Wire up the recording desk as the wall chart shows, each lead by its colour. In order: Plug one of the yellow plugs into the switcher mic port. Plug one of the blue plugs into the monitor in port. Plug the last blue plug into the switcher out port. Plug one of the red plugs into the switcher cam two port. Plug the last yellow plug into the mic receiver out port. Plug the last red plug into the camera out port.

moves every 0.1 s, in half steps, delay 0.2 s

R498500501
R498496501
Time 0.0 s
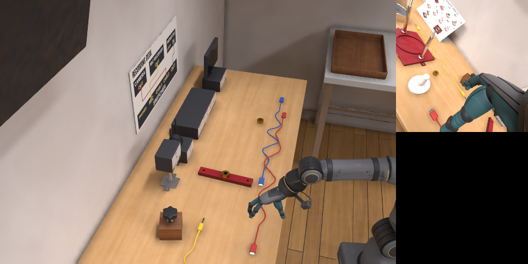C538 R552759476500600500400500509081t513490603i518589604m503590605e656714471

R498488501e500488500
R498474501e500474500
R501458502e500458500
R501444502e500448500
R500434500e500444500
R498434501e500442500
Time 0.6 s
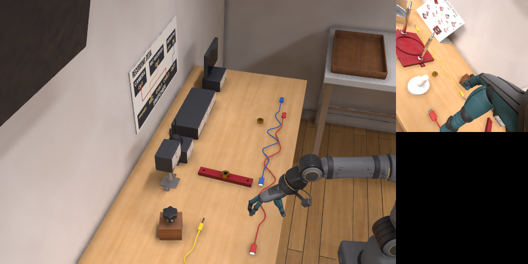C538 R552755476500600500400500509081t513490603i518589604m503590605e656711471

R498438501e500442500
R498440501e500442500
R498440501e500442500
R498440501e500442500
R498440501e500442500
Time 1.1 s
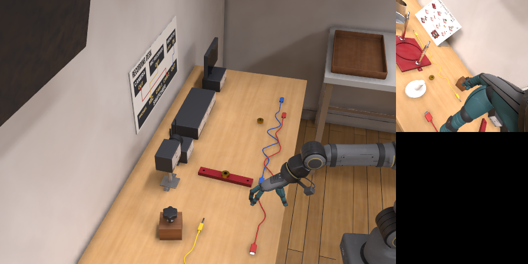C538 R552743476500600500400500509081t513490603i518589604m503590605e656700471

R499442503e500442500
R499442503e500442500
R499444503e500442500
R498444501e500442500
R498444501e500442500
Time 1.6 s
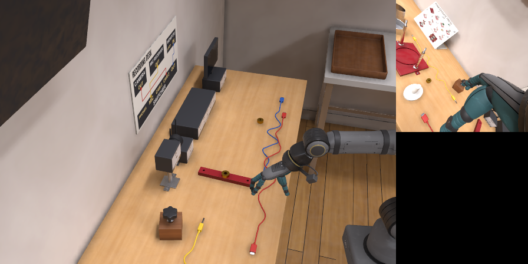C538 R552732476500600500400500509081t513490603i518589604m503590605e656689471

R498444501e500442500
R498446501e500442500
R498454501e500442500
R498466501e500454500
hold
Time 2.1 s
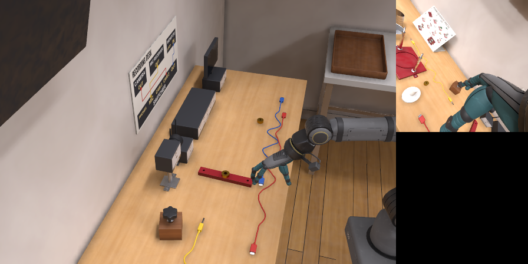C538 R552721476500600500400500509081t513490603i518589604m503590605e656678471

hold
hold
hold
hold
B506500497
B518501489
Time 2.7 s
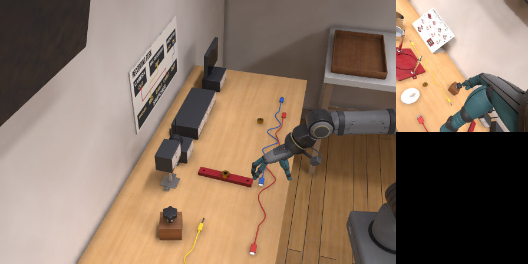C538 R552717476500600500400500509081t513490603i518589604m503590605e656672471

B533501481
B546501474
B555501469
B559501466
B559501466
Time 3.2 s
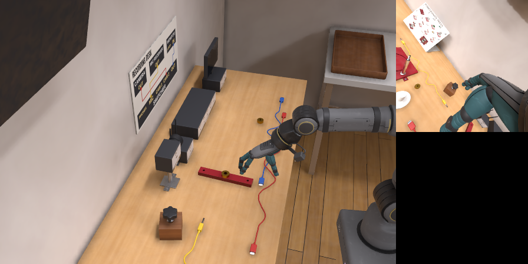C538 R537717484500600500401500515081t513490603i518589604m503590605e638672473

B554501469
B545501474
B532500481
B517500490
hold
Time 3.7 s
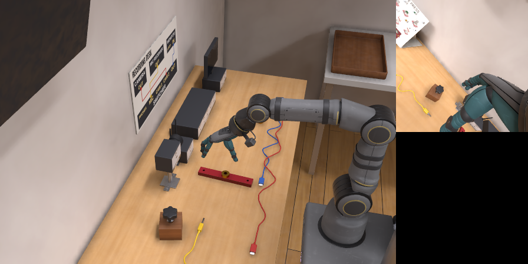C538 R513717500500600500403500525081t513490603i518589604m503590605e616672478

hold
hold
hold
hold
hold
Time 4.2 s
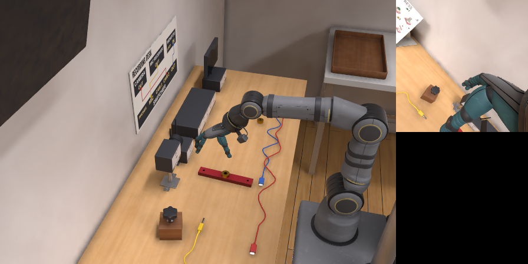C538 R510717503500600500404500527081t513490603i518589604m503590605e612672479

hold
E510509
E533528
E560551
E576564
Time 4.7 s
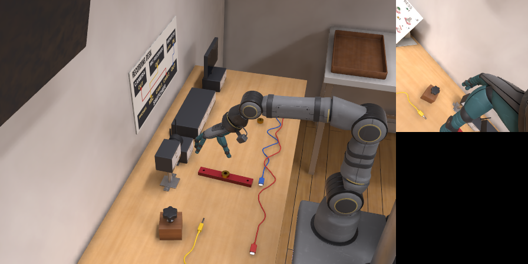C538 R510717503500600500404500527081t513490603i518589604m503590605e612672479

E570559
E545539
hold
hold
hold
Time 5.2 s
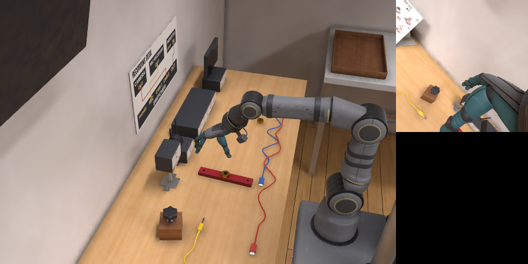C538 R510717503500600500404500527081t513490603i518589604m503590605e612672479

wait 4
R495504498498500501500
R484510489493500503500
R469520478485500506500
R453530468478500509500
R436542458469502513500
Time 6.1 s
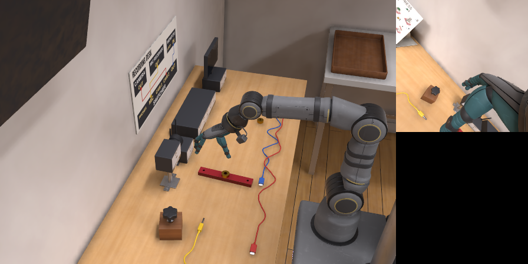C538 R510717503499600499404500527081t513490603i518589604m503590605e612672479

R423552453462506518500
R411562451453514522500
R404572454445524524500
R401580467437536525500e423514522
R400590484432550525500e418518533
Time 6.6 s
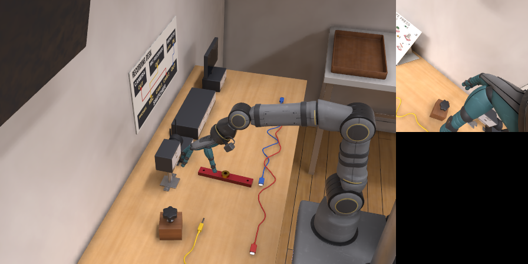C538 R495726493489596476405496531081t513490603i518589604m503590605e600673481

R407602512429566522500e418526546
R420620537428580516500
R444642561428596505500
R472666582429610491500e422548573
R505682593430624478500e429556578
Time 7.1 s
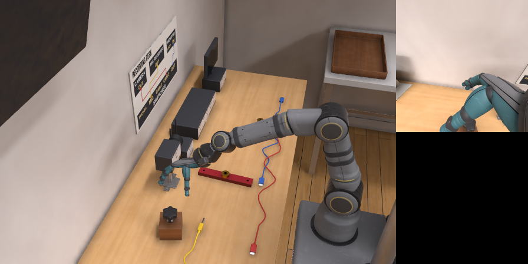C538 R476745491461575447423505564081t513490603i518589604m503590605e584678489

R524670601434638472500e437560575
R530632605440652471500e444558561
R535590596449660472500e449554544
R548562575454660470500e453550527
R567550545458654464500e456548519
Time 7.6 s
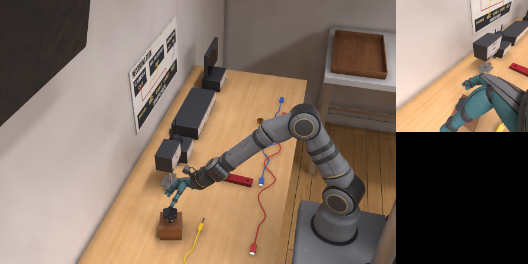C538 R475772508430560461488543589081t513490603i518589604m503590605e574686500

R585544511460644458500e458548514
R597536478462630451500e459546511
R601524450464616446500e463544509
R600510433467600443500e466542508
R590498426468584442500e470540506
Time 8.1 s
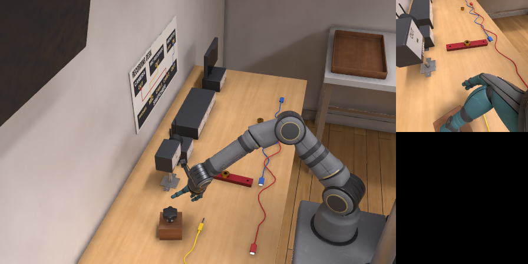C538 R487783518434574516572556541081t513490603i518589604m503590605e566695505

R579486425472568445500e474536505
R565480433477552451500e477532503
R552476443480540459500
R538478457486528467500
R525482472491518478500
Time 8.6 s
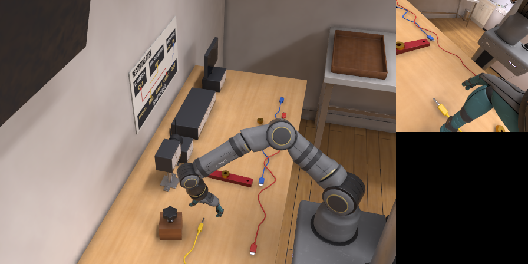C538 R506784504481595524595524481081t513490603i518589604m503590605e560703506

R513490484494510487500
hold
hold
hold
hold
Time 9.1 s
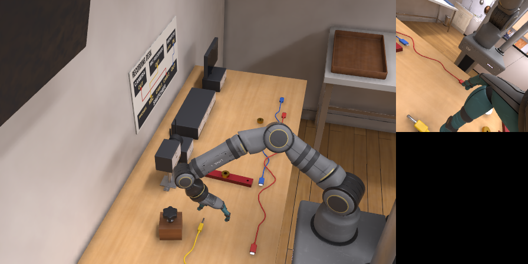C538 R511782499495598520595511470081t513490603i518589604m503590605e559704506

hold
hold
R501498502
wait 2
R493502509t500505501i500495501m500495500
R487506514t500510501i500490501m500489500
R478512520t500511501i500488501m500488500
R475518524t500513500i500488500m500488500
R474522524500498500500t500512500i500489500m500488500
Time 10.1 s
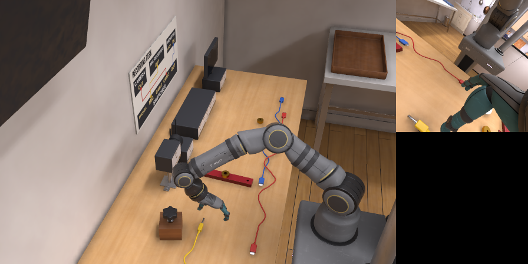C538 R510782500495598520595511469078t513494604i518584605m503585605e558705506

R474524524t500512500i500489500m500488500
R475524524t500513500i500489500m500488500
R475526522t500504500i500499500m500499500
R476530521t501513498i500493499m500497499
R478532520t500501500i500496500m500496500
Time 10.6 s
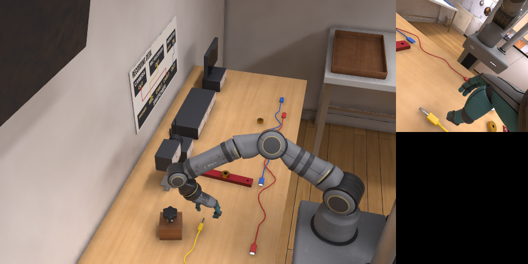C538 R505786504496598520595510470042t513512605i518566606m504566605e555712506

R481534517t500503500i500495500m500495500
R484536513m500496500
R489538509t500510498i500493498m500498499
R492540508t500501500i500499500m500499500
R496542506t500499500i500501500
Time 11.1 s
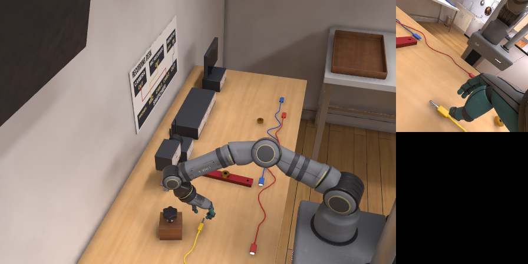C538 R501793508496598520595510470030t513518604i518560605m504561605e551721505

R499542503
R501542502
R500542500
R500542500
R500542500
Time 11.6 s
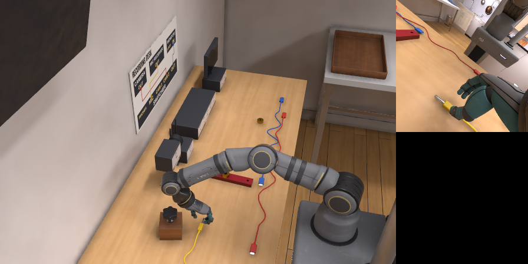C538 R500800509496598520595510470028t513519604i518560605m504560605e549725504

R501536502
R501530502
R501522502
R501516502
R500510500
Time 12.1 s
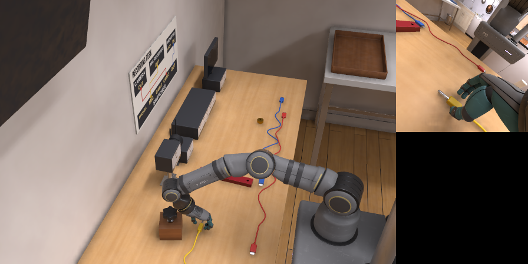C538 R500808509496598520595510470029t513519604i518560605m504560605e548730504

hold
hold
hold
hold
hold
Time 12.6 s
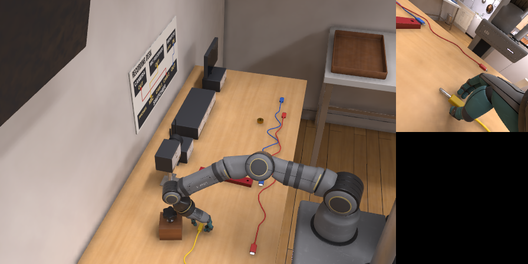C538 R500810509495598520595510470029t513519604i518560605m504560605e548731503

R501502502
R501504502
R501506502
R500508500
R500508500
R500500500
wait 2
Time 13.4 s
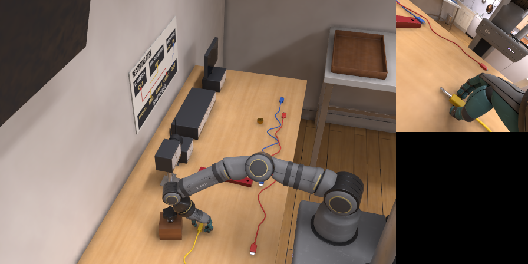C538 R500811509496598520595510470028t513519604i518560605m504560605e548732503

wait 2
Rm499500501
hold
R500500500499500498500t500504500i500496500m500496500
R499502498498500494500m500495500
Ri500495500m500495500
R500502500498500494500t500503500i500495500m500495500
Rt500503500i500495500m500495500
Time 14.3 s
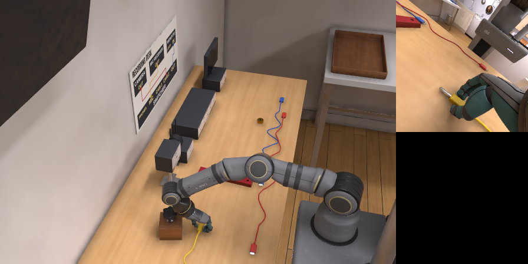C538 R500811509497598519595509470022t513522604i518557605m503556605e548733503

Rt500503500i500495500m500495500
Rt500503500i500495500m500495500
Rt500504500i500495500m500495500
Rt500499500m500501500
Rt501512496i500493497m500497498
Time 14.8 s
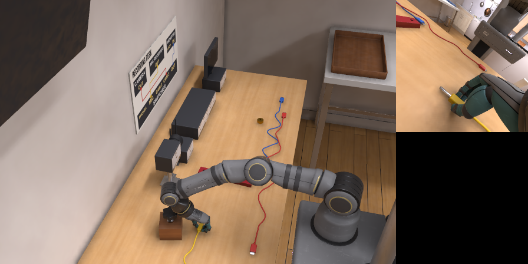C538 R500811508499598518595507470013t513525604i518550606m503550605e547735502

Rt502524490i499486493m501493496
Rt503532485i499482490m501490495
Rt503529486
R500498500i499481491m500489495
Rt504528487
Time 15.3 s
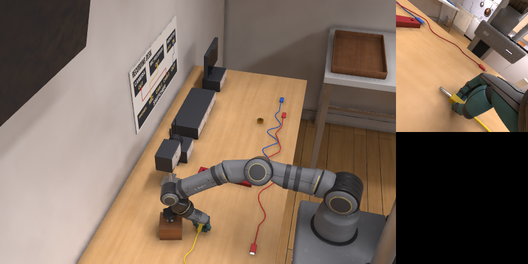C538 R500812508499598518595507470009t513527604i516549605m504549605e547735502

hold
hold
Rt505528487
hold
hold
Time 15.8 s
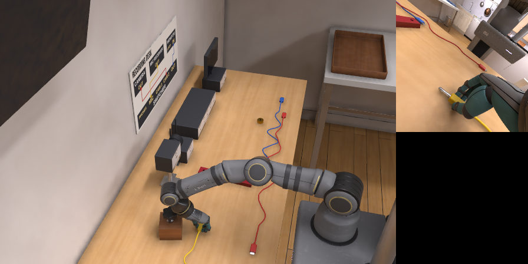C538 R500811508499598518595507470009t513527604i520548605m503549605e547735502

hold
Rt503528487
Rt502528487
hold
hold
hold
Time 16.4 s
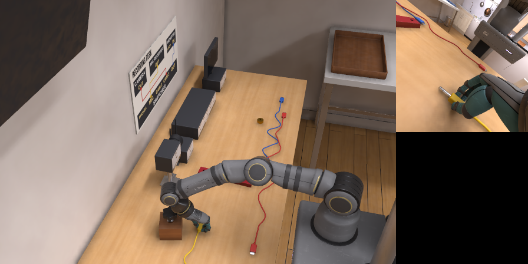C538 R500811508499598518595507470009t514527604i520548605m503549605e547735502

hold
R501476502
R501452502500496500500
R502436504500484500500
R504436505500470500500
R505450507499458498500
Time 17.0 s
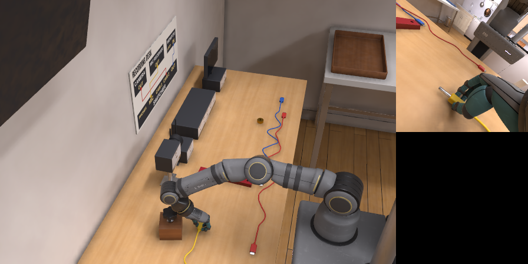C538 R500809508499598518595507471009t513527604i520548605m503549605e547733502

R505464507501452497500
R505476507501450497500
R503482507501450497500
R503486507501450497500
R503490507499450498500
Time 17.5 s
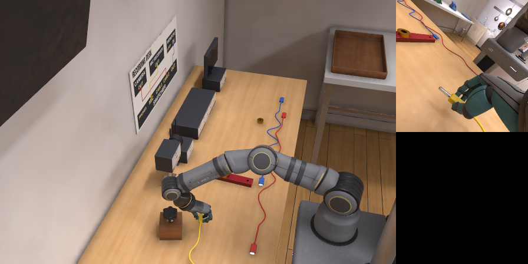C538 R501800509495598518600506495009t513527604i520548605m503549605e549724503

R505492507501448497500
R506492508501448497500
R506492508501448497500
R506492508501450497500
R506492508501450497500
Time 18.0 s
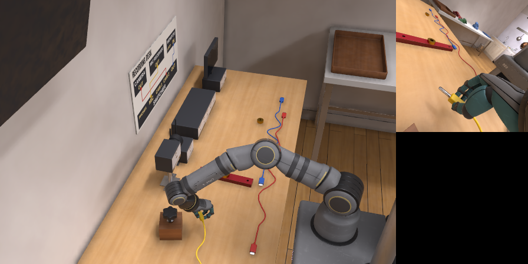C538 R501798511491598516596505529009t513527604i520548605m503549605e551717503

R505492507501450497500
R503492507501450497500
R503492507502448499500
R504494509502448499500
R506494508502448499500
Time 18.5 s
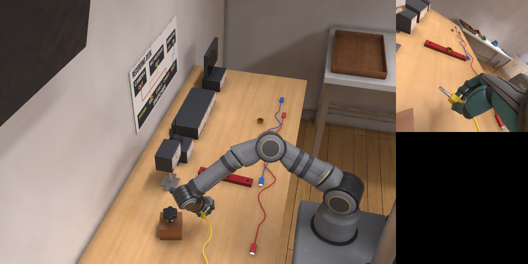C538 R502796512487598512580503559009t513527604i520548605m503549605e554711503

R506496508501450497500
R506498508501450497500
R503500507502450499500
R503502507502450499500
R503504507502456499500
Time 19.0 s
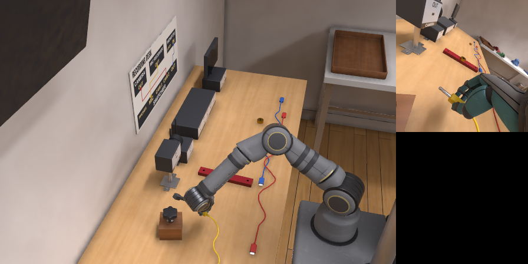C538 R503796513485598508553501585009t513527604i520548605m503549605e559703504

R504506505500466500500
R502504504500478500500
R501502502
hold
hold
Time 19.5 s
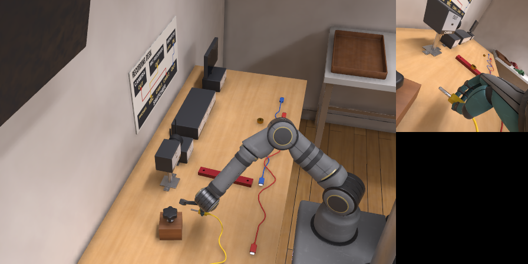C538 R503797514483598505531500595009t513527604i520548605m503549605e562700505

hold
B500498500
B500493500
B500486500
B501477500
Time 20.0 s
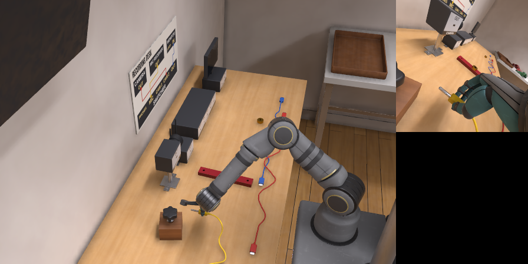C538 R503797514483598505529500596009t513527604i520548605m503549605e562700505

B501469500
B501462500
B501456500
B501450500
B501444500
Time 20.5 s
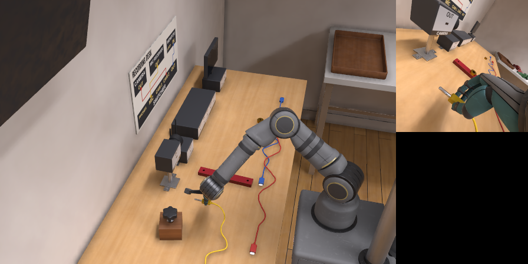C538 R507797529483598505529500596009t513527604i520548605m503549605e565700518

B501439500
B502435500
B502432500
B502429500
B501427500
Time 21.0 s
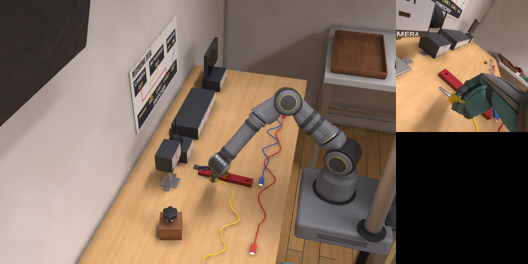C538 R515797564483598505529500596009t513527604i520548605m503549605e574700554

B501427500
B502427500
B502428500
B502429500
B501432499
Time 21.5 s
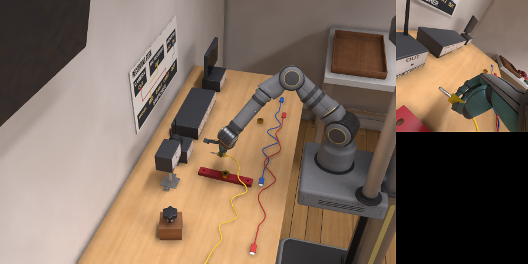C538 R524797597483598505529500596009t513527604i520548605m503549605e582700585

B501436499
B502440500
B502445500
B501451500
B501458500
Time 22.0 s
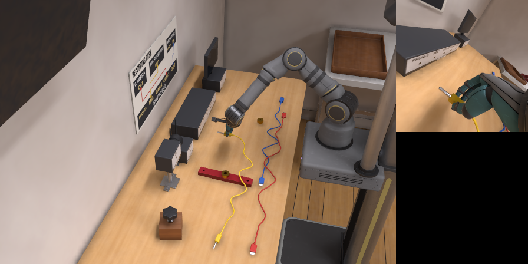C538 R533797631483598505529500596009t513527604i520548605m503549605e591700619

B501464500
B501471500
B500479500
B500487500
hold
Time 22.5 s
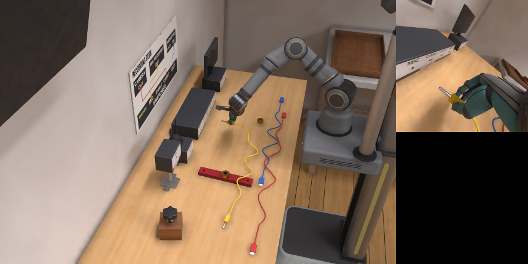C538 R537797651483598505529501596009t513527604i520548605m503549605e596700640

hold
hold
hold
hold
R478514510499502498500
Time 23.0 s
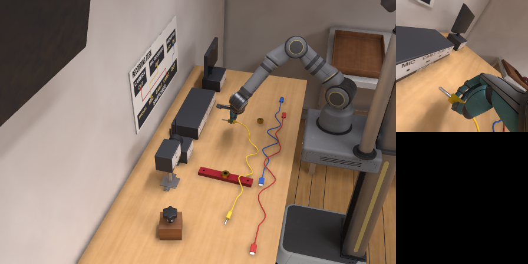C538 R538797652483598505529500596009t513527604i520548605m503549605e597700643

R453530518498502496500
R427542527499502494500
R416542532499502494500
R421534530
R433522527499502498500
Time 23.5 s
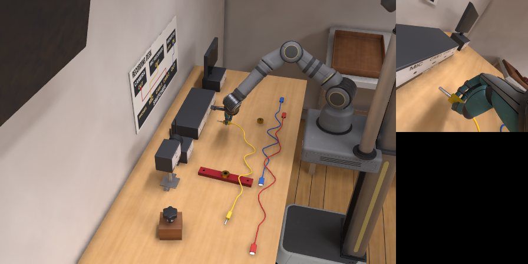C538 R529802655486599504531500595009t513527604i520548605m503549605e591709643

R448512520
R461506515
R472502510
R479500507
R481498506
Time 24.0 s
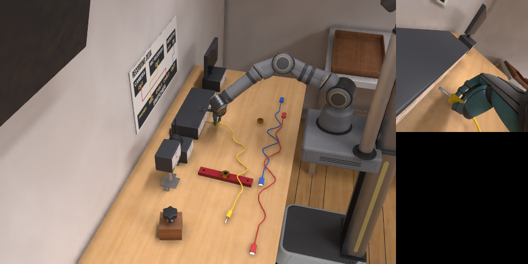C538 R519805659487599504532500595009t513527604i520548605m503549605e586719641

R483500505
hold
hold
hold
hold
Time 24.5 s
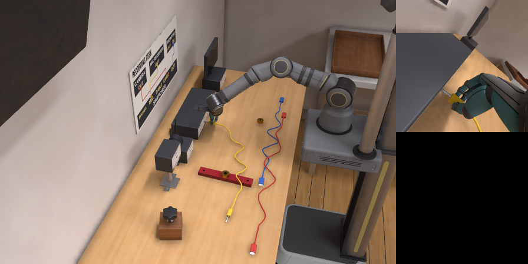C538 R516805660487599504532500595009t513527604i520548605m503549605e585721641

hold
R491498504
R481498506
R475498507
R471498508
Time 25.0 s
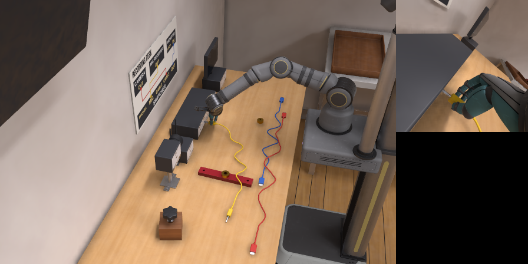C538 R515805660487599504532500595009t513527604i520548605m503549605e584722640

R470500506
R472500506
R470498506
R470498506
R476500504
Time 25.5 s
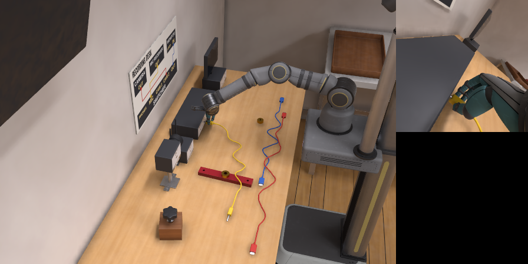C538 R511805661488599504532500595009t511527604i520548605m503549605e583727638

R484498503
R490498502
R498498501
R504498500
R507498501
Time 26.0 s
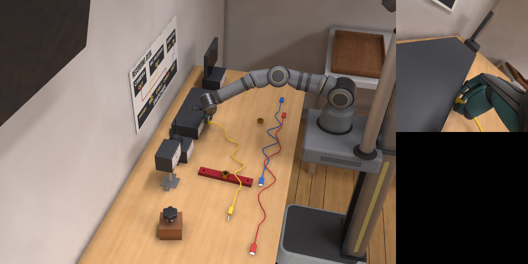C538 R509805662488599504532500595009t511527603i520548605m503549605e582729637

R506498499
hold
hold
hold
hold
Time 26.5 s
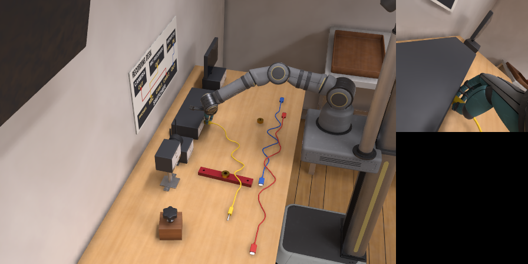C538 R510805662487599504532500595009t512527604i520548605m503549605e582727638

Rt503515495i498490496m500494497
Rt499500500i500499500m500499500
Rt500499500i500501500m500501500
R503500501t500499500i500502500m500502500
Rt500499500i500502500m500503500
Rt500498500i500503500m500503500
Rt499497500i500503500m500503500
hold
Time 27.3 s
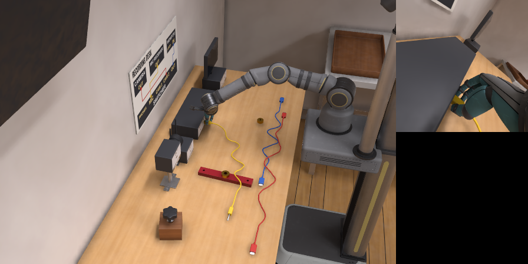C538 R510805662487599504531500595015t513524604i521551605m503552605e582727638

Rt500499500i499502500m500502500
Rt500501500i498502500
Ri498502500
Ri498501500
Ri499501500
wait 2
R512480497t500494500i499506500m500506500
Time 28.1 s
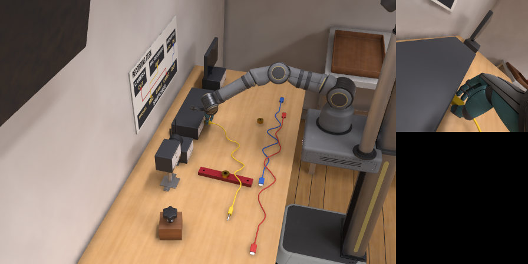C538 R510805662487599504531500595020t512523604i518555605m503555605e582727638

R527462493500502500500t500492500i499508500m500509500
R554452488500514500500t500492500
R576454485500528500500i500504500
R589466483500538500500
R593480484500546500500
R592490486500548500500
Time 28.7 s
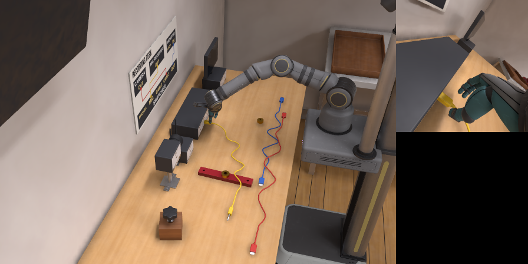C538 R516799660487599505537500593036t512515604i517563605m503564605e585718641

R590498487500550500500
R588500488502550499500
R588502488502550499500
R588504488501550497500
R586504487499552498500
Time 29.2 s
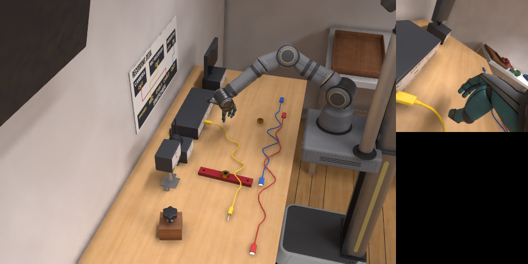C538 R534797657488599509563501578037t512514604i518564605m503564605e590709643

R586506487499552498500
R584504488500550500500
R586504487500550500500
R584504488502550499500
R586504487502550499500
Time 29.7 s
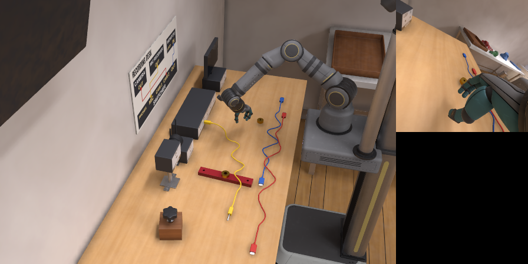C538 R551798655492599513585500553037t512514604i518564605m503564605e595705646

R585504490501550497500
R585504490499550498500
R585504490499550498500
R584504488500550500500
R584506488502550499500
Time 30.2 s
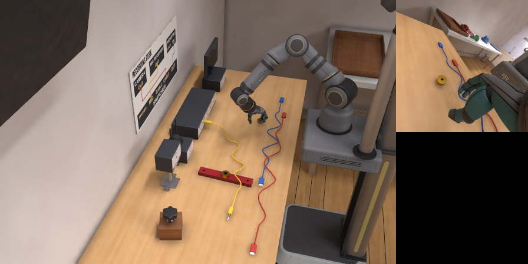C538 R569799652497599516598500519037t512514604i518564605m503564605e601699649

R584504488502550499500
R582504488501548497500
R572504491499542498500
R558504492500534500500
R537502495500522500500
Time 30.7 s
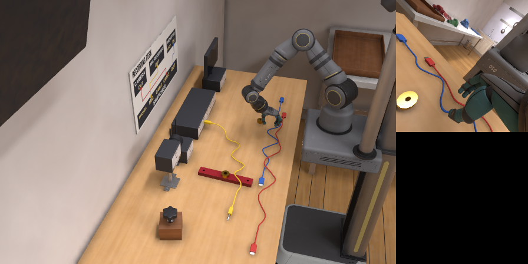C538 R584800650502598517599500489037t512514604i518564605m503564605e607695651

hold
hold
hold
hold
B500499500
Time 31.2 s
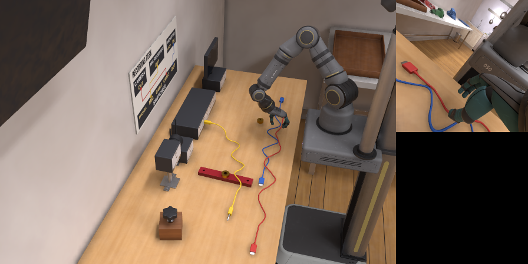C538 R591800649504598517597500474037t512514604i518564605m503564605e610693651

B500493500
B501482500
B502469500
B502457500
B502448500
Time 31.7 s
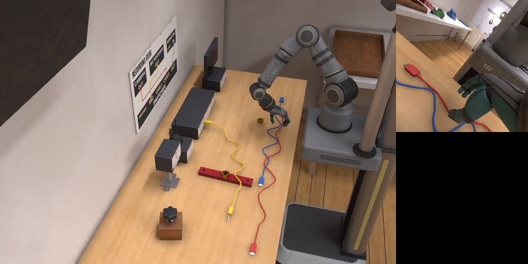C538 R592800653504598517597500474037t512514604i518564605m503564605e611693655

B503441501
B503436501
B503435500
B503437500
B503441500
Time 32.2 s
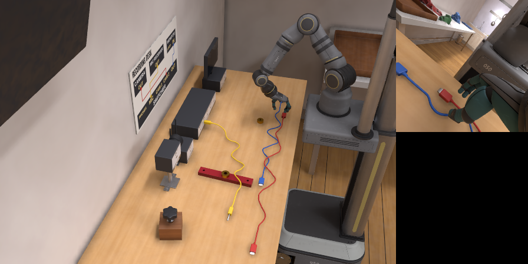C538 R599800682504598517597500474037t512514604i518564605m503564605e617693682

B502448500
B502458500
B502470500
B501483500
hold
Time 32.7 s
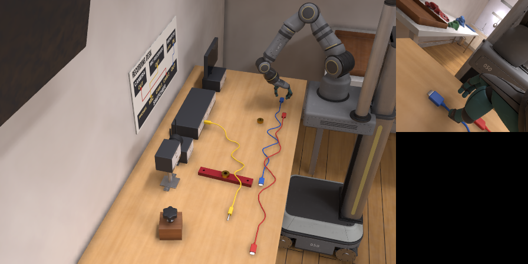C538 R605800710504599517597500474037t512514604i518564605m503564605e624693710

hold
hold
hold
hold
R504510514500502500500
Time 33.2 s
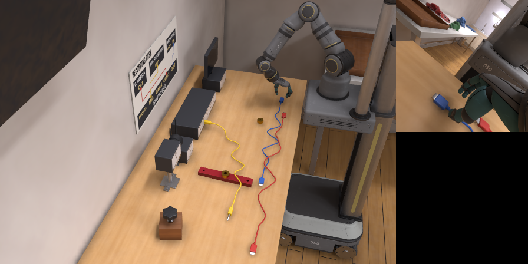C538 R606800712504598517597500474037t512514604i518564605m503564605e625693715

R508522523500504500500
R511540530
R510550528500504500500
R506550519
R503544512
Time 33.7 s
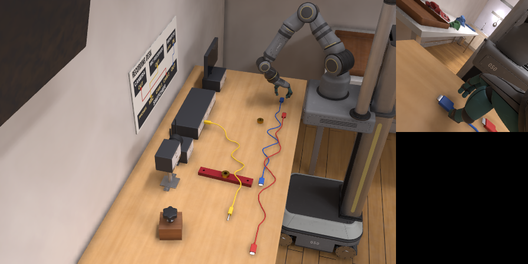C538 R607804715505598517596500472037t512514604i518564605m503564605e624695716

R501532506
R501522502500500500500
hold
hold
hold
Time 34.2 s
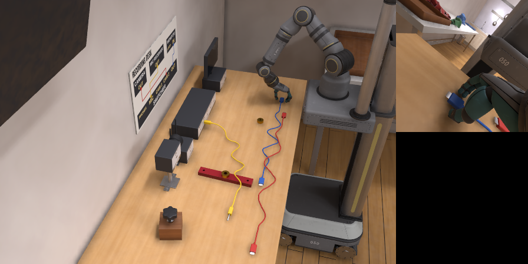C538 R607811717505598517596500471037t512514604i518564605m503564605e621700720

hold
Rt500505500i500495500m500495500
hold
Rt500505500i500495500
Rt500504500i500495500m500495500
Rt500504500i500495500m500495500
Ri500495500m500495500
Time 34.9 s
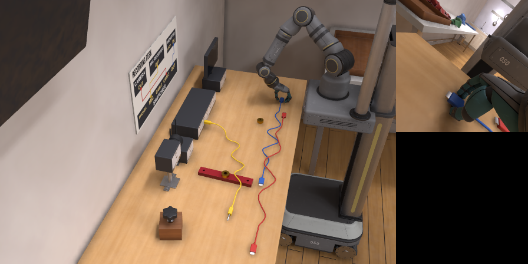C538 R607812717505599516596500471028t512519604i518559605m503560605e621701720

Rt500504500i500495500m500495500
Rt500504500i500495500m500495500
Rt500499500i500499500m500495500
Rt501505499i500496499m500499500
Rt502518495i499489496m501496498
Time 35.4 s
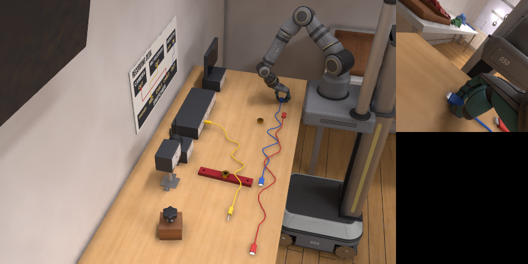C538 R608812717505599517596500471019t513522605i518553606m503554605e621700720

Rt503530488i499482492m501493496
Rt503531486i499480491m501491495
Rt503531486i499479491m500489496
Rm500489496
hold
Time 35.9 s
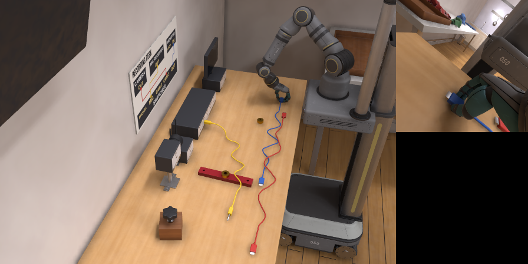C538 R607812717505598517596500471015t513525604i517552605m504553605e621701720

Rt505531486
hold
hold
Rt508531486i493483492m500488495
hold
Rt509531486
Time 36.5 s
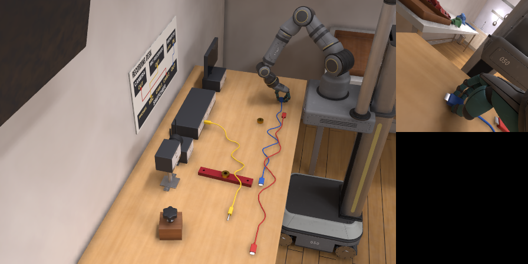C538 R607812717505599517596500471015t511524604i524549605m504553605e621700720

hold
hold
Rt506532486
hold
hold
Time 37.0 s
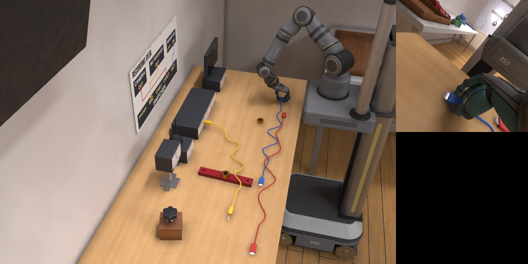C538 R607812717505599517596500471015t514523605i524549605m504552605e621700720

hold
R499476503
R497452503500498500500
R486432513500486500500
R475428524500472500500
R465442535500460500500
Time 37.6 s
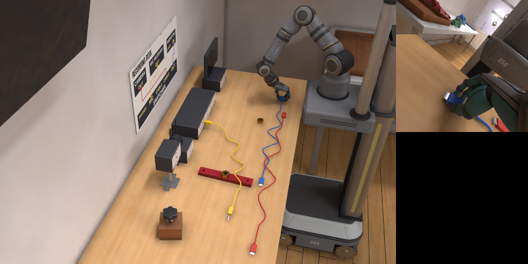C538 R607809717505599517596500472015t514523605i524549605m504552605e622699719

R458458540500454500500
R457474542501450497500
R454484544502450499500
R454490544502448499500
R454494546500448500500
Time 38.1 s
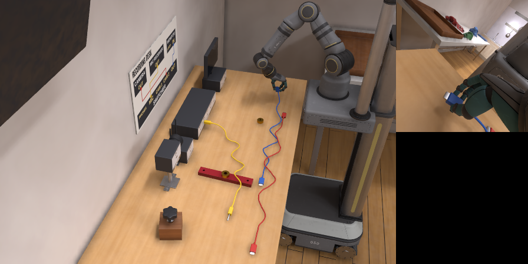C538 R601799723501599517600500495015t514523605i524549605m504552605e625693715

R456496545500448500500
R456496545500450500500
R454498546500450500500
R454498544500448500500
R454498544501448502500
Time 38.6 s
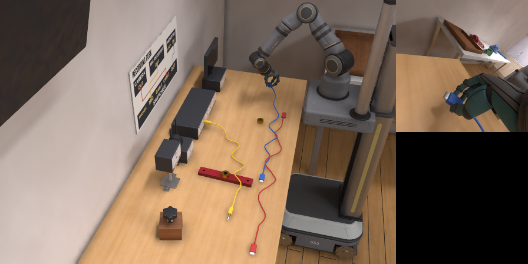C538 R592797731495599516596500529015t514523605i524549605m504552605e623694715

R454498544501448502500
R454500546501448502500
R454500546500448500500
R454502546500448500500
R454502546501448502500
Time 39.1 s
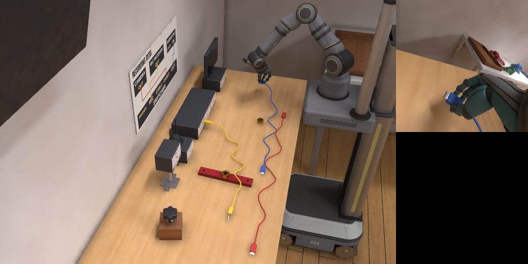C538 R583797740490599514580500560015t514523605i524549605m504552605e623695715

R456506545501450502500
R456510545501450502500
R454514546501450502500
R455518543500450500500
R462520538500456500500
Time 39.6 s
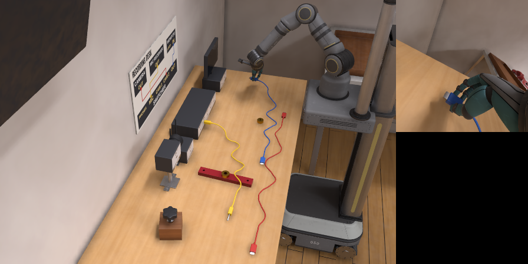C538 R573798749485599509552500585015t514523605i524549605m504552605e623696717

R470520530500464500500
R480514519501476502500
hold
hold
hold
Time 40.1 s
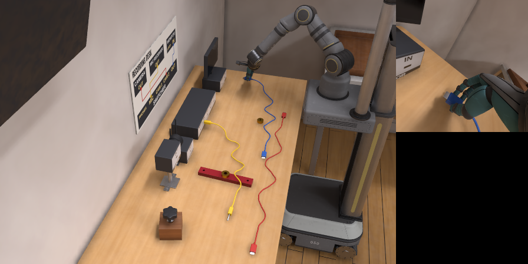C538 R567802755484599505530500595015t515523605i524549605m504552605e622699719

hold
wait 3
R473504509502504499500
R445508519502510499500e469546513
R418512527504512498500
R404514530503512497500
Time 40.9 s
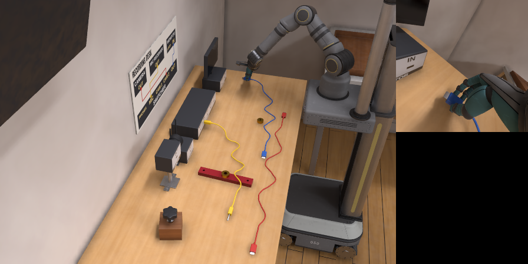C538 R566802756483598505528500596015t515523605i524549605m504552605e622699719

R410510528504510498500
R423508522502506499500
R440504517
R455502513
R469500509
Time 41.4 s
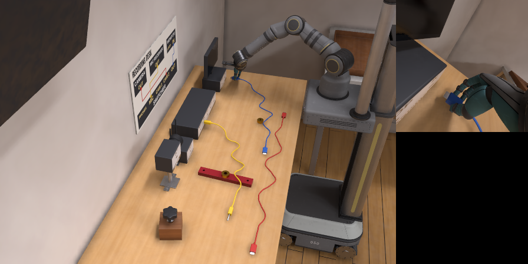C538 R549804762485599508536498593015t515523605i524549605m504552605e611715720

R479498507
R485498504
R487498506
hold
hold
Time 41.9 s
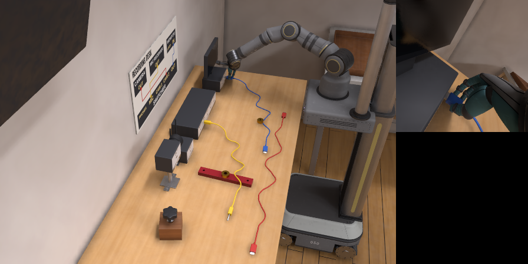C538 R543805763485599508536498593015t515523605i524549605m504552605e609719720

hold
hold
R489500500
R485500500
R478500499
R473500498
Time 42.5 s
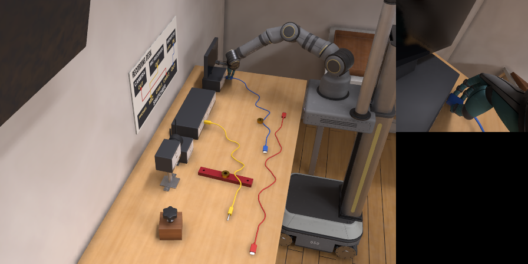C538 R543805764485599508536498593015t513523605i524549605m504552605e609720720

R471500499
R471502497
R472502497
hold
R487502495
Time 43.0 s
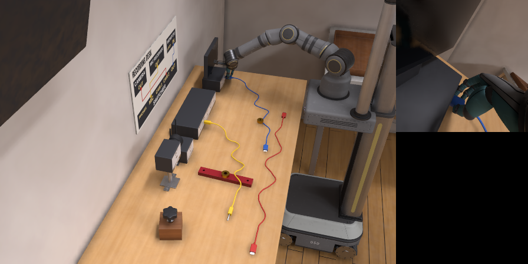C538 R541805764486599508537497593014t508525604i524549605m504554606e607723719

R494502496
R501502497
R504502498
hold
R500500500
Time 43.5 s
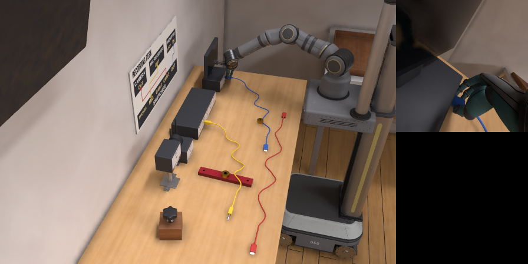C538 R541805764485599508536497593014t509525604i525549605m504554606e607722719

hold
hold
R491500495502500504500
R486500493503500507500
R481500491504500509500
R476502491
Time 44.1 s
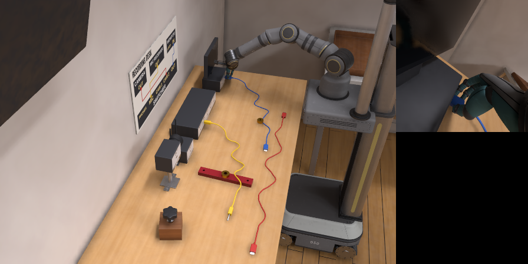C538 R541805764484598509536498593015t510525604i525549605m504554606e608721719

R475502491
R475502491
R475502493
R475502493
hold
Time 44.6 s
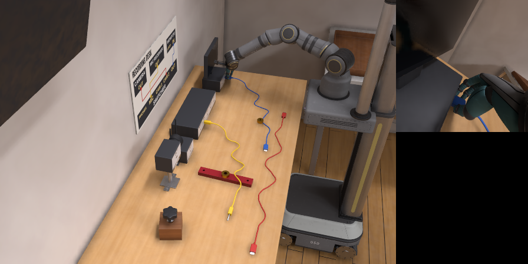C538 R540805764482598511537497593014t508526604i524550605m504555606e607722719

hold
hold
R479502492500502504500
R479502492500506504500
R481502491500510504500
R481502491500510504500
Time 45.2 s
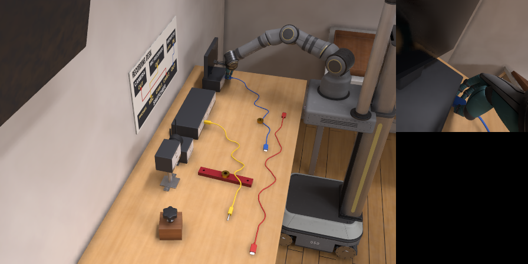C538 R540805764482598511538497592014t507526604i524550605m504555606e607723718

R482502493500508504500t515529487
Rt517529487
hold
R482502495t516529487
Rt516529487
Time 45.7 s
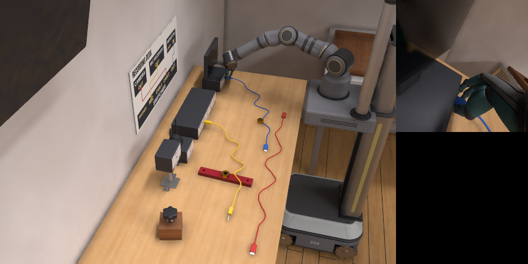C538 R539805764482598512545497589014t509526604i524550605m504555606e606724718

hold
R483502496
R488502498
R496500500
R500500500
R504500500
R504500500
hold
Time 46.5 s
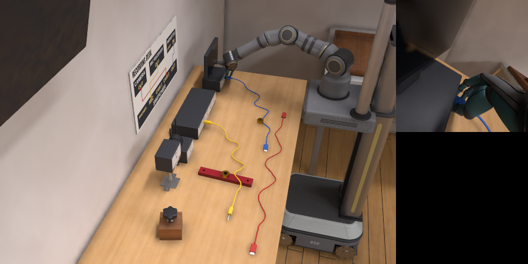C538 R540805764481597512544498590015t511525604i525550605m504554606e606723718

hold
hold
hold
R501500502
R503500501
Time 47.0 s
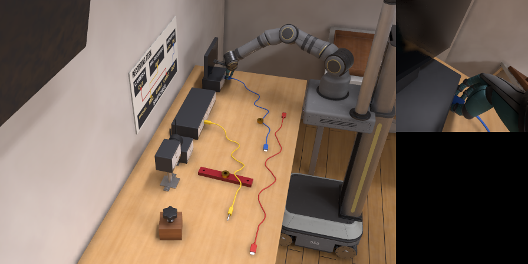C538 R540805763481597512544498590015t513524605i525550605m504553606e607722718

hold
hold
hold
Rt505524491i493486494m500491496
Rt502509498i498495499m500497499
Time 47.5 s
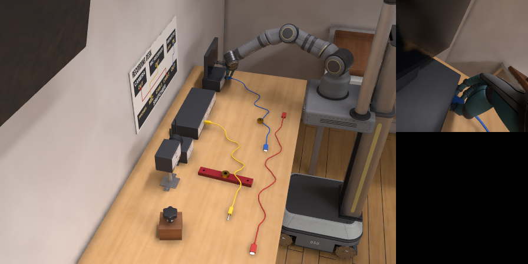C538 R541805763480597512544498590015t514524605i525550605m504553605e607721719

Rt500499500i500501500m500501500
R503500501t501499500i501501500m500502500
Rt501499500i501502500m500502500
Rt501499500i501502500m500503500
Rt501497500i499507500m500505500
Rt500497499i497506500m499504500
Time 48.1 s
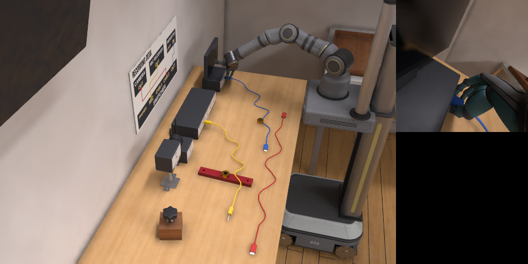C538 R541805763480597512544498590020t513521605i526552605m505555606e607721719

Rt499498499i495505500
Rt499500500i495502500
Rt499501500
Ri497500500
Rt500501500i497500500
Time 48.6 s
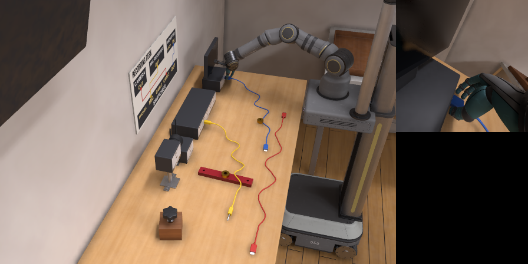C538 R541805764480597512544498590028t513518604i522559605m504559606e607721719

hold
hold
R513480494t500495500i500505500m500505500
R525460483500496500500
R538450451500484500500
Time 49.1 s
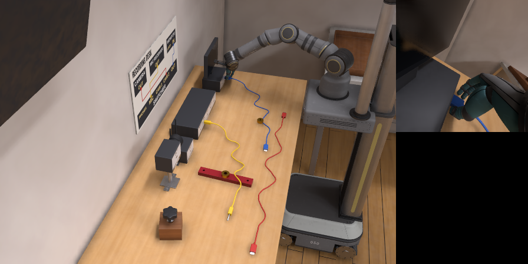C538 R541805764480597512544498590027t513519605i518559605m504559606e607721719

R547454417499470498500i500502500
R550470387499460498500
R547482371498452496500
R542494364498450496500
R538500362498448496500
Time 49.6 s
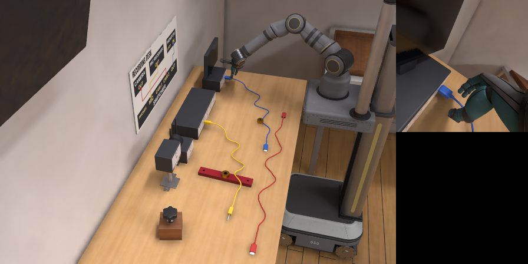C538 R547797753479597510533498594037t513515605i518564605m504564606e614707717

R537502362498448496500
R535502363498448496500e520458465
R533504364498448496500
R533504364499448498500
R532504362499448498500
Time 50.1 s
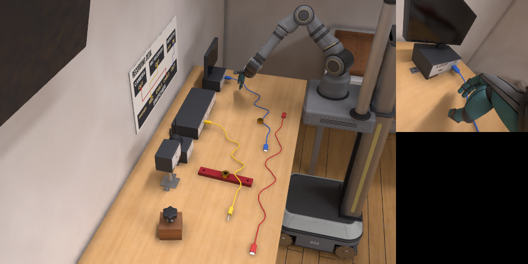C538 R554797727479598502499498600037t513514605i518564605m504564606e619694710

R533504364499448498500
R533506364498448496500
R531506365498446496500e496490471
R531506365498446496500
R531504365499448498500
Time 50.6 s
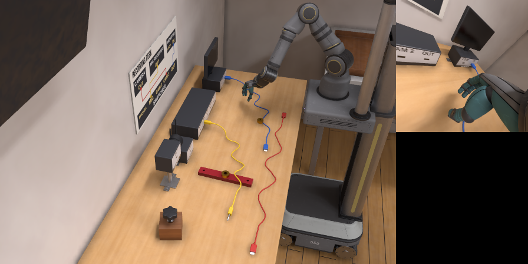C538 R560798700480598495465498594037t513515605i518564605m504564606e620689702

R531504365499448498500
R531504365499448498500
R531504365499448498500
R531504365499448498500e475512467
R531504365499448498500
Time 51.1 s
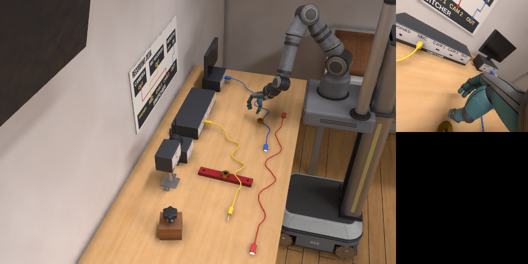C538 R566799673485598489434499576037t513515605i518564605m504564606e617689696

R531504365499448498500
R530504363499446498500
R530504367499448498500
R526502384499454498500
R521502408500464500500
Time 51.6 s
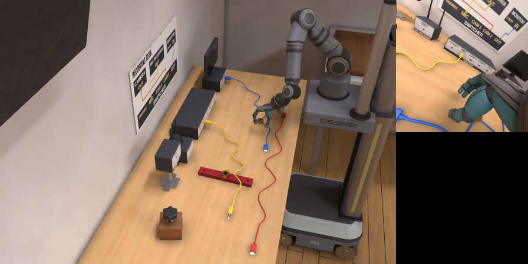C538 R572800646491598485413499549037t513514605i518564605m504564606e612691688

R514500442500478500500
R507500471500488500500
Re494506501
hold
hold
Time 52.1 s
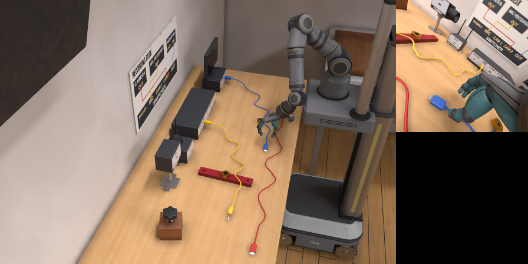C538 R576800629495599484404500527037t513514605i518564605m504564606e609694682

hold
R497510488498494501500
R494522476497490499500
R493538468497486499500
R492548471499488498500
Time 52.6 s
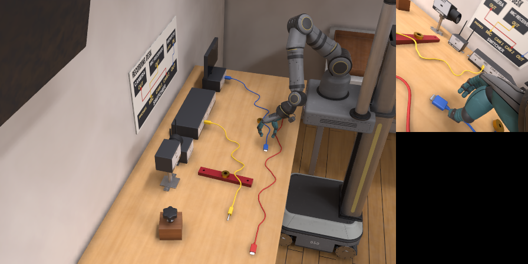C538 R576801628495599484403500526037t513515605i518564605m504564606e608695682

R496548480500490500500
R498544490
R498532496
R500522500
hold
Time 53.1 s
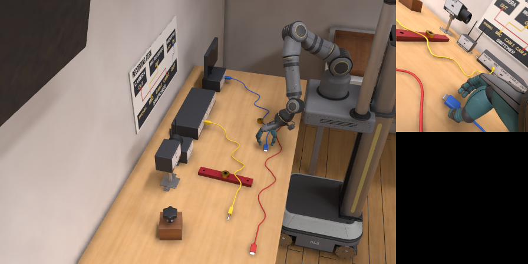C538 R575810623497598483402500519037t513514605i518564605m504564606e602703678

hold
hold
hold
Rt500506500i500495500m500495500
hold
Ri500495500m500495500
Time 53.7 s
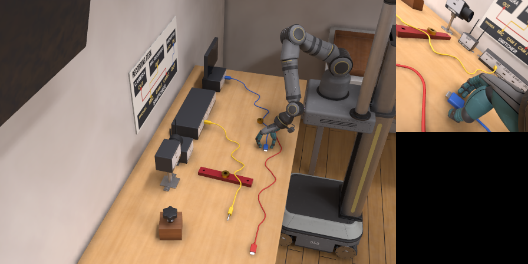C538 R575812623497598483402500518037t513515605i518564605m504564605e601704678

Rt500505500i500494500m500495500
Rt500504500i500495500m500495500
Rt500504500i500494500m500495500
Rt500504500i500494500m500495500
Rt500502500i500499500m500495500
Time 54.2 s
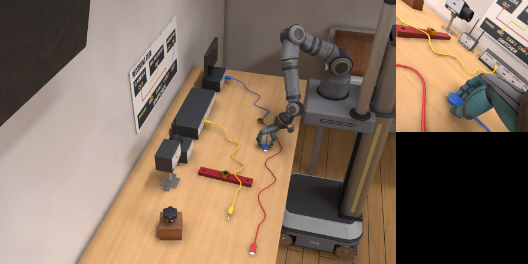C538 R575812623497598483402500518021t513522605i518555606m504557605e601704678

Rt500499500m500495500
Rt501512497i499491497m500497499
Rt502524491i499483494m500494497
Rt504534485i499478491m500491495
Rt504532485
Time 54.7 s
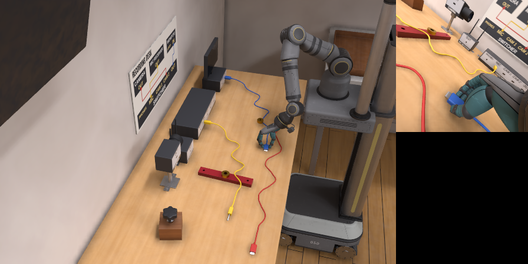C538 R575812623497598483402500518017t513523605i518552605m504553605e601704678

Rm500490496
Ri503478490
Rt503530486i503477490m501491496
hold
hold
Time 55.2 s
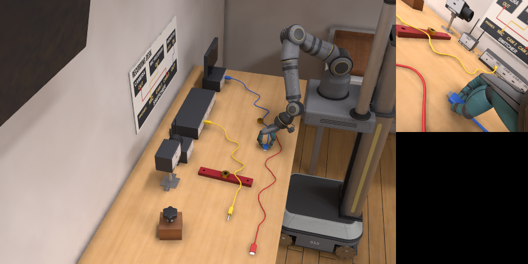C538 R575812623497598483402500518015t514525604i514553605m503552605e601704678

Rt504530486i498478490
hold
hold
hold
hold
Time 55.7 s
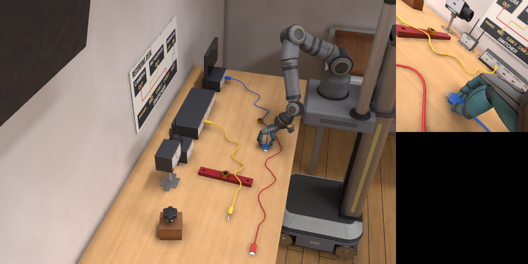C538 R575812623497598483402500518015t513525604i515552605m504553605e601704678

Rt503530486
hold
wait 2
R501476502
R499448503
R499408503500502500500e550430524
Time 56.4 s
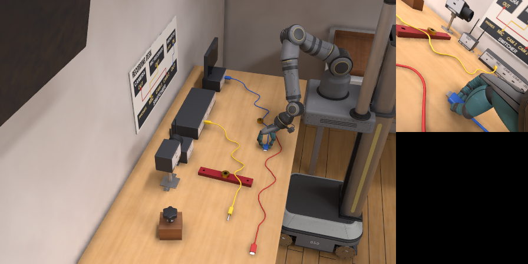C538 R575812623497598483402500518015t514525604i514552605m504552604e601704678

R499380507500504500500
R493364520500512500500
R490364537500522500500
R484378555500534500500
R480396570500544500500e599436518
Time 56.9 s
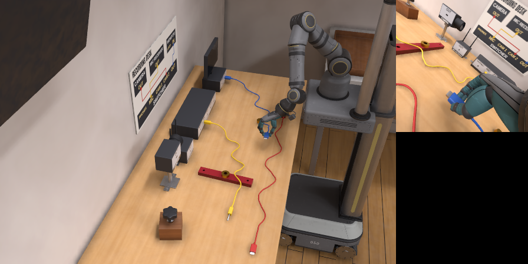C538 R574792625496598483402500522015t514525604i514552605m504552604e611692682

R477420578500550500500
R474440581499552498500
R473460584501552497500
R473474584502552499500
R473484584502552499500
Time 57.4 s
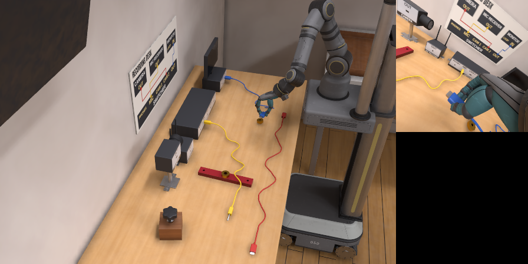C538 R569774639491598484415500553015t514525604i514552605m504552604e631678686

R473490584500554500500
R473494584500554500500
R473496584500554500500
R473498584502552499500
R472500582502552499500
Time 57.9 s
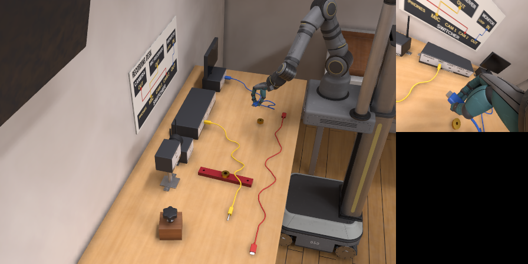C538 R564772654486598488436500577015t515525604i514552605m504552604e632678687

R472502582500552500500
R472504582500552500500
R473508584500554500500
R473516584502554499500
R473528584502554499500
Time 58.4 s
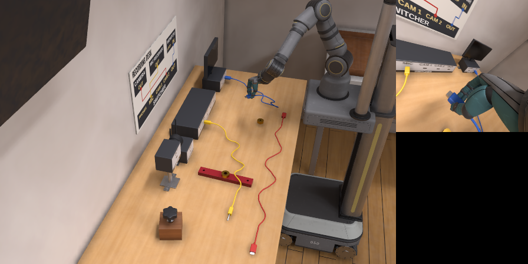C538 R559772670484598493466501594015t515525604i514552605m504552604e627681690

R472540582503552501500
R472562582501552502500
R474582581501552502500
R476604576500548500500
R477616569500544500500
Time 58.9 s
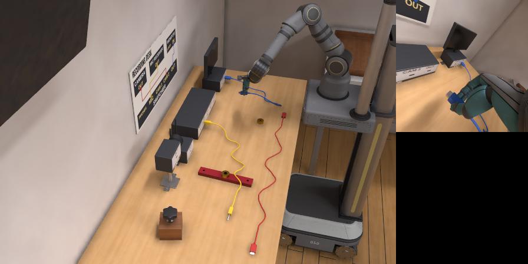C538 R553780686482598500501500600015t515525604i514552605m504552604e619687694

R482610555500534500500
R488590542501526502500
R493558525e472546510
R497530512501508502500
hold
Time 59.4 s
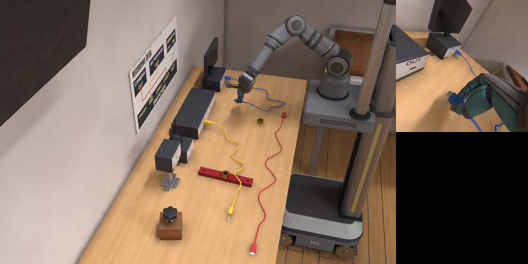C538 R550799697483598504527500596015t515525604i514552605m504552604e606702698

hold
R501500502
hold
R497500503500498500500
R473504509502494499500
R446508517504488498500
R420512526504484500500
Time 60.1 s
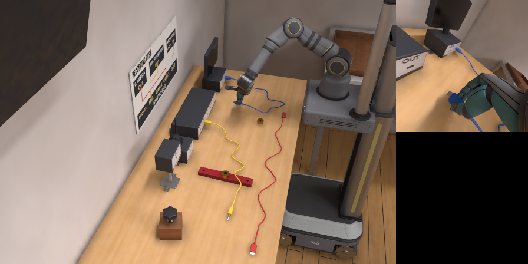C538 R549802698483598505529500596015t515525604i514552605m504552604e604706699

R404512530504484500500
R408508529503486501500
R420506526
R439502520
R454500515
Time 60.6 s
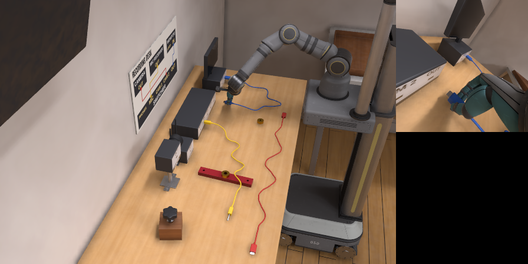C538 R536804702483598506521498598015t515525604i514552605m504552604e600713697

R468500512501498502500
R477500508
R483498505
R486498504
hold
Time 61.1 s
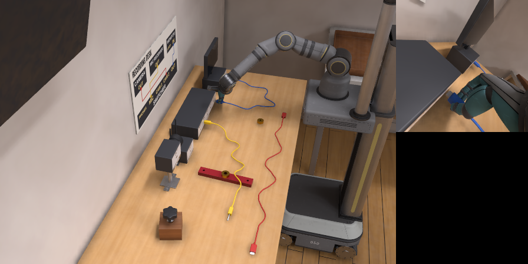C538 R526805705483598506518497598015t515525604i514552605m504552604e597720696

hold
hold
R497500503
hold
hold
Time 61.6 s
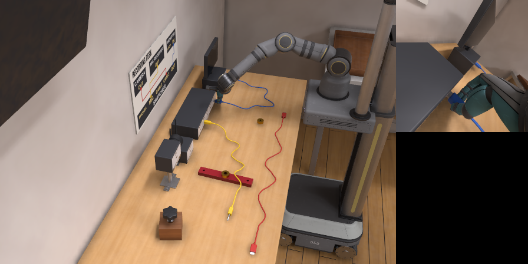C538 R525804705483598506518497598015t514525604i514552605m504552604e596721695

R493500503500502500500
R486502504
R482502503500504500500
R477502503501504502500
R477500501501506502500
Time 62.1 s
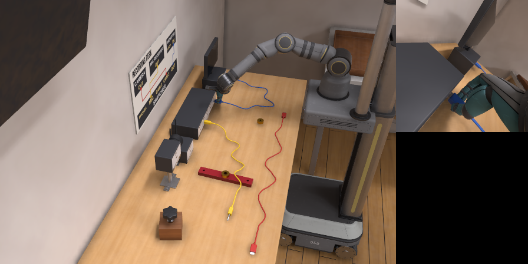C538 R524805706483598506519497598015t513525604i514552605m503552604e596722695

R475502502
hold
Rt507529486
R491502499t509529486
R497502499498500501500t510529487
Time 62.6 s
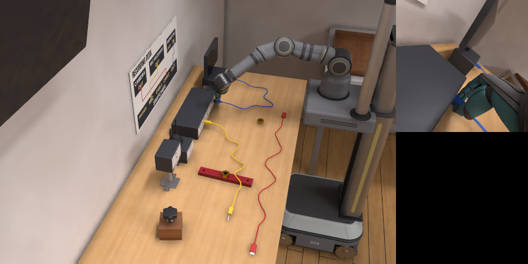C538 R522805706483598507522497597015t510526604i514553605m503553605e595725693

R504502500t511529487
R511500500
hold
R506500499
R504500500
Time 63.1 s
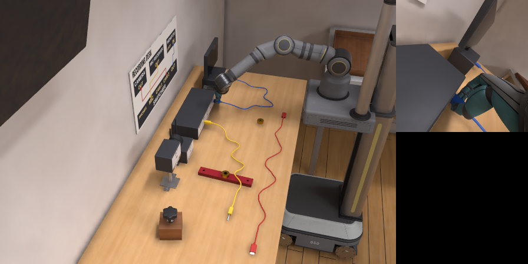C538 R523805706483598507522497598015t515525604i514553605m504552604e595723694

hold
hold
hold
R497500503500496500500
R493500505500492500500
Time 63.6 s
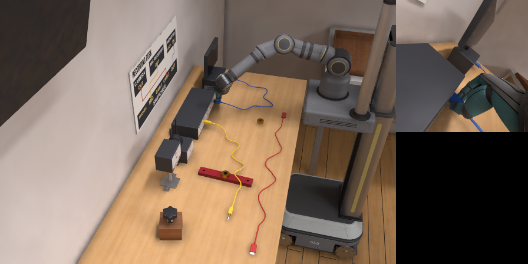C538 R523805706483598506522497598014t516525604i514552605m504551604e595723694

R489500505500490500500
R487500506500490500500
R487500506
R489500505501496502500
R493500505
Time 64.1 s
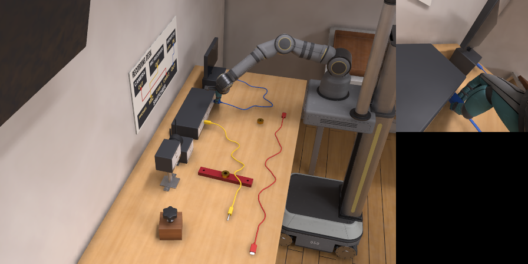C538 R523805706483598506516497599014t516525604i514552605m504551604e596723695

R500500504
R502500504
hold
hold
hold
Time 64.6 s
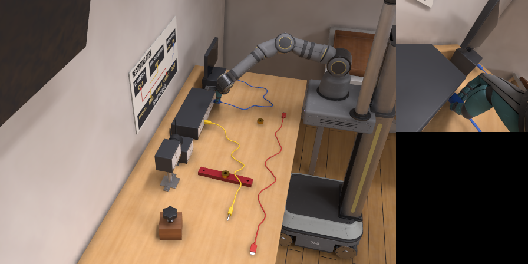C538 R523805706482598506515497599014t516525604i514552605m504551604e596722695

hold
Rt502523491i502483493m500494497
Rt501508498i501494498m500498499
Rt500499500i500501500m500501500
Rt501499500
Rt501499500i500502500m500502500
Rt501499500i499502500m500503500
Rt500496499i500505500m500505500
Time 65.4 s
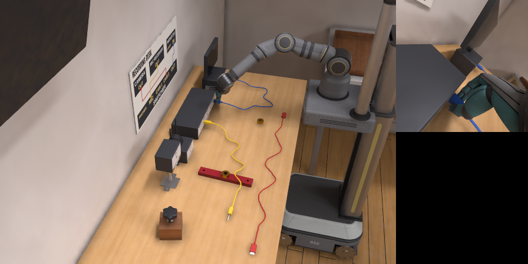C538 R523805706482598506516497599019t516522605i514554605m503552604e596721695

Rt498497500i501505500m500504501
Rt497498500i503503500m500503501
Rt497500500m500502501
Ri502500500
Rt499501500
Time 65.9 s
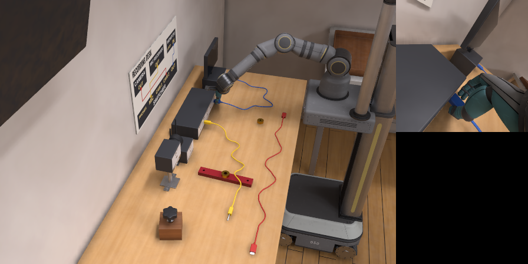C538 R523805706482598506516497599027t514519604i516559605m503557605e596722695

Ri501500500
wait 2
R514480498t500495500i500506500m500506500
R529462492500504500500
R554452483500514500500
R575456477499528498500
R583468471499540498500
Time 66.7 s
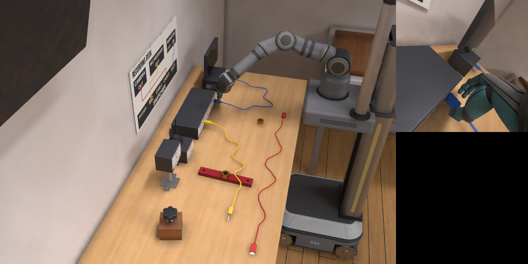C538 R525802705482598506517497599035t513516604i517563605m503563605e597719696

R586480472499546498500
R583490471499550498500
R581498472497550499500
R581500472497552499500
R580502472499552498500
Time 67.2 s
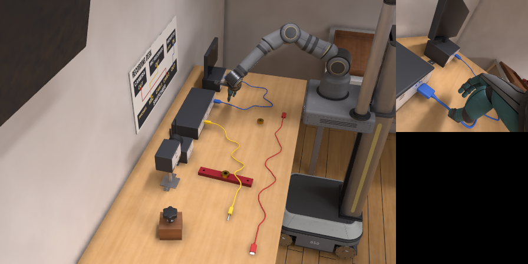C538 R542797699484598510545498589037t513515604i517564605m503564605e601709696

R578502473499552498500
R577504471499552498500
R577506471500552500500
R577504471500550500500
R578504473500550500500
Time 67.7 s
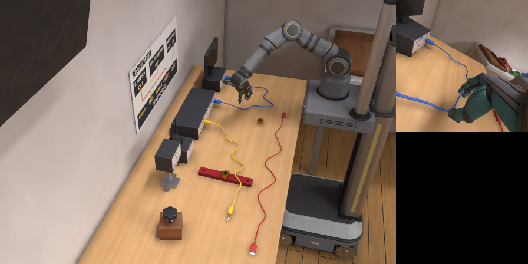C538 R557798694488598514572499569037t513515604i517564605m503564605e602707696

R578504473497550499500
R578504473497552499500
R576502474497552499500
R576502474499552498500
R575504472500550500500
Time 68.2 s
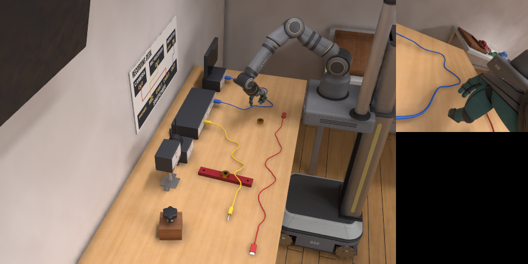C538 R571798689492598516589499545037t513515604i517564605m503564605e604704698

R575504472500550500500
R575504472498550501500e521484524
R576504474497550499500e524482525
R576504474497550499500
R576504474499550498500
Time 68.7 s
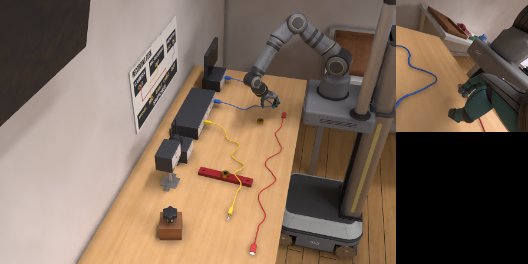C538 R586799683498598518599500512037t513515604i517564605m503564605e608701701

R574504475500550500500e528488536
R565502479500544500500e526498545
R552502484500534500500e523506549
R533500490498522501500
R517500495
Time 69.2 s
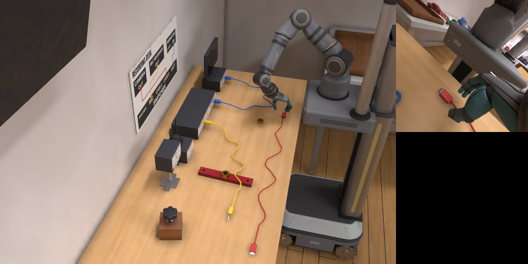C538 R601800678503598517598501478037t513515604i517564605m503564605e614698708

hold
R502500499499502498500
R500500500
hold
R500500504
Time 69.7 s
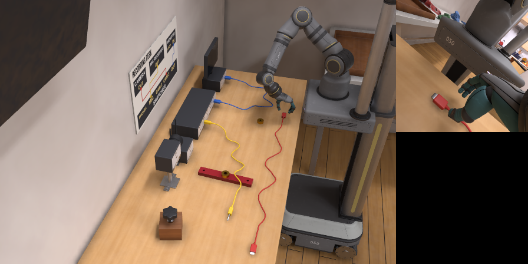C538 R603800677504599517596500473037t513515604i517564605m503564605e615698710

R504510514500502500500
R507522525500504500500
R510538533500506500500
R509548531
R508550523
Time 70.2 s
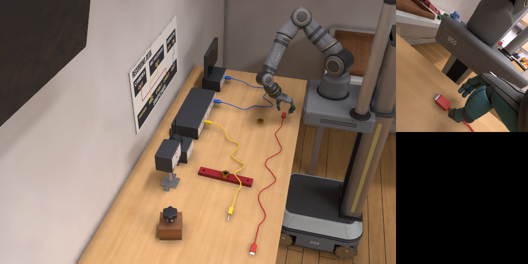C538 R604802679505598517596500472037t513515604i517564605m503564605e615699711

R504544514
R501532506
R499522503
hold
hold
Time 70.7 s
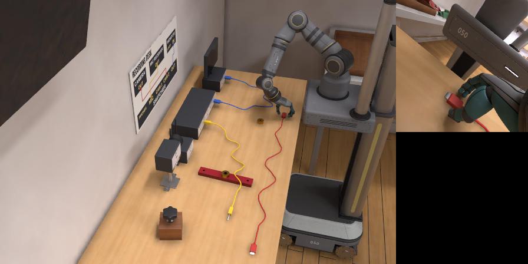C538 R605811683505599516596500471037t513515604i517564605m503564605e613704713

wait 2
Rt500505500i500495500m500495500
hold
Rt500505500i500495500m500495500
Rt500504500i500495500m500495500
Rt500504500i500495500m500495500
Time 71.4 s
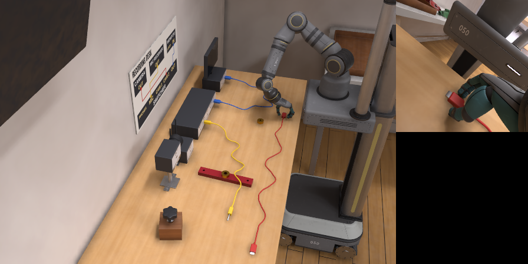C538 R605812683505599516596500471029t513519604i517560605m503561605e612705713

Ri500495500m500495500
Rt500504500i500495500m500495500
Rt499504500i500495500m500495500
Rt499499500i500499500m500495500
Rt500506498i500496498m500498499
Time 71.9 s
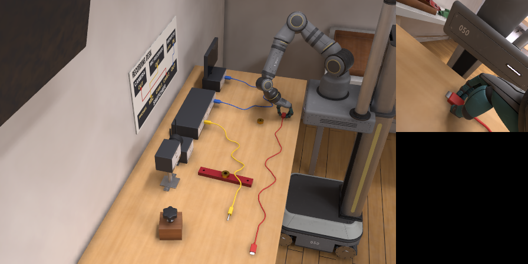C538 R605812683505599516596500471019t513523605i517554606m503554605e612705713

Rt502519494i500489496m500495498
Rt503530488i499482493m500492496
Rt504531486i499481492m500491495
Rt503530486i499480491m501490495
Ri500479491
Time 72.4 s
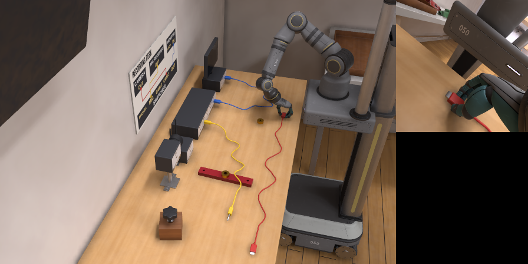C538 R605812683505599516596500471015t513525604i517553605m503553605e612705713

Rt503529487m501490496
hold
hold
hold
Rt506530486i495481492m500489495
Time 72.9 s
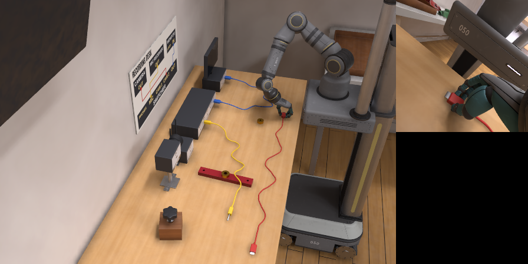C538 R605812683505599516596500471015t513525604i522551605m504553605e612705713

hold
hold
hold
Rt503529487i498480491
Rt502529487m500490496
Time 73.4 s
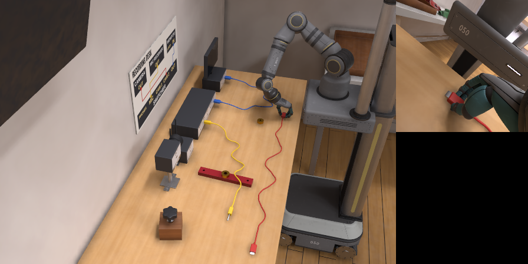C538 R605812683505599516596500471015t515525604i519552605m504553605e612705713

hold
hold
hold
R500476500
R498452501500498500500
R483432501500486500500
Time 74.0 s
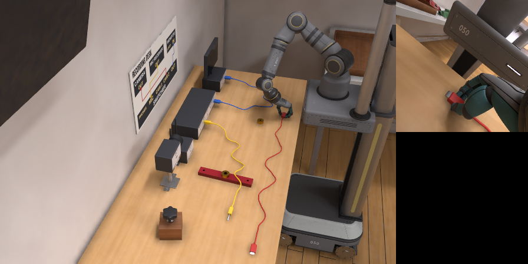C538 R605812683505599516596500471015t514525604i518552605m503553605e612705713

R465428500500474500500
R448440501500462500500
R439456500500454500500
R435472500502450499500
R435484500502448499500
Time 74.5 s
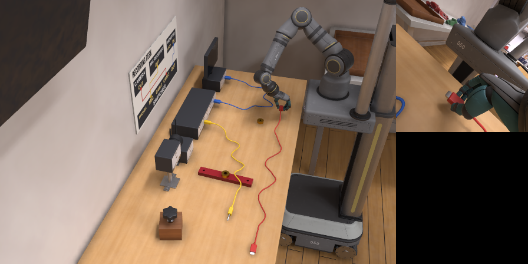C538 R599800683502599517599500484015t514525604i518552605m503553605e615699711

R435490500502448499500
R435494500500448500500
R435496502500448500500
R435498502500448500500
R433498501500450500500
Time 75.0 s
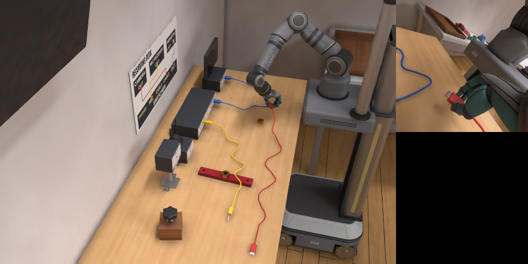C538 R586797683497598517598500518015t514525604i518552605m503553605e610701706

R433498501500450500500
R434498502501448502500
R434498502501448502500
R435498502501448502500
R434500502500448500500
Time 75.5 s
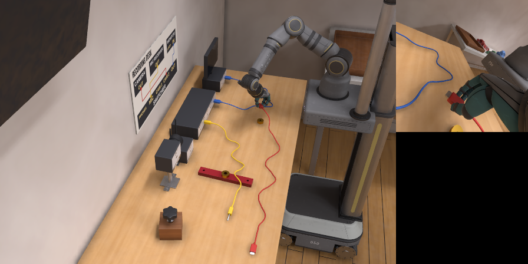C538 R573797683492598515586499551015t514525604i518552605m503553605e605705701

R434502502500448500500
R434504502500448500500
R435506502501448502500
R435508502501448502500
R435514502499448503500
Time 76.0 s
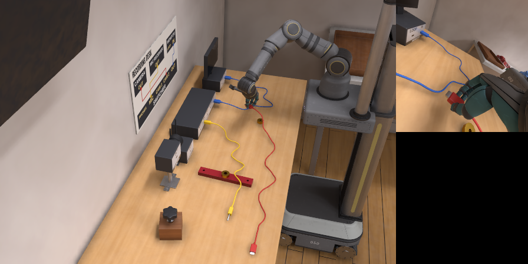C538 R560797683488599511564499577015t514525604i518552605m503552605e602708697

R435518502499450503500
R442520501498456501500e488522498
R455518502500466500500
R470514502500478500500
R486508502501488502500
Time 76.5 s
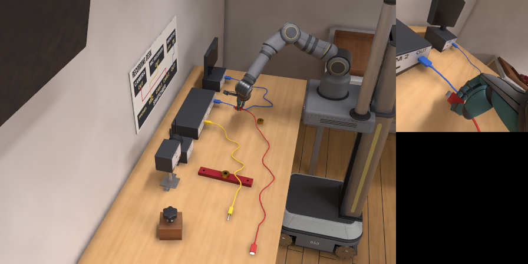C538 R548800683484599506536500593015t514525604i518552605m503552605e600711695

hold
R498500501
hold
hold
R473504509500498500500
R447510518502496499500
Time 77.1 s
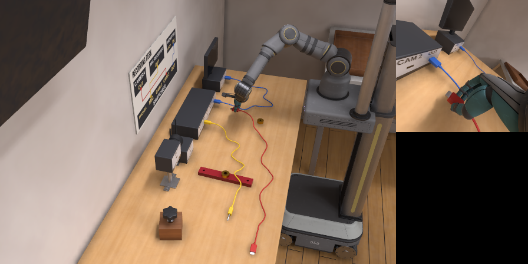C538 R545802683483598506529500596015t514525604i518552605m503552605e599712695

R418512527502494499500
R404512530502494499500
R406508530502496499500
R420506526
R439502520
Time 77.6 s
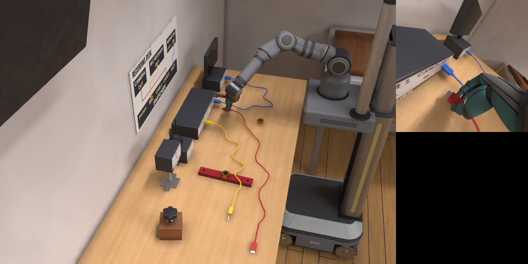C538 R531804687484599506526498596015t514525604i518552605m503552605e595721691

R454500515501498502500
R468500512
R478500509
R483500507
R487498506
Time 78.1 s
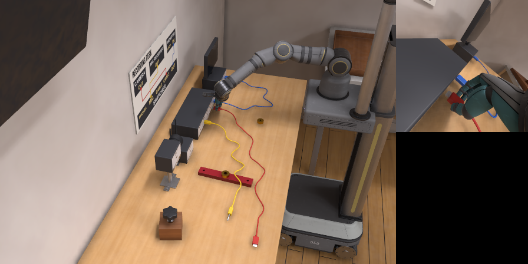C538 R522804690484599506525498597015t514525604i518552605m503552605e593729687

hold
hold
hold
hold
R490500502
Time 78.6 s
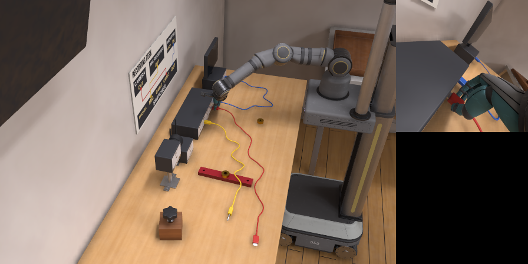C538 R521804691484598506525498597015t513525604i517552605m503553605e593730686

R486502502
R479502502500502500500
R477502503
R475500502
R475502502501502502500
R480502500
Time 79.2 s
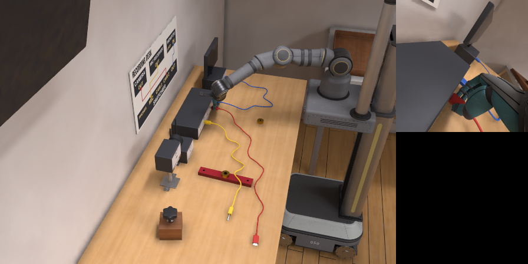C538 R519804691485599507526498596015t512526604i517553605m503553605e592734683

hold
R491502499
R500500500
R506500499
R511500500
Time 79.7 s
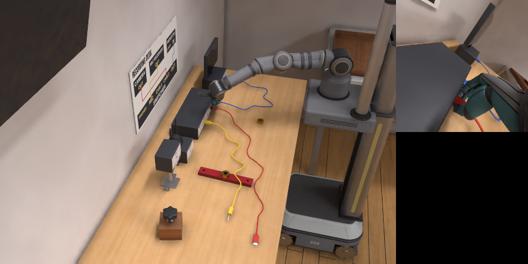C538 R518805691485599507528497596015t509526603i517554605m503554605e592737680

R511500500
hold
hold
hold
hold
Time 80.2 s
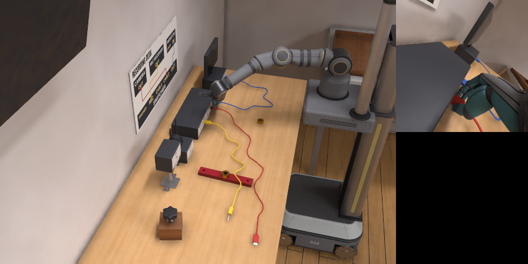C538 R519805691484598507527497596015t512526604i518553605m503553605e592733684

hold
Rt503515495i499489496m500495498
Rt499500500i500500501m500499500
Rt500499500i500501500m500501500
Rt500499500i500502500m500502500
R503500501t500499499i500502499m500502499
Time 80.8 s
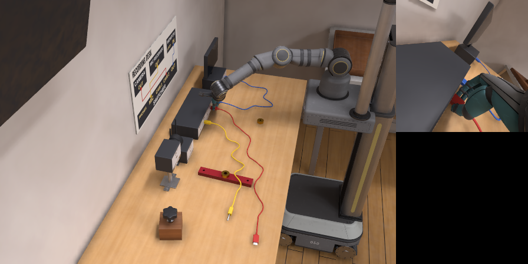C538 R519805691484598507527497596018t513524604i518554606m503554606e592733684

Rt499498500i500503500m500503500
Rt499496500i500504500m500504500
Rt500497500i500503500m500503500
Rt500498500
hold
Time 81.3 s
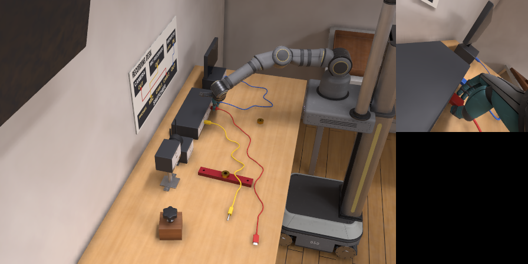C538 R519805691484598507527497596026t512520604i518559606m503558605e593733684

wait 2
R512478497t500495500i500505500m500505500
R524460490498496501500
R545450472498484501500
R561452454498472501500m500502500
R570464440500460500500
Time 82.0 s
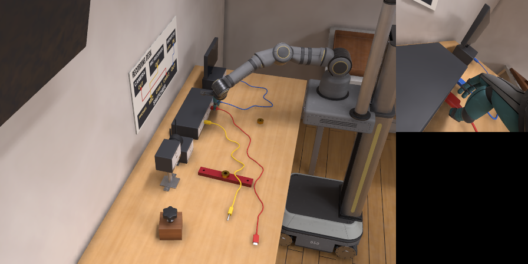C538 R521802690483598507526498596035t512516604i518563605m503563605e593730685

R572478434500454500500
R568488431499450498500
R564494431499450498500
R561498430499450498500
R560498431499450498500
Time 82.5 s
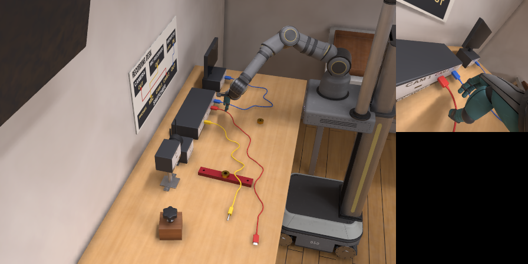C538 R533796678482598502499498600037t512515604i518564605m503564605e598712691

R560500431497450499500
R560500433497448499500e520468502
R558500433499448498500
R558500432499448498500
R558500432499450498500
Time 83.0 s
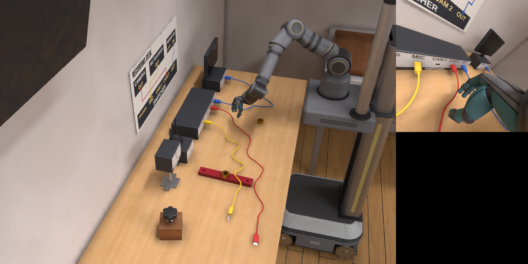C538 R545796664483598495465498594037t512515604i518564605m503564605e603703691

R558500432499450498500
R558500432497450499500
R556500432499448498500
R556500432499448498500
R557500430499448498500
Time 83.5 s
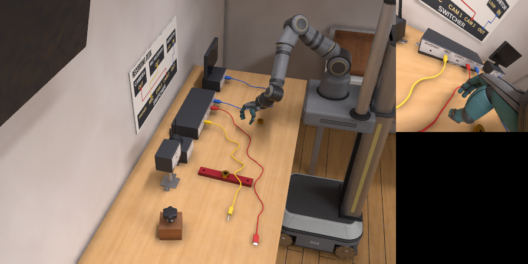C538 R556796650486598490436499577037t512515604i518564605m503564605e606698689

R557500430499450498500e507490491
R556500432499450498500
R558500432499450498500
R554500433499450498500
R549500442497456499500
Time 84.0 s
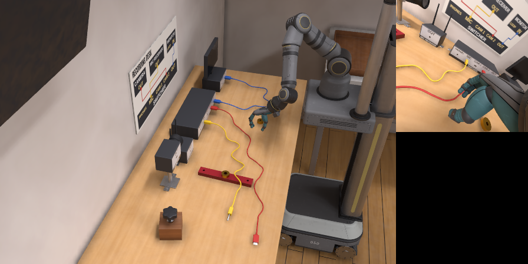C538 R568796635492599485412500548037t512515604i518564605m503564605e608695686

R537500454497464499500
R525500472
R513500486500488500500
hold
hold
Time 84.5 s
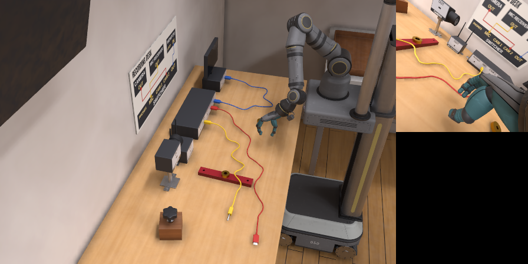C538 R575797626496598483404500527037t512515604i518564605m503564605e609695684

hold
hold
R499498503 B500502500
B502508500
B503518500
B505528500
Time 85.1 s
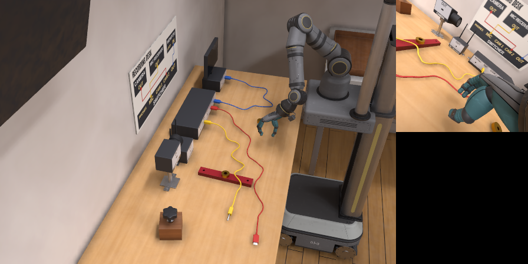C538 R575796626496599483404500527037t512515604i518564605m503564605e608695684

B507537500
B509545500
B509553501
B510559501
B512563500
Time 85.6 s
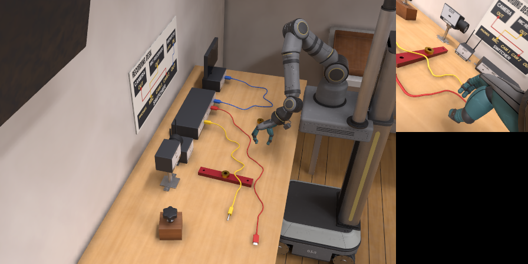C538 R567796609496599483404500527037t512515604i518564605m503564605e601695669

B513566500
B512568500
B512569501
B513569501
B512566500
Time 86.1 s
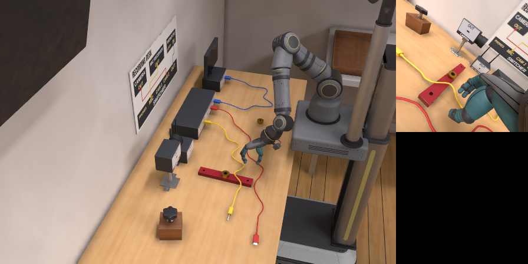C538 R551797577496599484404500526037t512515604i518564605m503564605e587695638

B511562500
B510557500
B510551500
B508544500
B506535501
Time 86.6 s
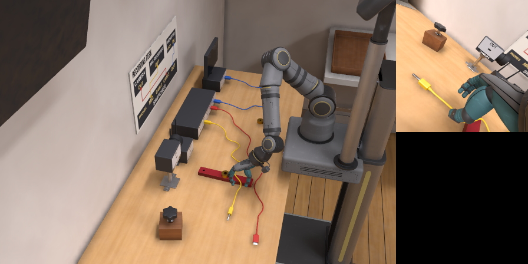C538 R537797546496599484404500526037t512515604i518564605m503564605e572695607

B505526501
B503516500
hold
hold
hold
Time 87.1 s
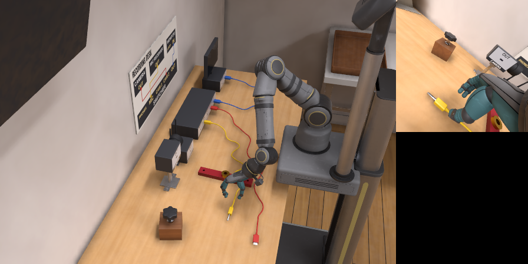C538 R530797533496599484404500526037t512515604i518564605m503564605e564694591

hold
hold
hold
hold
R496516491500504500500
R491534480500506500500
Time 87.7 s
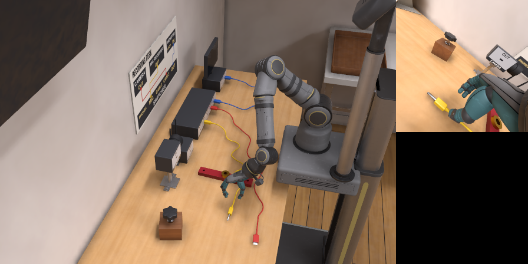C538 R531796533496599484403500526037t512515604i518564605m503564605e564695591

R490556476498508501500
R491568478498508501500
R495566487
R496554495
R497540499
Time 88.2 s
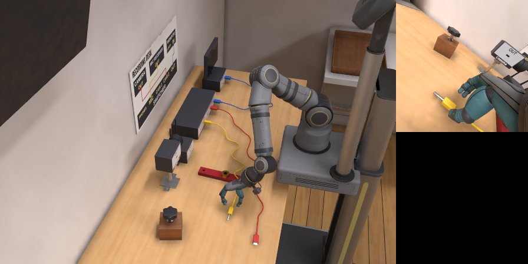C538 R529805529495598483405500530037t512515604i518564605m503564605e559701587

R501526502
hold
R501506502
hold
hold
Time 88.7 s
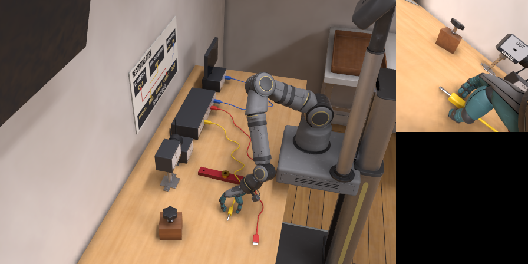C538 R529812529495598483405500531037t512515604i518564605m503564605e555707584

Rt500503500i500497500m500498500
Rt500505501i500495500m500496501
Ri500494500
Rt500504500i500494500m500495500
Rt500505500i500494500m500494500
Rt500506500i500494500m500494500
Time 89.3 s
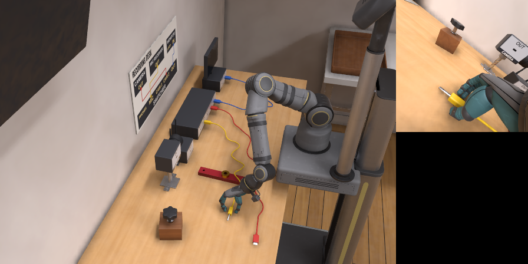C538 R529811529495598483405500531029t512519605i518559606m503562606e555707584

R501500502500500500500i500494500m500495500
Rt500505500i500494500m500495500
Rt500505500i500494500m500495500
Rt500506500i500494500m500495500
Rt500501499i500499499m500495500
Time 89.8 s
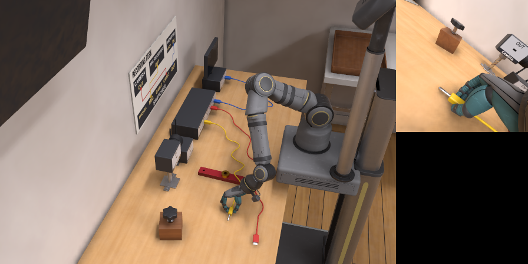C538 R529812529494598483405500531014t512525605i518551606m504553605e555708584

Rm500495500
Rt501510497i499492497m500498499
Rt502523493i499484495m500496498
Rt504533486i498478491m500493496
Rt505534483i498477489m500490495
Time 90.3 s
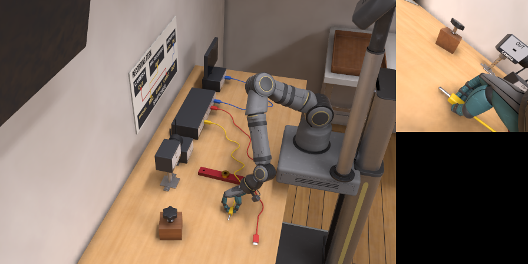C538 R529812529495598483405500531011t512526605i518549605m504550605e555707584

Ri497477488
hold
Rt505533484
hold
hold
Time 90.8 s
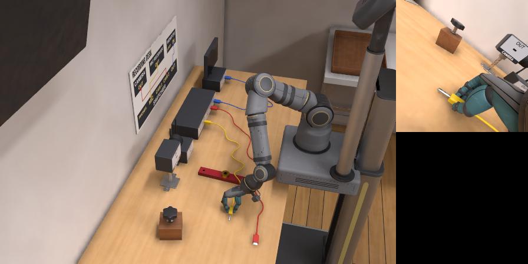C538 R529812529495598483405500531009t512528605i519548606m503550605e555708584

Rt507533484
Rt508533484
hold
Rm501490495
hold
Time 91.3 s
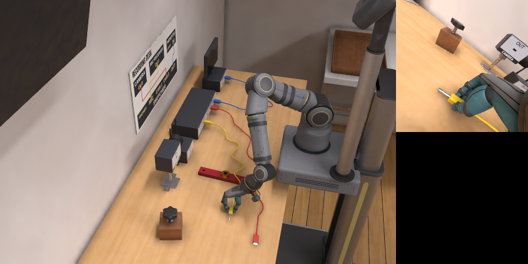C538 R529812529495598483405500531009t512528605i519548606m503550605e555708584

hold
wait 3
R498476501
R499448503e519466518
R499410503e538438527
R501384506499502498500e555420537
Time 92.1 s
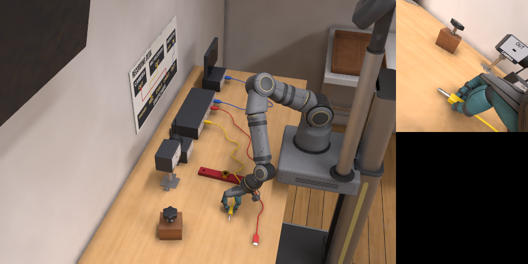C538 R529810529495598483405500531009t513527605i519548606m503550605e555707584

R499368518498510496500e572410541
R498366531499518494500e582412545
R495376550499530492500e586422548
R493392566495538489500e582434545
R493416575495546487500e572450541
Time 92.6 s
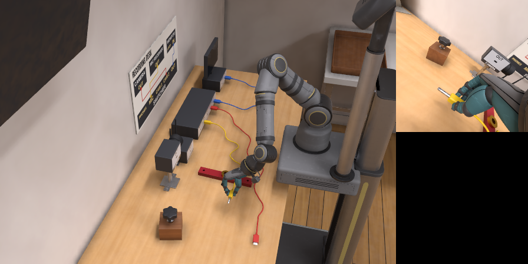C538 R528788532495598483407502536009t513527605i519548606m503550605e566693591

R492438579493548488500e560464538
R492460579493550488500
R491474580493550488500
R491484582491550489500
R491490582491548489500
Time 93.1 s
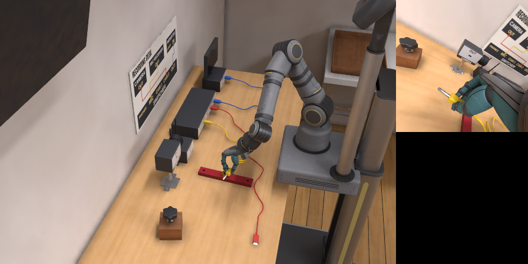C538 R527774545497598480422510562009t513527605i519548606m503550605e579683599

R491494582489548489500
R491496582489548489500
R491498582488550492500
R491500582488550492500
R491502582487550495500
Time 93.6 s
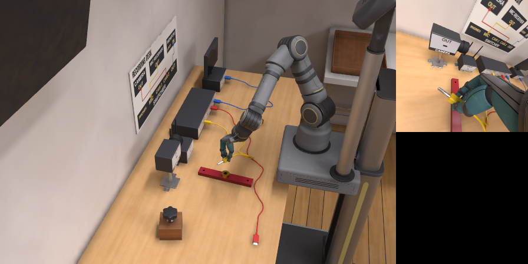C538 R525772561496596474447520582009t513527605i519548606m503550605e585681605

R493504581487550495500
R493508581487550495500
R492516579488548497500
R492528579486548497500
R493542581487548499500
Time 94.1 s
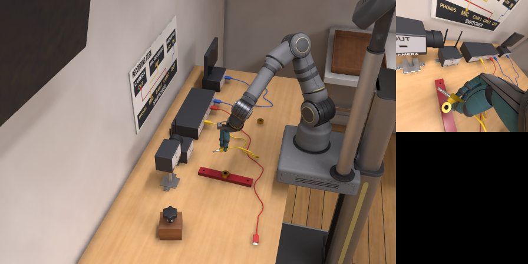C538 R524773576490594467478530593009t513527605i519548606m503550605e589681610

R493562581487550499500
R492584579487548499500
R495604574487546501500
R495616565488540503500
R499608553492532501500
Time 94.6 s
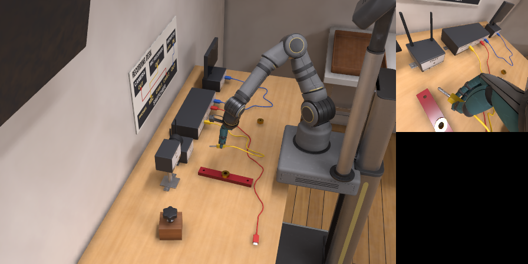C538 R522783591479591463509539592009t513527605i519548606m503550605e587685616

R499590539494524502500
R501560523
hold
hold
hold
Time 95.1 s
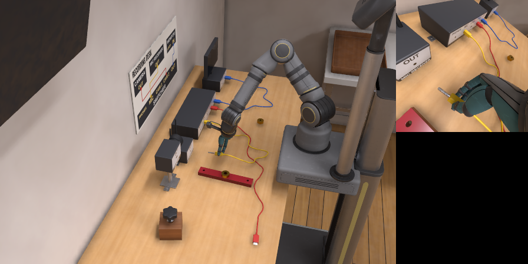C538 R521801600472589463525544586009t513527605i519548606m503550605e579694622

hold
hold
R478506509498504496500
R453510518498508494500
R433516526496510491500
R421516529497510493500
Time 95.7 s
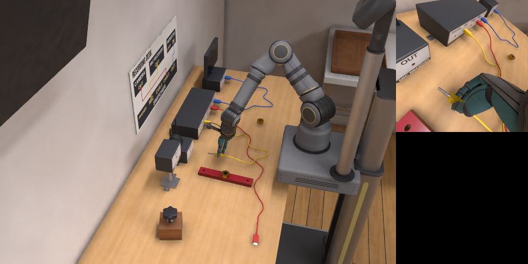C538 R520802600471589464526544586009t513527605i519548606m503550605e578695622

R427514527498508494500
R435510521498506496500
R451504517
R462502512
R473500509
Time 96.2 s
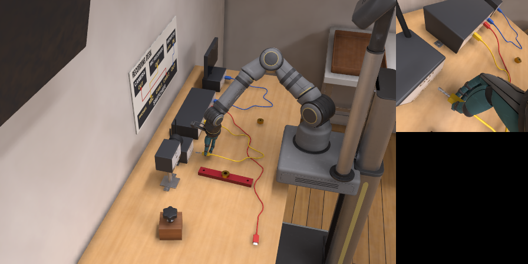C538 R507805605474589464533544584009t513527605i519548606m503550605e571704624

R479498507
R481498506
R483498505
hold
R493500503
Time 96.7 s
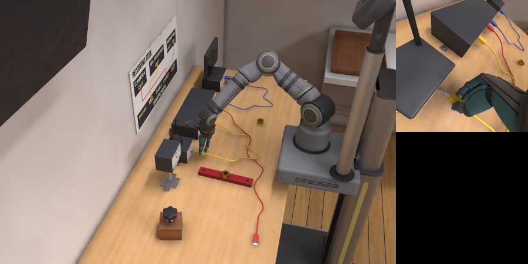C538 R501805607474589464534544583009t513527605i519548606m503550605e568708624

hold
hold
hold
R491500504
R482500508
R475500508
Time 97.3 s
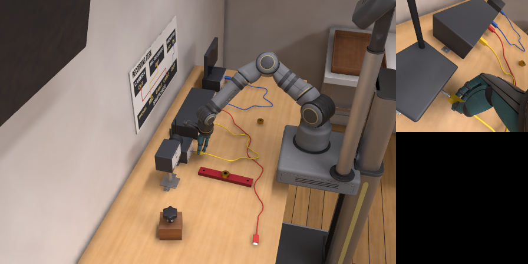C538 R500805607473589464533544583009t513527605i519548606m503550605e567708624

R471500508
R470500506
R470500506
R470498506
R468498507
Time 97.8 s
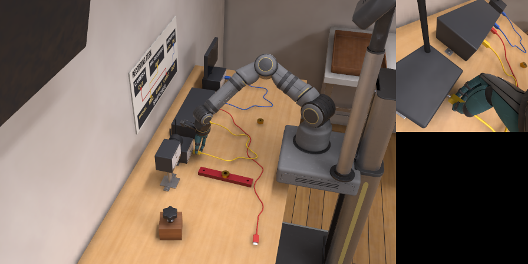C538 R497805608474589464534544583009t511528605i519548606m503550605e566711623

R476500504
R484500503
R490500502
R496500502
R501500502
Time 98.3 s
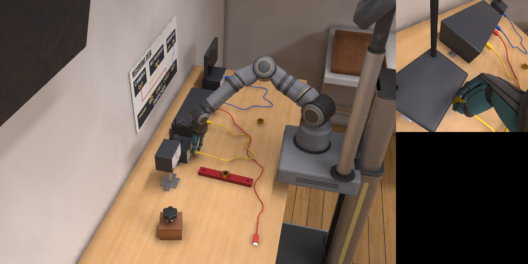C538 R494805609474590464534543583009t510528605i518548606m503550605e564713623

R504500500
R504500500
hold
hold
hold
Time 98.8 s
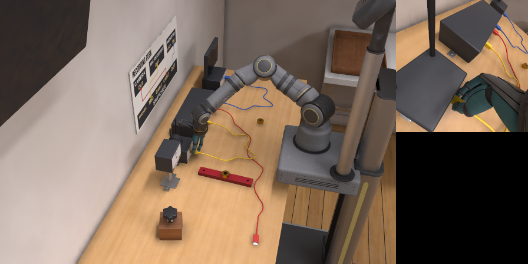C538 R495805609473589464533544583009t512528605i519548606m503550605e565712623

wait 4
R503500501
hold
hold
hold
Rt503518494i498488495m500495498
Rt499500500i500499500m500499500
Rt500499500i500501500m500501500
Rt500499500i500502500m500502500
Rt500499500i500502500m500503500
Rt500498500i500503500m500503500
Rt500496499i500507499m500505500
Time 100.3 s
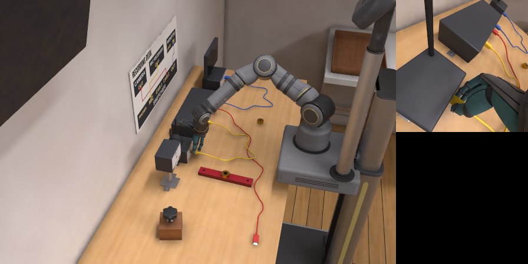C538 R495805609473589464533544583015t513524605i519550606m503552605e565711623

Rt500497499i499505499m500503500
Rt500499499
Rt500501500
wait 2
R509476496t500495500i500506500m500506500
R521454489500498500500t500492500i500508500m500508500
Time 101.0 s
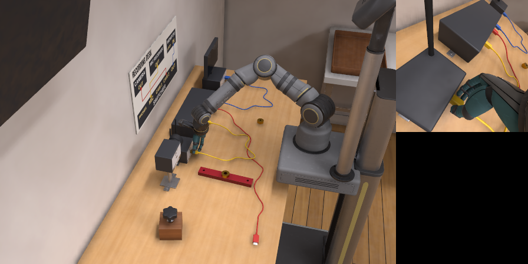C538 R495805609473589464533544583021t512522605i518556605m503556605e565711623

R540436466504488498500
R555432440506476499500e537438489
R562446415510464498500
R562462400513456499500
R559478393513452499500
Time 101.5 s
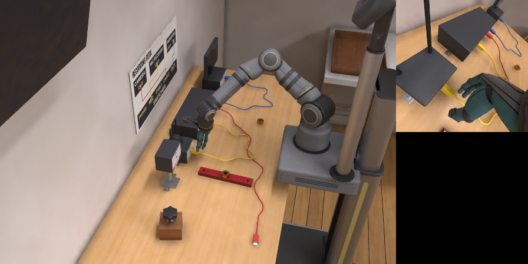C538 R501796603476590464527542586036t512515605i518564605m503564605e569704622

R555486390513450499500
R553492390513450499500
R553498390513450501500
R553500390513448501500
R553502390514448503500
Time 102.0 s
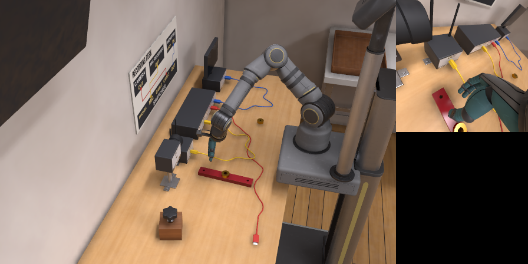C538 R512792582487593466498534594037t512515605i518564605m503564605e571696615

R553502390512450503500
R553502390511450506500
R553502390511450506500
R553502390511450506500e478506442
R553504390510450509500e477510440
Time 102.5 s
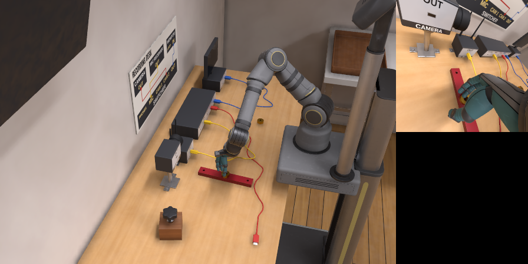C538 R523793561496596472466525591037t512515605i518564605m503564605e568694605

R553504390510450509500
R553504390508450509500
R553504390508450509500
R553506390507450510500
R555508390507448510500
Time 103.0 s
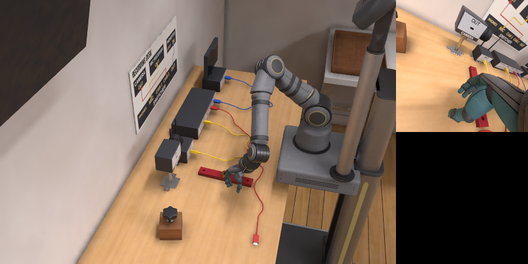C538 R533794539499598479436516576037t512515605i518564605m503564605e564695593

R554510392505450513500
R556514391505450513500
R554518392504450514500
R553522395503450512500
R546522409502456510500e499536431
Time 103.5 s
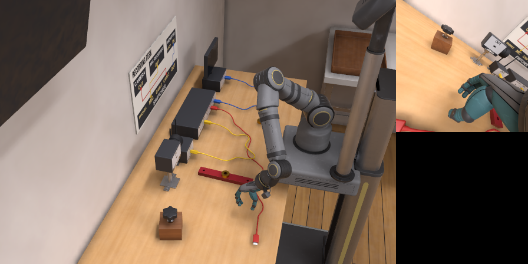C538 R543796518498599483414507551037t512515605i518564605m503564605e561699577

R539520427501466508500
R524514455501478506500
hold
R505502491
R501500497498498501500
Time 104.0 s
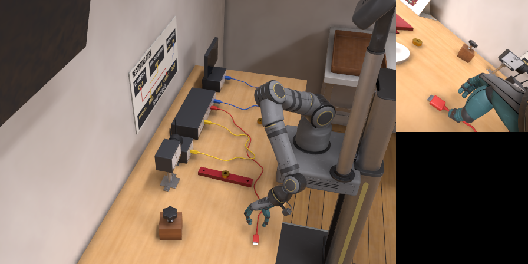C538 R550800502496599484404500528037t512515605i518564605m503564605e561705564

hold
hold
R496510491498496501500
R493522479498490501500
R493538473500488500500
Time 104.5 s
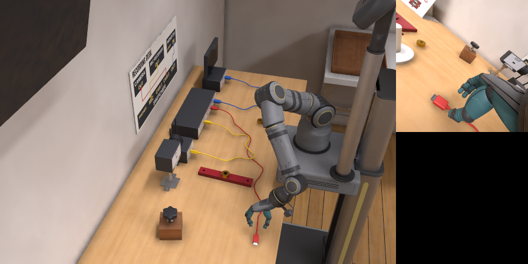C538 R551801501495599483403500526037t512515605i518564605m503564605e561706563

R494548475500488500500
R495548483
R497542493
R497530499
R500520500
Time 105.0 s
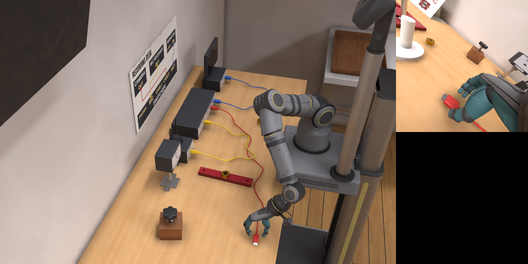C538 R550808497496599483402500520037t512515605i518564605m503564605e560711559

R500512500
hold
hold
hold
hold
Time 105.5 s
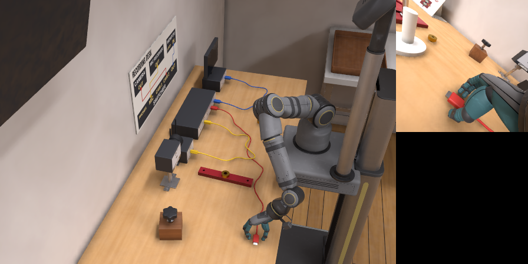C538 R550812496496598483402500520037t512515605i518564605m503564605e560714558

Rt500505500i500498500m500498500
Rt500507500i500495500m500495500
hold
Rt500506500i500496500m500495500
Rt500505500i500496500m500496500
Rt500505500i500496500m500496500
Rt500504499i500496500m500496500
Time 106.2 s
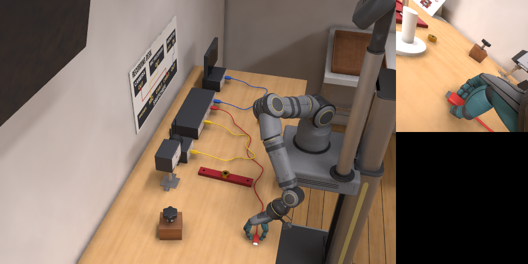C538 R550812496496598483402500520023t513523605i518558605m503558605e560714558

Rt500505499i500496500m500496500
Rt500501499i500499500m500501500
Rt501512497i500493498m500497499
Rt503523491i499486495m501494498
Rt504531486i499480492m501490496
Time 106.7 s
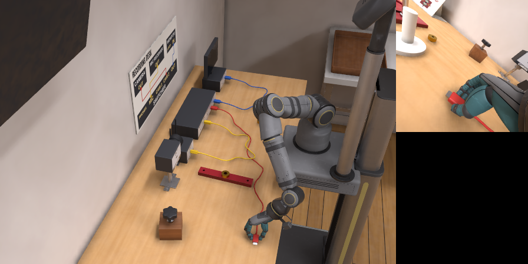C538 R550812496496598483402500520018t513525604i518555605m503556605e560714558

hold
Ri499480492m500489496
R499498503
hold
hold
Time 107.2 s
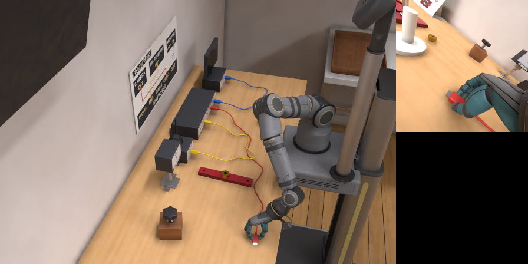C538 R550812496496598483402500520015t513528604i518555605m504556605e560714558

hold
hold
R499498503
hold
hold
Rt505528487
R498498501
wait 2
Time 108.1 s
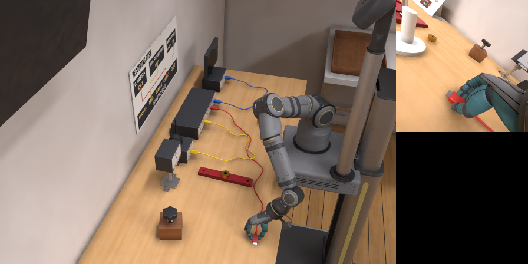C538 R549812497496598483402500520015t513527604i518555605m503555605e560714558

Rt503528486m500491496
Rt502529486
hold
hold
hold
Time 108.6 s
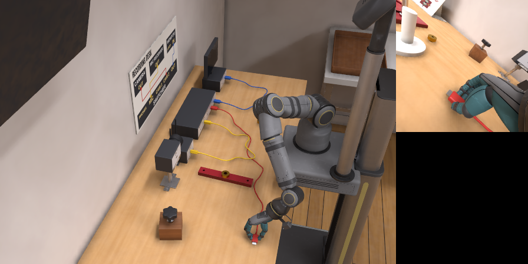C538 R549812496496598483402500520015t514527604i518555605m503555605e560714558

R499474503
R498448505
R493414514499508498500e508448538
R485394526499518498500e512438549
R474394541500530500500
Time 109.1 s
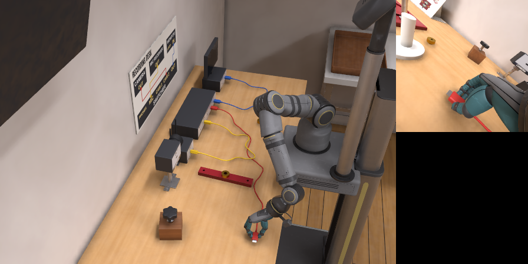C538 R549806497496598483402500521015t513528604i518555605m503555605e561709560

R466404553500540500500
R461422562500546500500
R458434566500550500500
R456446566500552500500
R456454566502552499500
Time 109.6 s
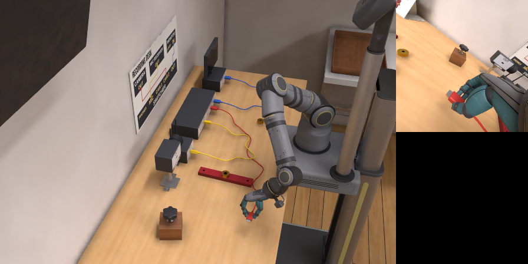C538 R544789505493598483409500541015t513528604i518555605m503555605e563700568

R456460566502552499500
R456464566502552499500
R455464567500550500500
R455466567500550500500
R455466569500550500500
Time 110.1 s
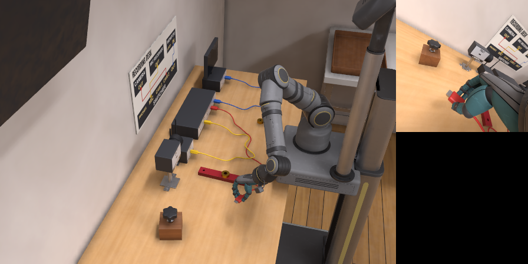C538 R535781518488598487428500570015t513528604i518555605m503555605e565695575

R457466568500552500500e498496525
R457468568500552500500
R456468566500552500500
R455470567500552500500
R456472566502550499500
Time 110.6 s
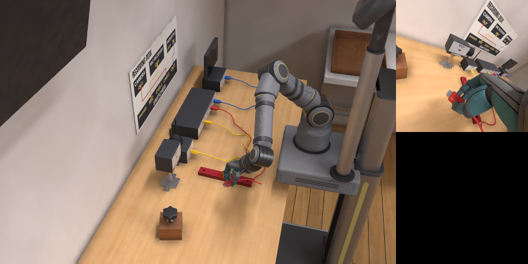C538 R527774530484598491456501590015t513528604i518555605m503555605e565694580

R456476566502550499500
R456480566502550499500
R456486566500552500500
R455492567500552500500
R455504569500550500500
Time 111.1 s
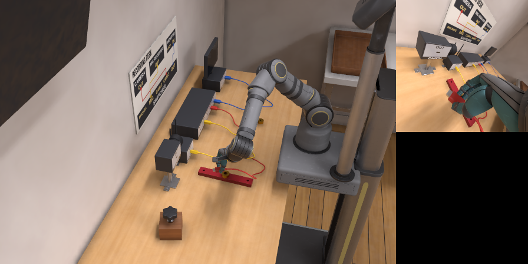C538 R518770543483598498488500599015t513528604i518555605m503555605e564694583

R456512566501550502500
R463520557501542502500
R469522546501534502500
R480518530500522500500
R490510517
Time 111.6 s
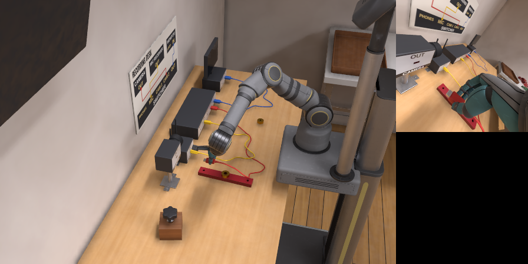C538 R510771555483598503521500598015t513528604i518555605m503555605e561698585

hold
hold
hold
hold
R473504509502498499500
R446508516
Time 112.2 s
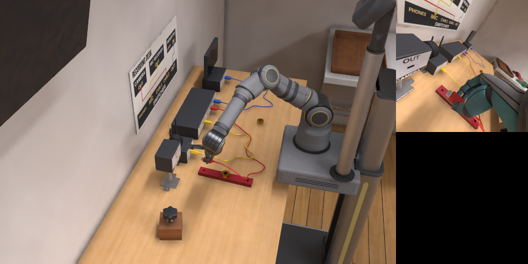C538 R508773558483598505528500596015t513528604i518555605m503555605e559700586

R416512523504498498500
R402512526504498498500
R405510527
R419508524
R439504520
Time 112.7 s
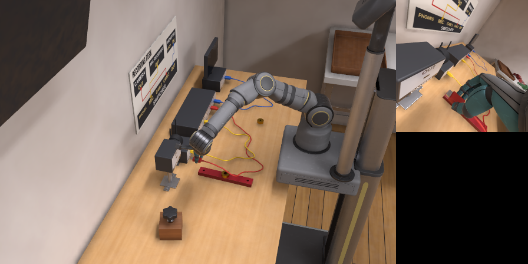C538 R496775561484599506527498596015t513528604i518555605m503555605e556707583

R455502517501498502500
R469500513
R478498509
R483498507
R487498505
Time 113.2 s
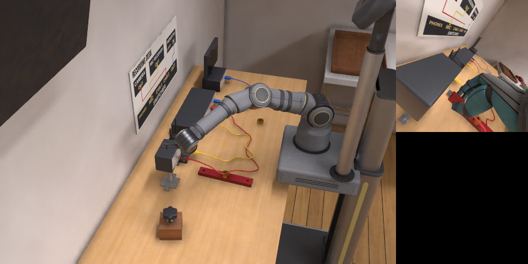C538 R485776565484599507527498596015t513528604i518555605m503555605e552715579

R491500504
hold
hold
hold
hold
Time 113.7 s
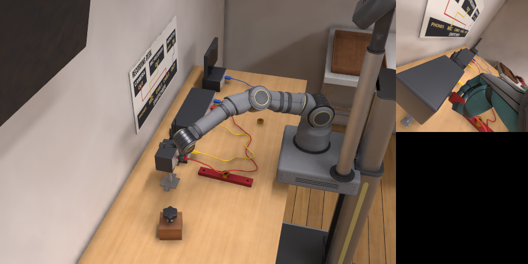C538 R483776565484598507526498596015t512528604i517555605m503555605e552718577

R490498502
R484500503500502500500
R479500502500504500500
R477502501
R475502502501504502500
R475502502
R481502502
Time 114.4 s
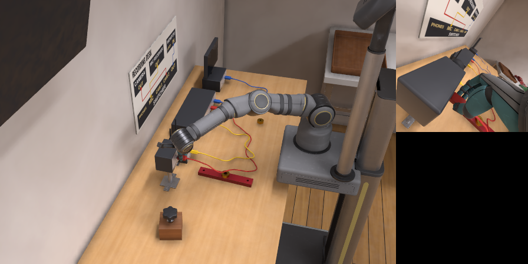C538 R482775565485599507528497596015t510528604i517556605m502556605e551722574

R485500500499500503500
R490500502
R498500501
R505500502
R512500502
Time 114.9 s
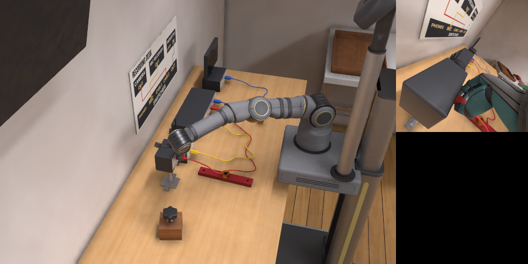C538 R480776565485599508530497595015t508529603i517557605m502557605e551725572

hold
hold
hold
R505500502
hold
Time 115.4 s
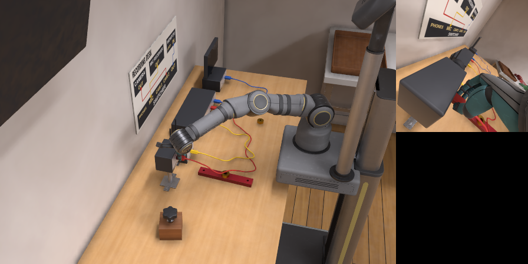C538 R481776565484598508529497596015t511529604i518556605m503557605e551721575

hold
hold
R503498503499502498500t505521491i499484495m500492497
Rt502508498i500494499m500497499
Rt500499500i500501500m500501500
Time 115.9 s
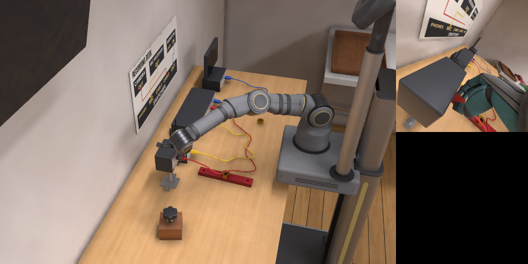C538 R481776565484598507529498596015t512529604i518556605m503556605e551720575

Ri500502500m500502500
Rt500499500i500502500m500502500
R503500501t500499500i500503500m500503500
Rt499498500i500503500m500503500
Rt499498499i500502500m500501500
R501498502i500499500m500499500
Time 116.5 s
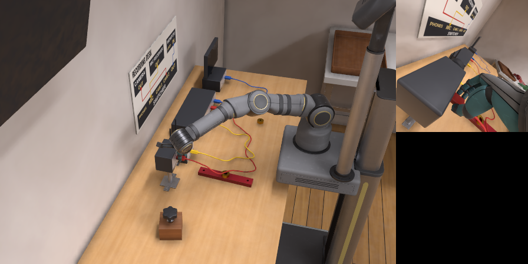C538 R482776565485599507530498595022t512525604i518559606m503559605e551721575

Rt500496500m500498500
Rt501496501
hold
hold
R504476500t501494500i500506500m501506500
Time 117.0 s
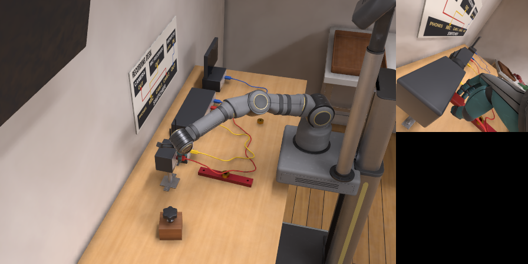C538 R482776565485599507530498595026t512520604i518559606m503559605e551721575

R514452498t500489500i500511500m501511500
R545430488t500490500
R578422480t500493500
R606422472501498502500
R622426470e558390534
R629430467e567396524
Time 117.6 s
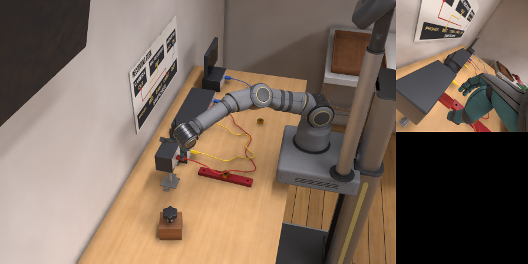C538 R487768563484598507530498595046t512510605i518569606m504569605e553713578

R629434467
R614444471
R591456479
R557472487
hold
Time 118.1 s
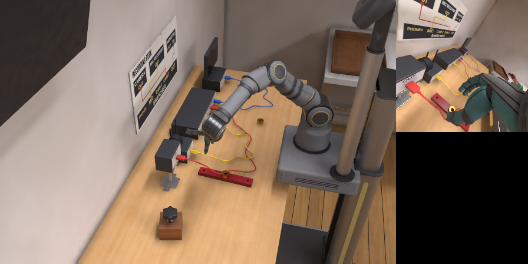C538 R512753556483598507529498596048t513509605i518569606m504570605e567691584

R513494499
hold
hold
hold
hold
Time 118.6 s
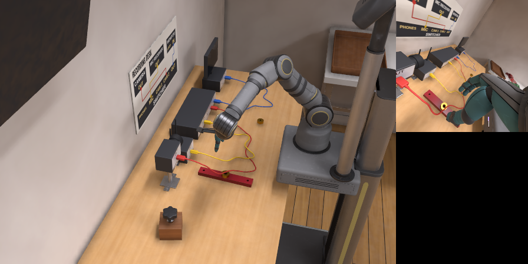C538 R517751554483598508529497596048t513509605i518569606m504570605e569689584

hold
hold
hold
hold
hold
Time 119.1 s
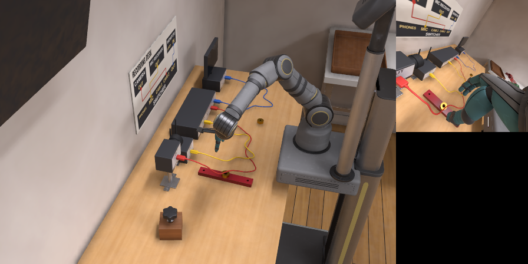C538 R517751554484598508529497596048t513509605i518569606m504570605e569689584

hold
hold
hold
hold
hold
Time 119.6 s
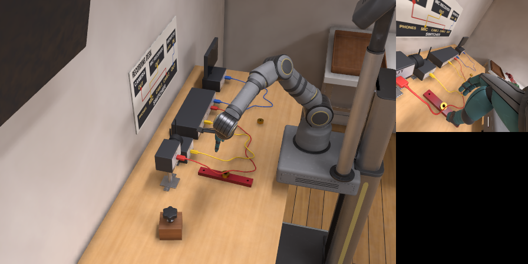C538 R517751554484598508529497596048t513509605i518569606m504570605e569689584

done
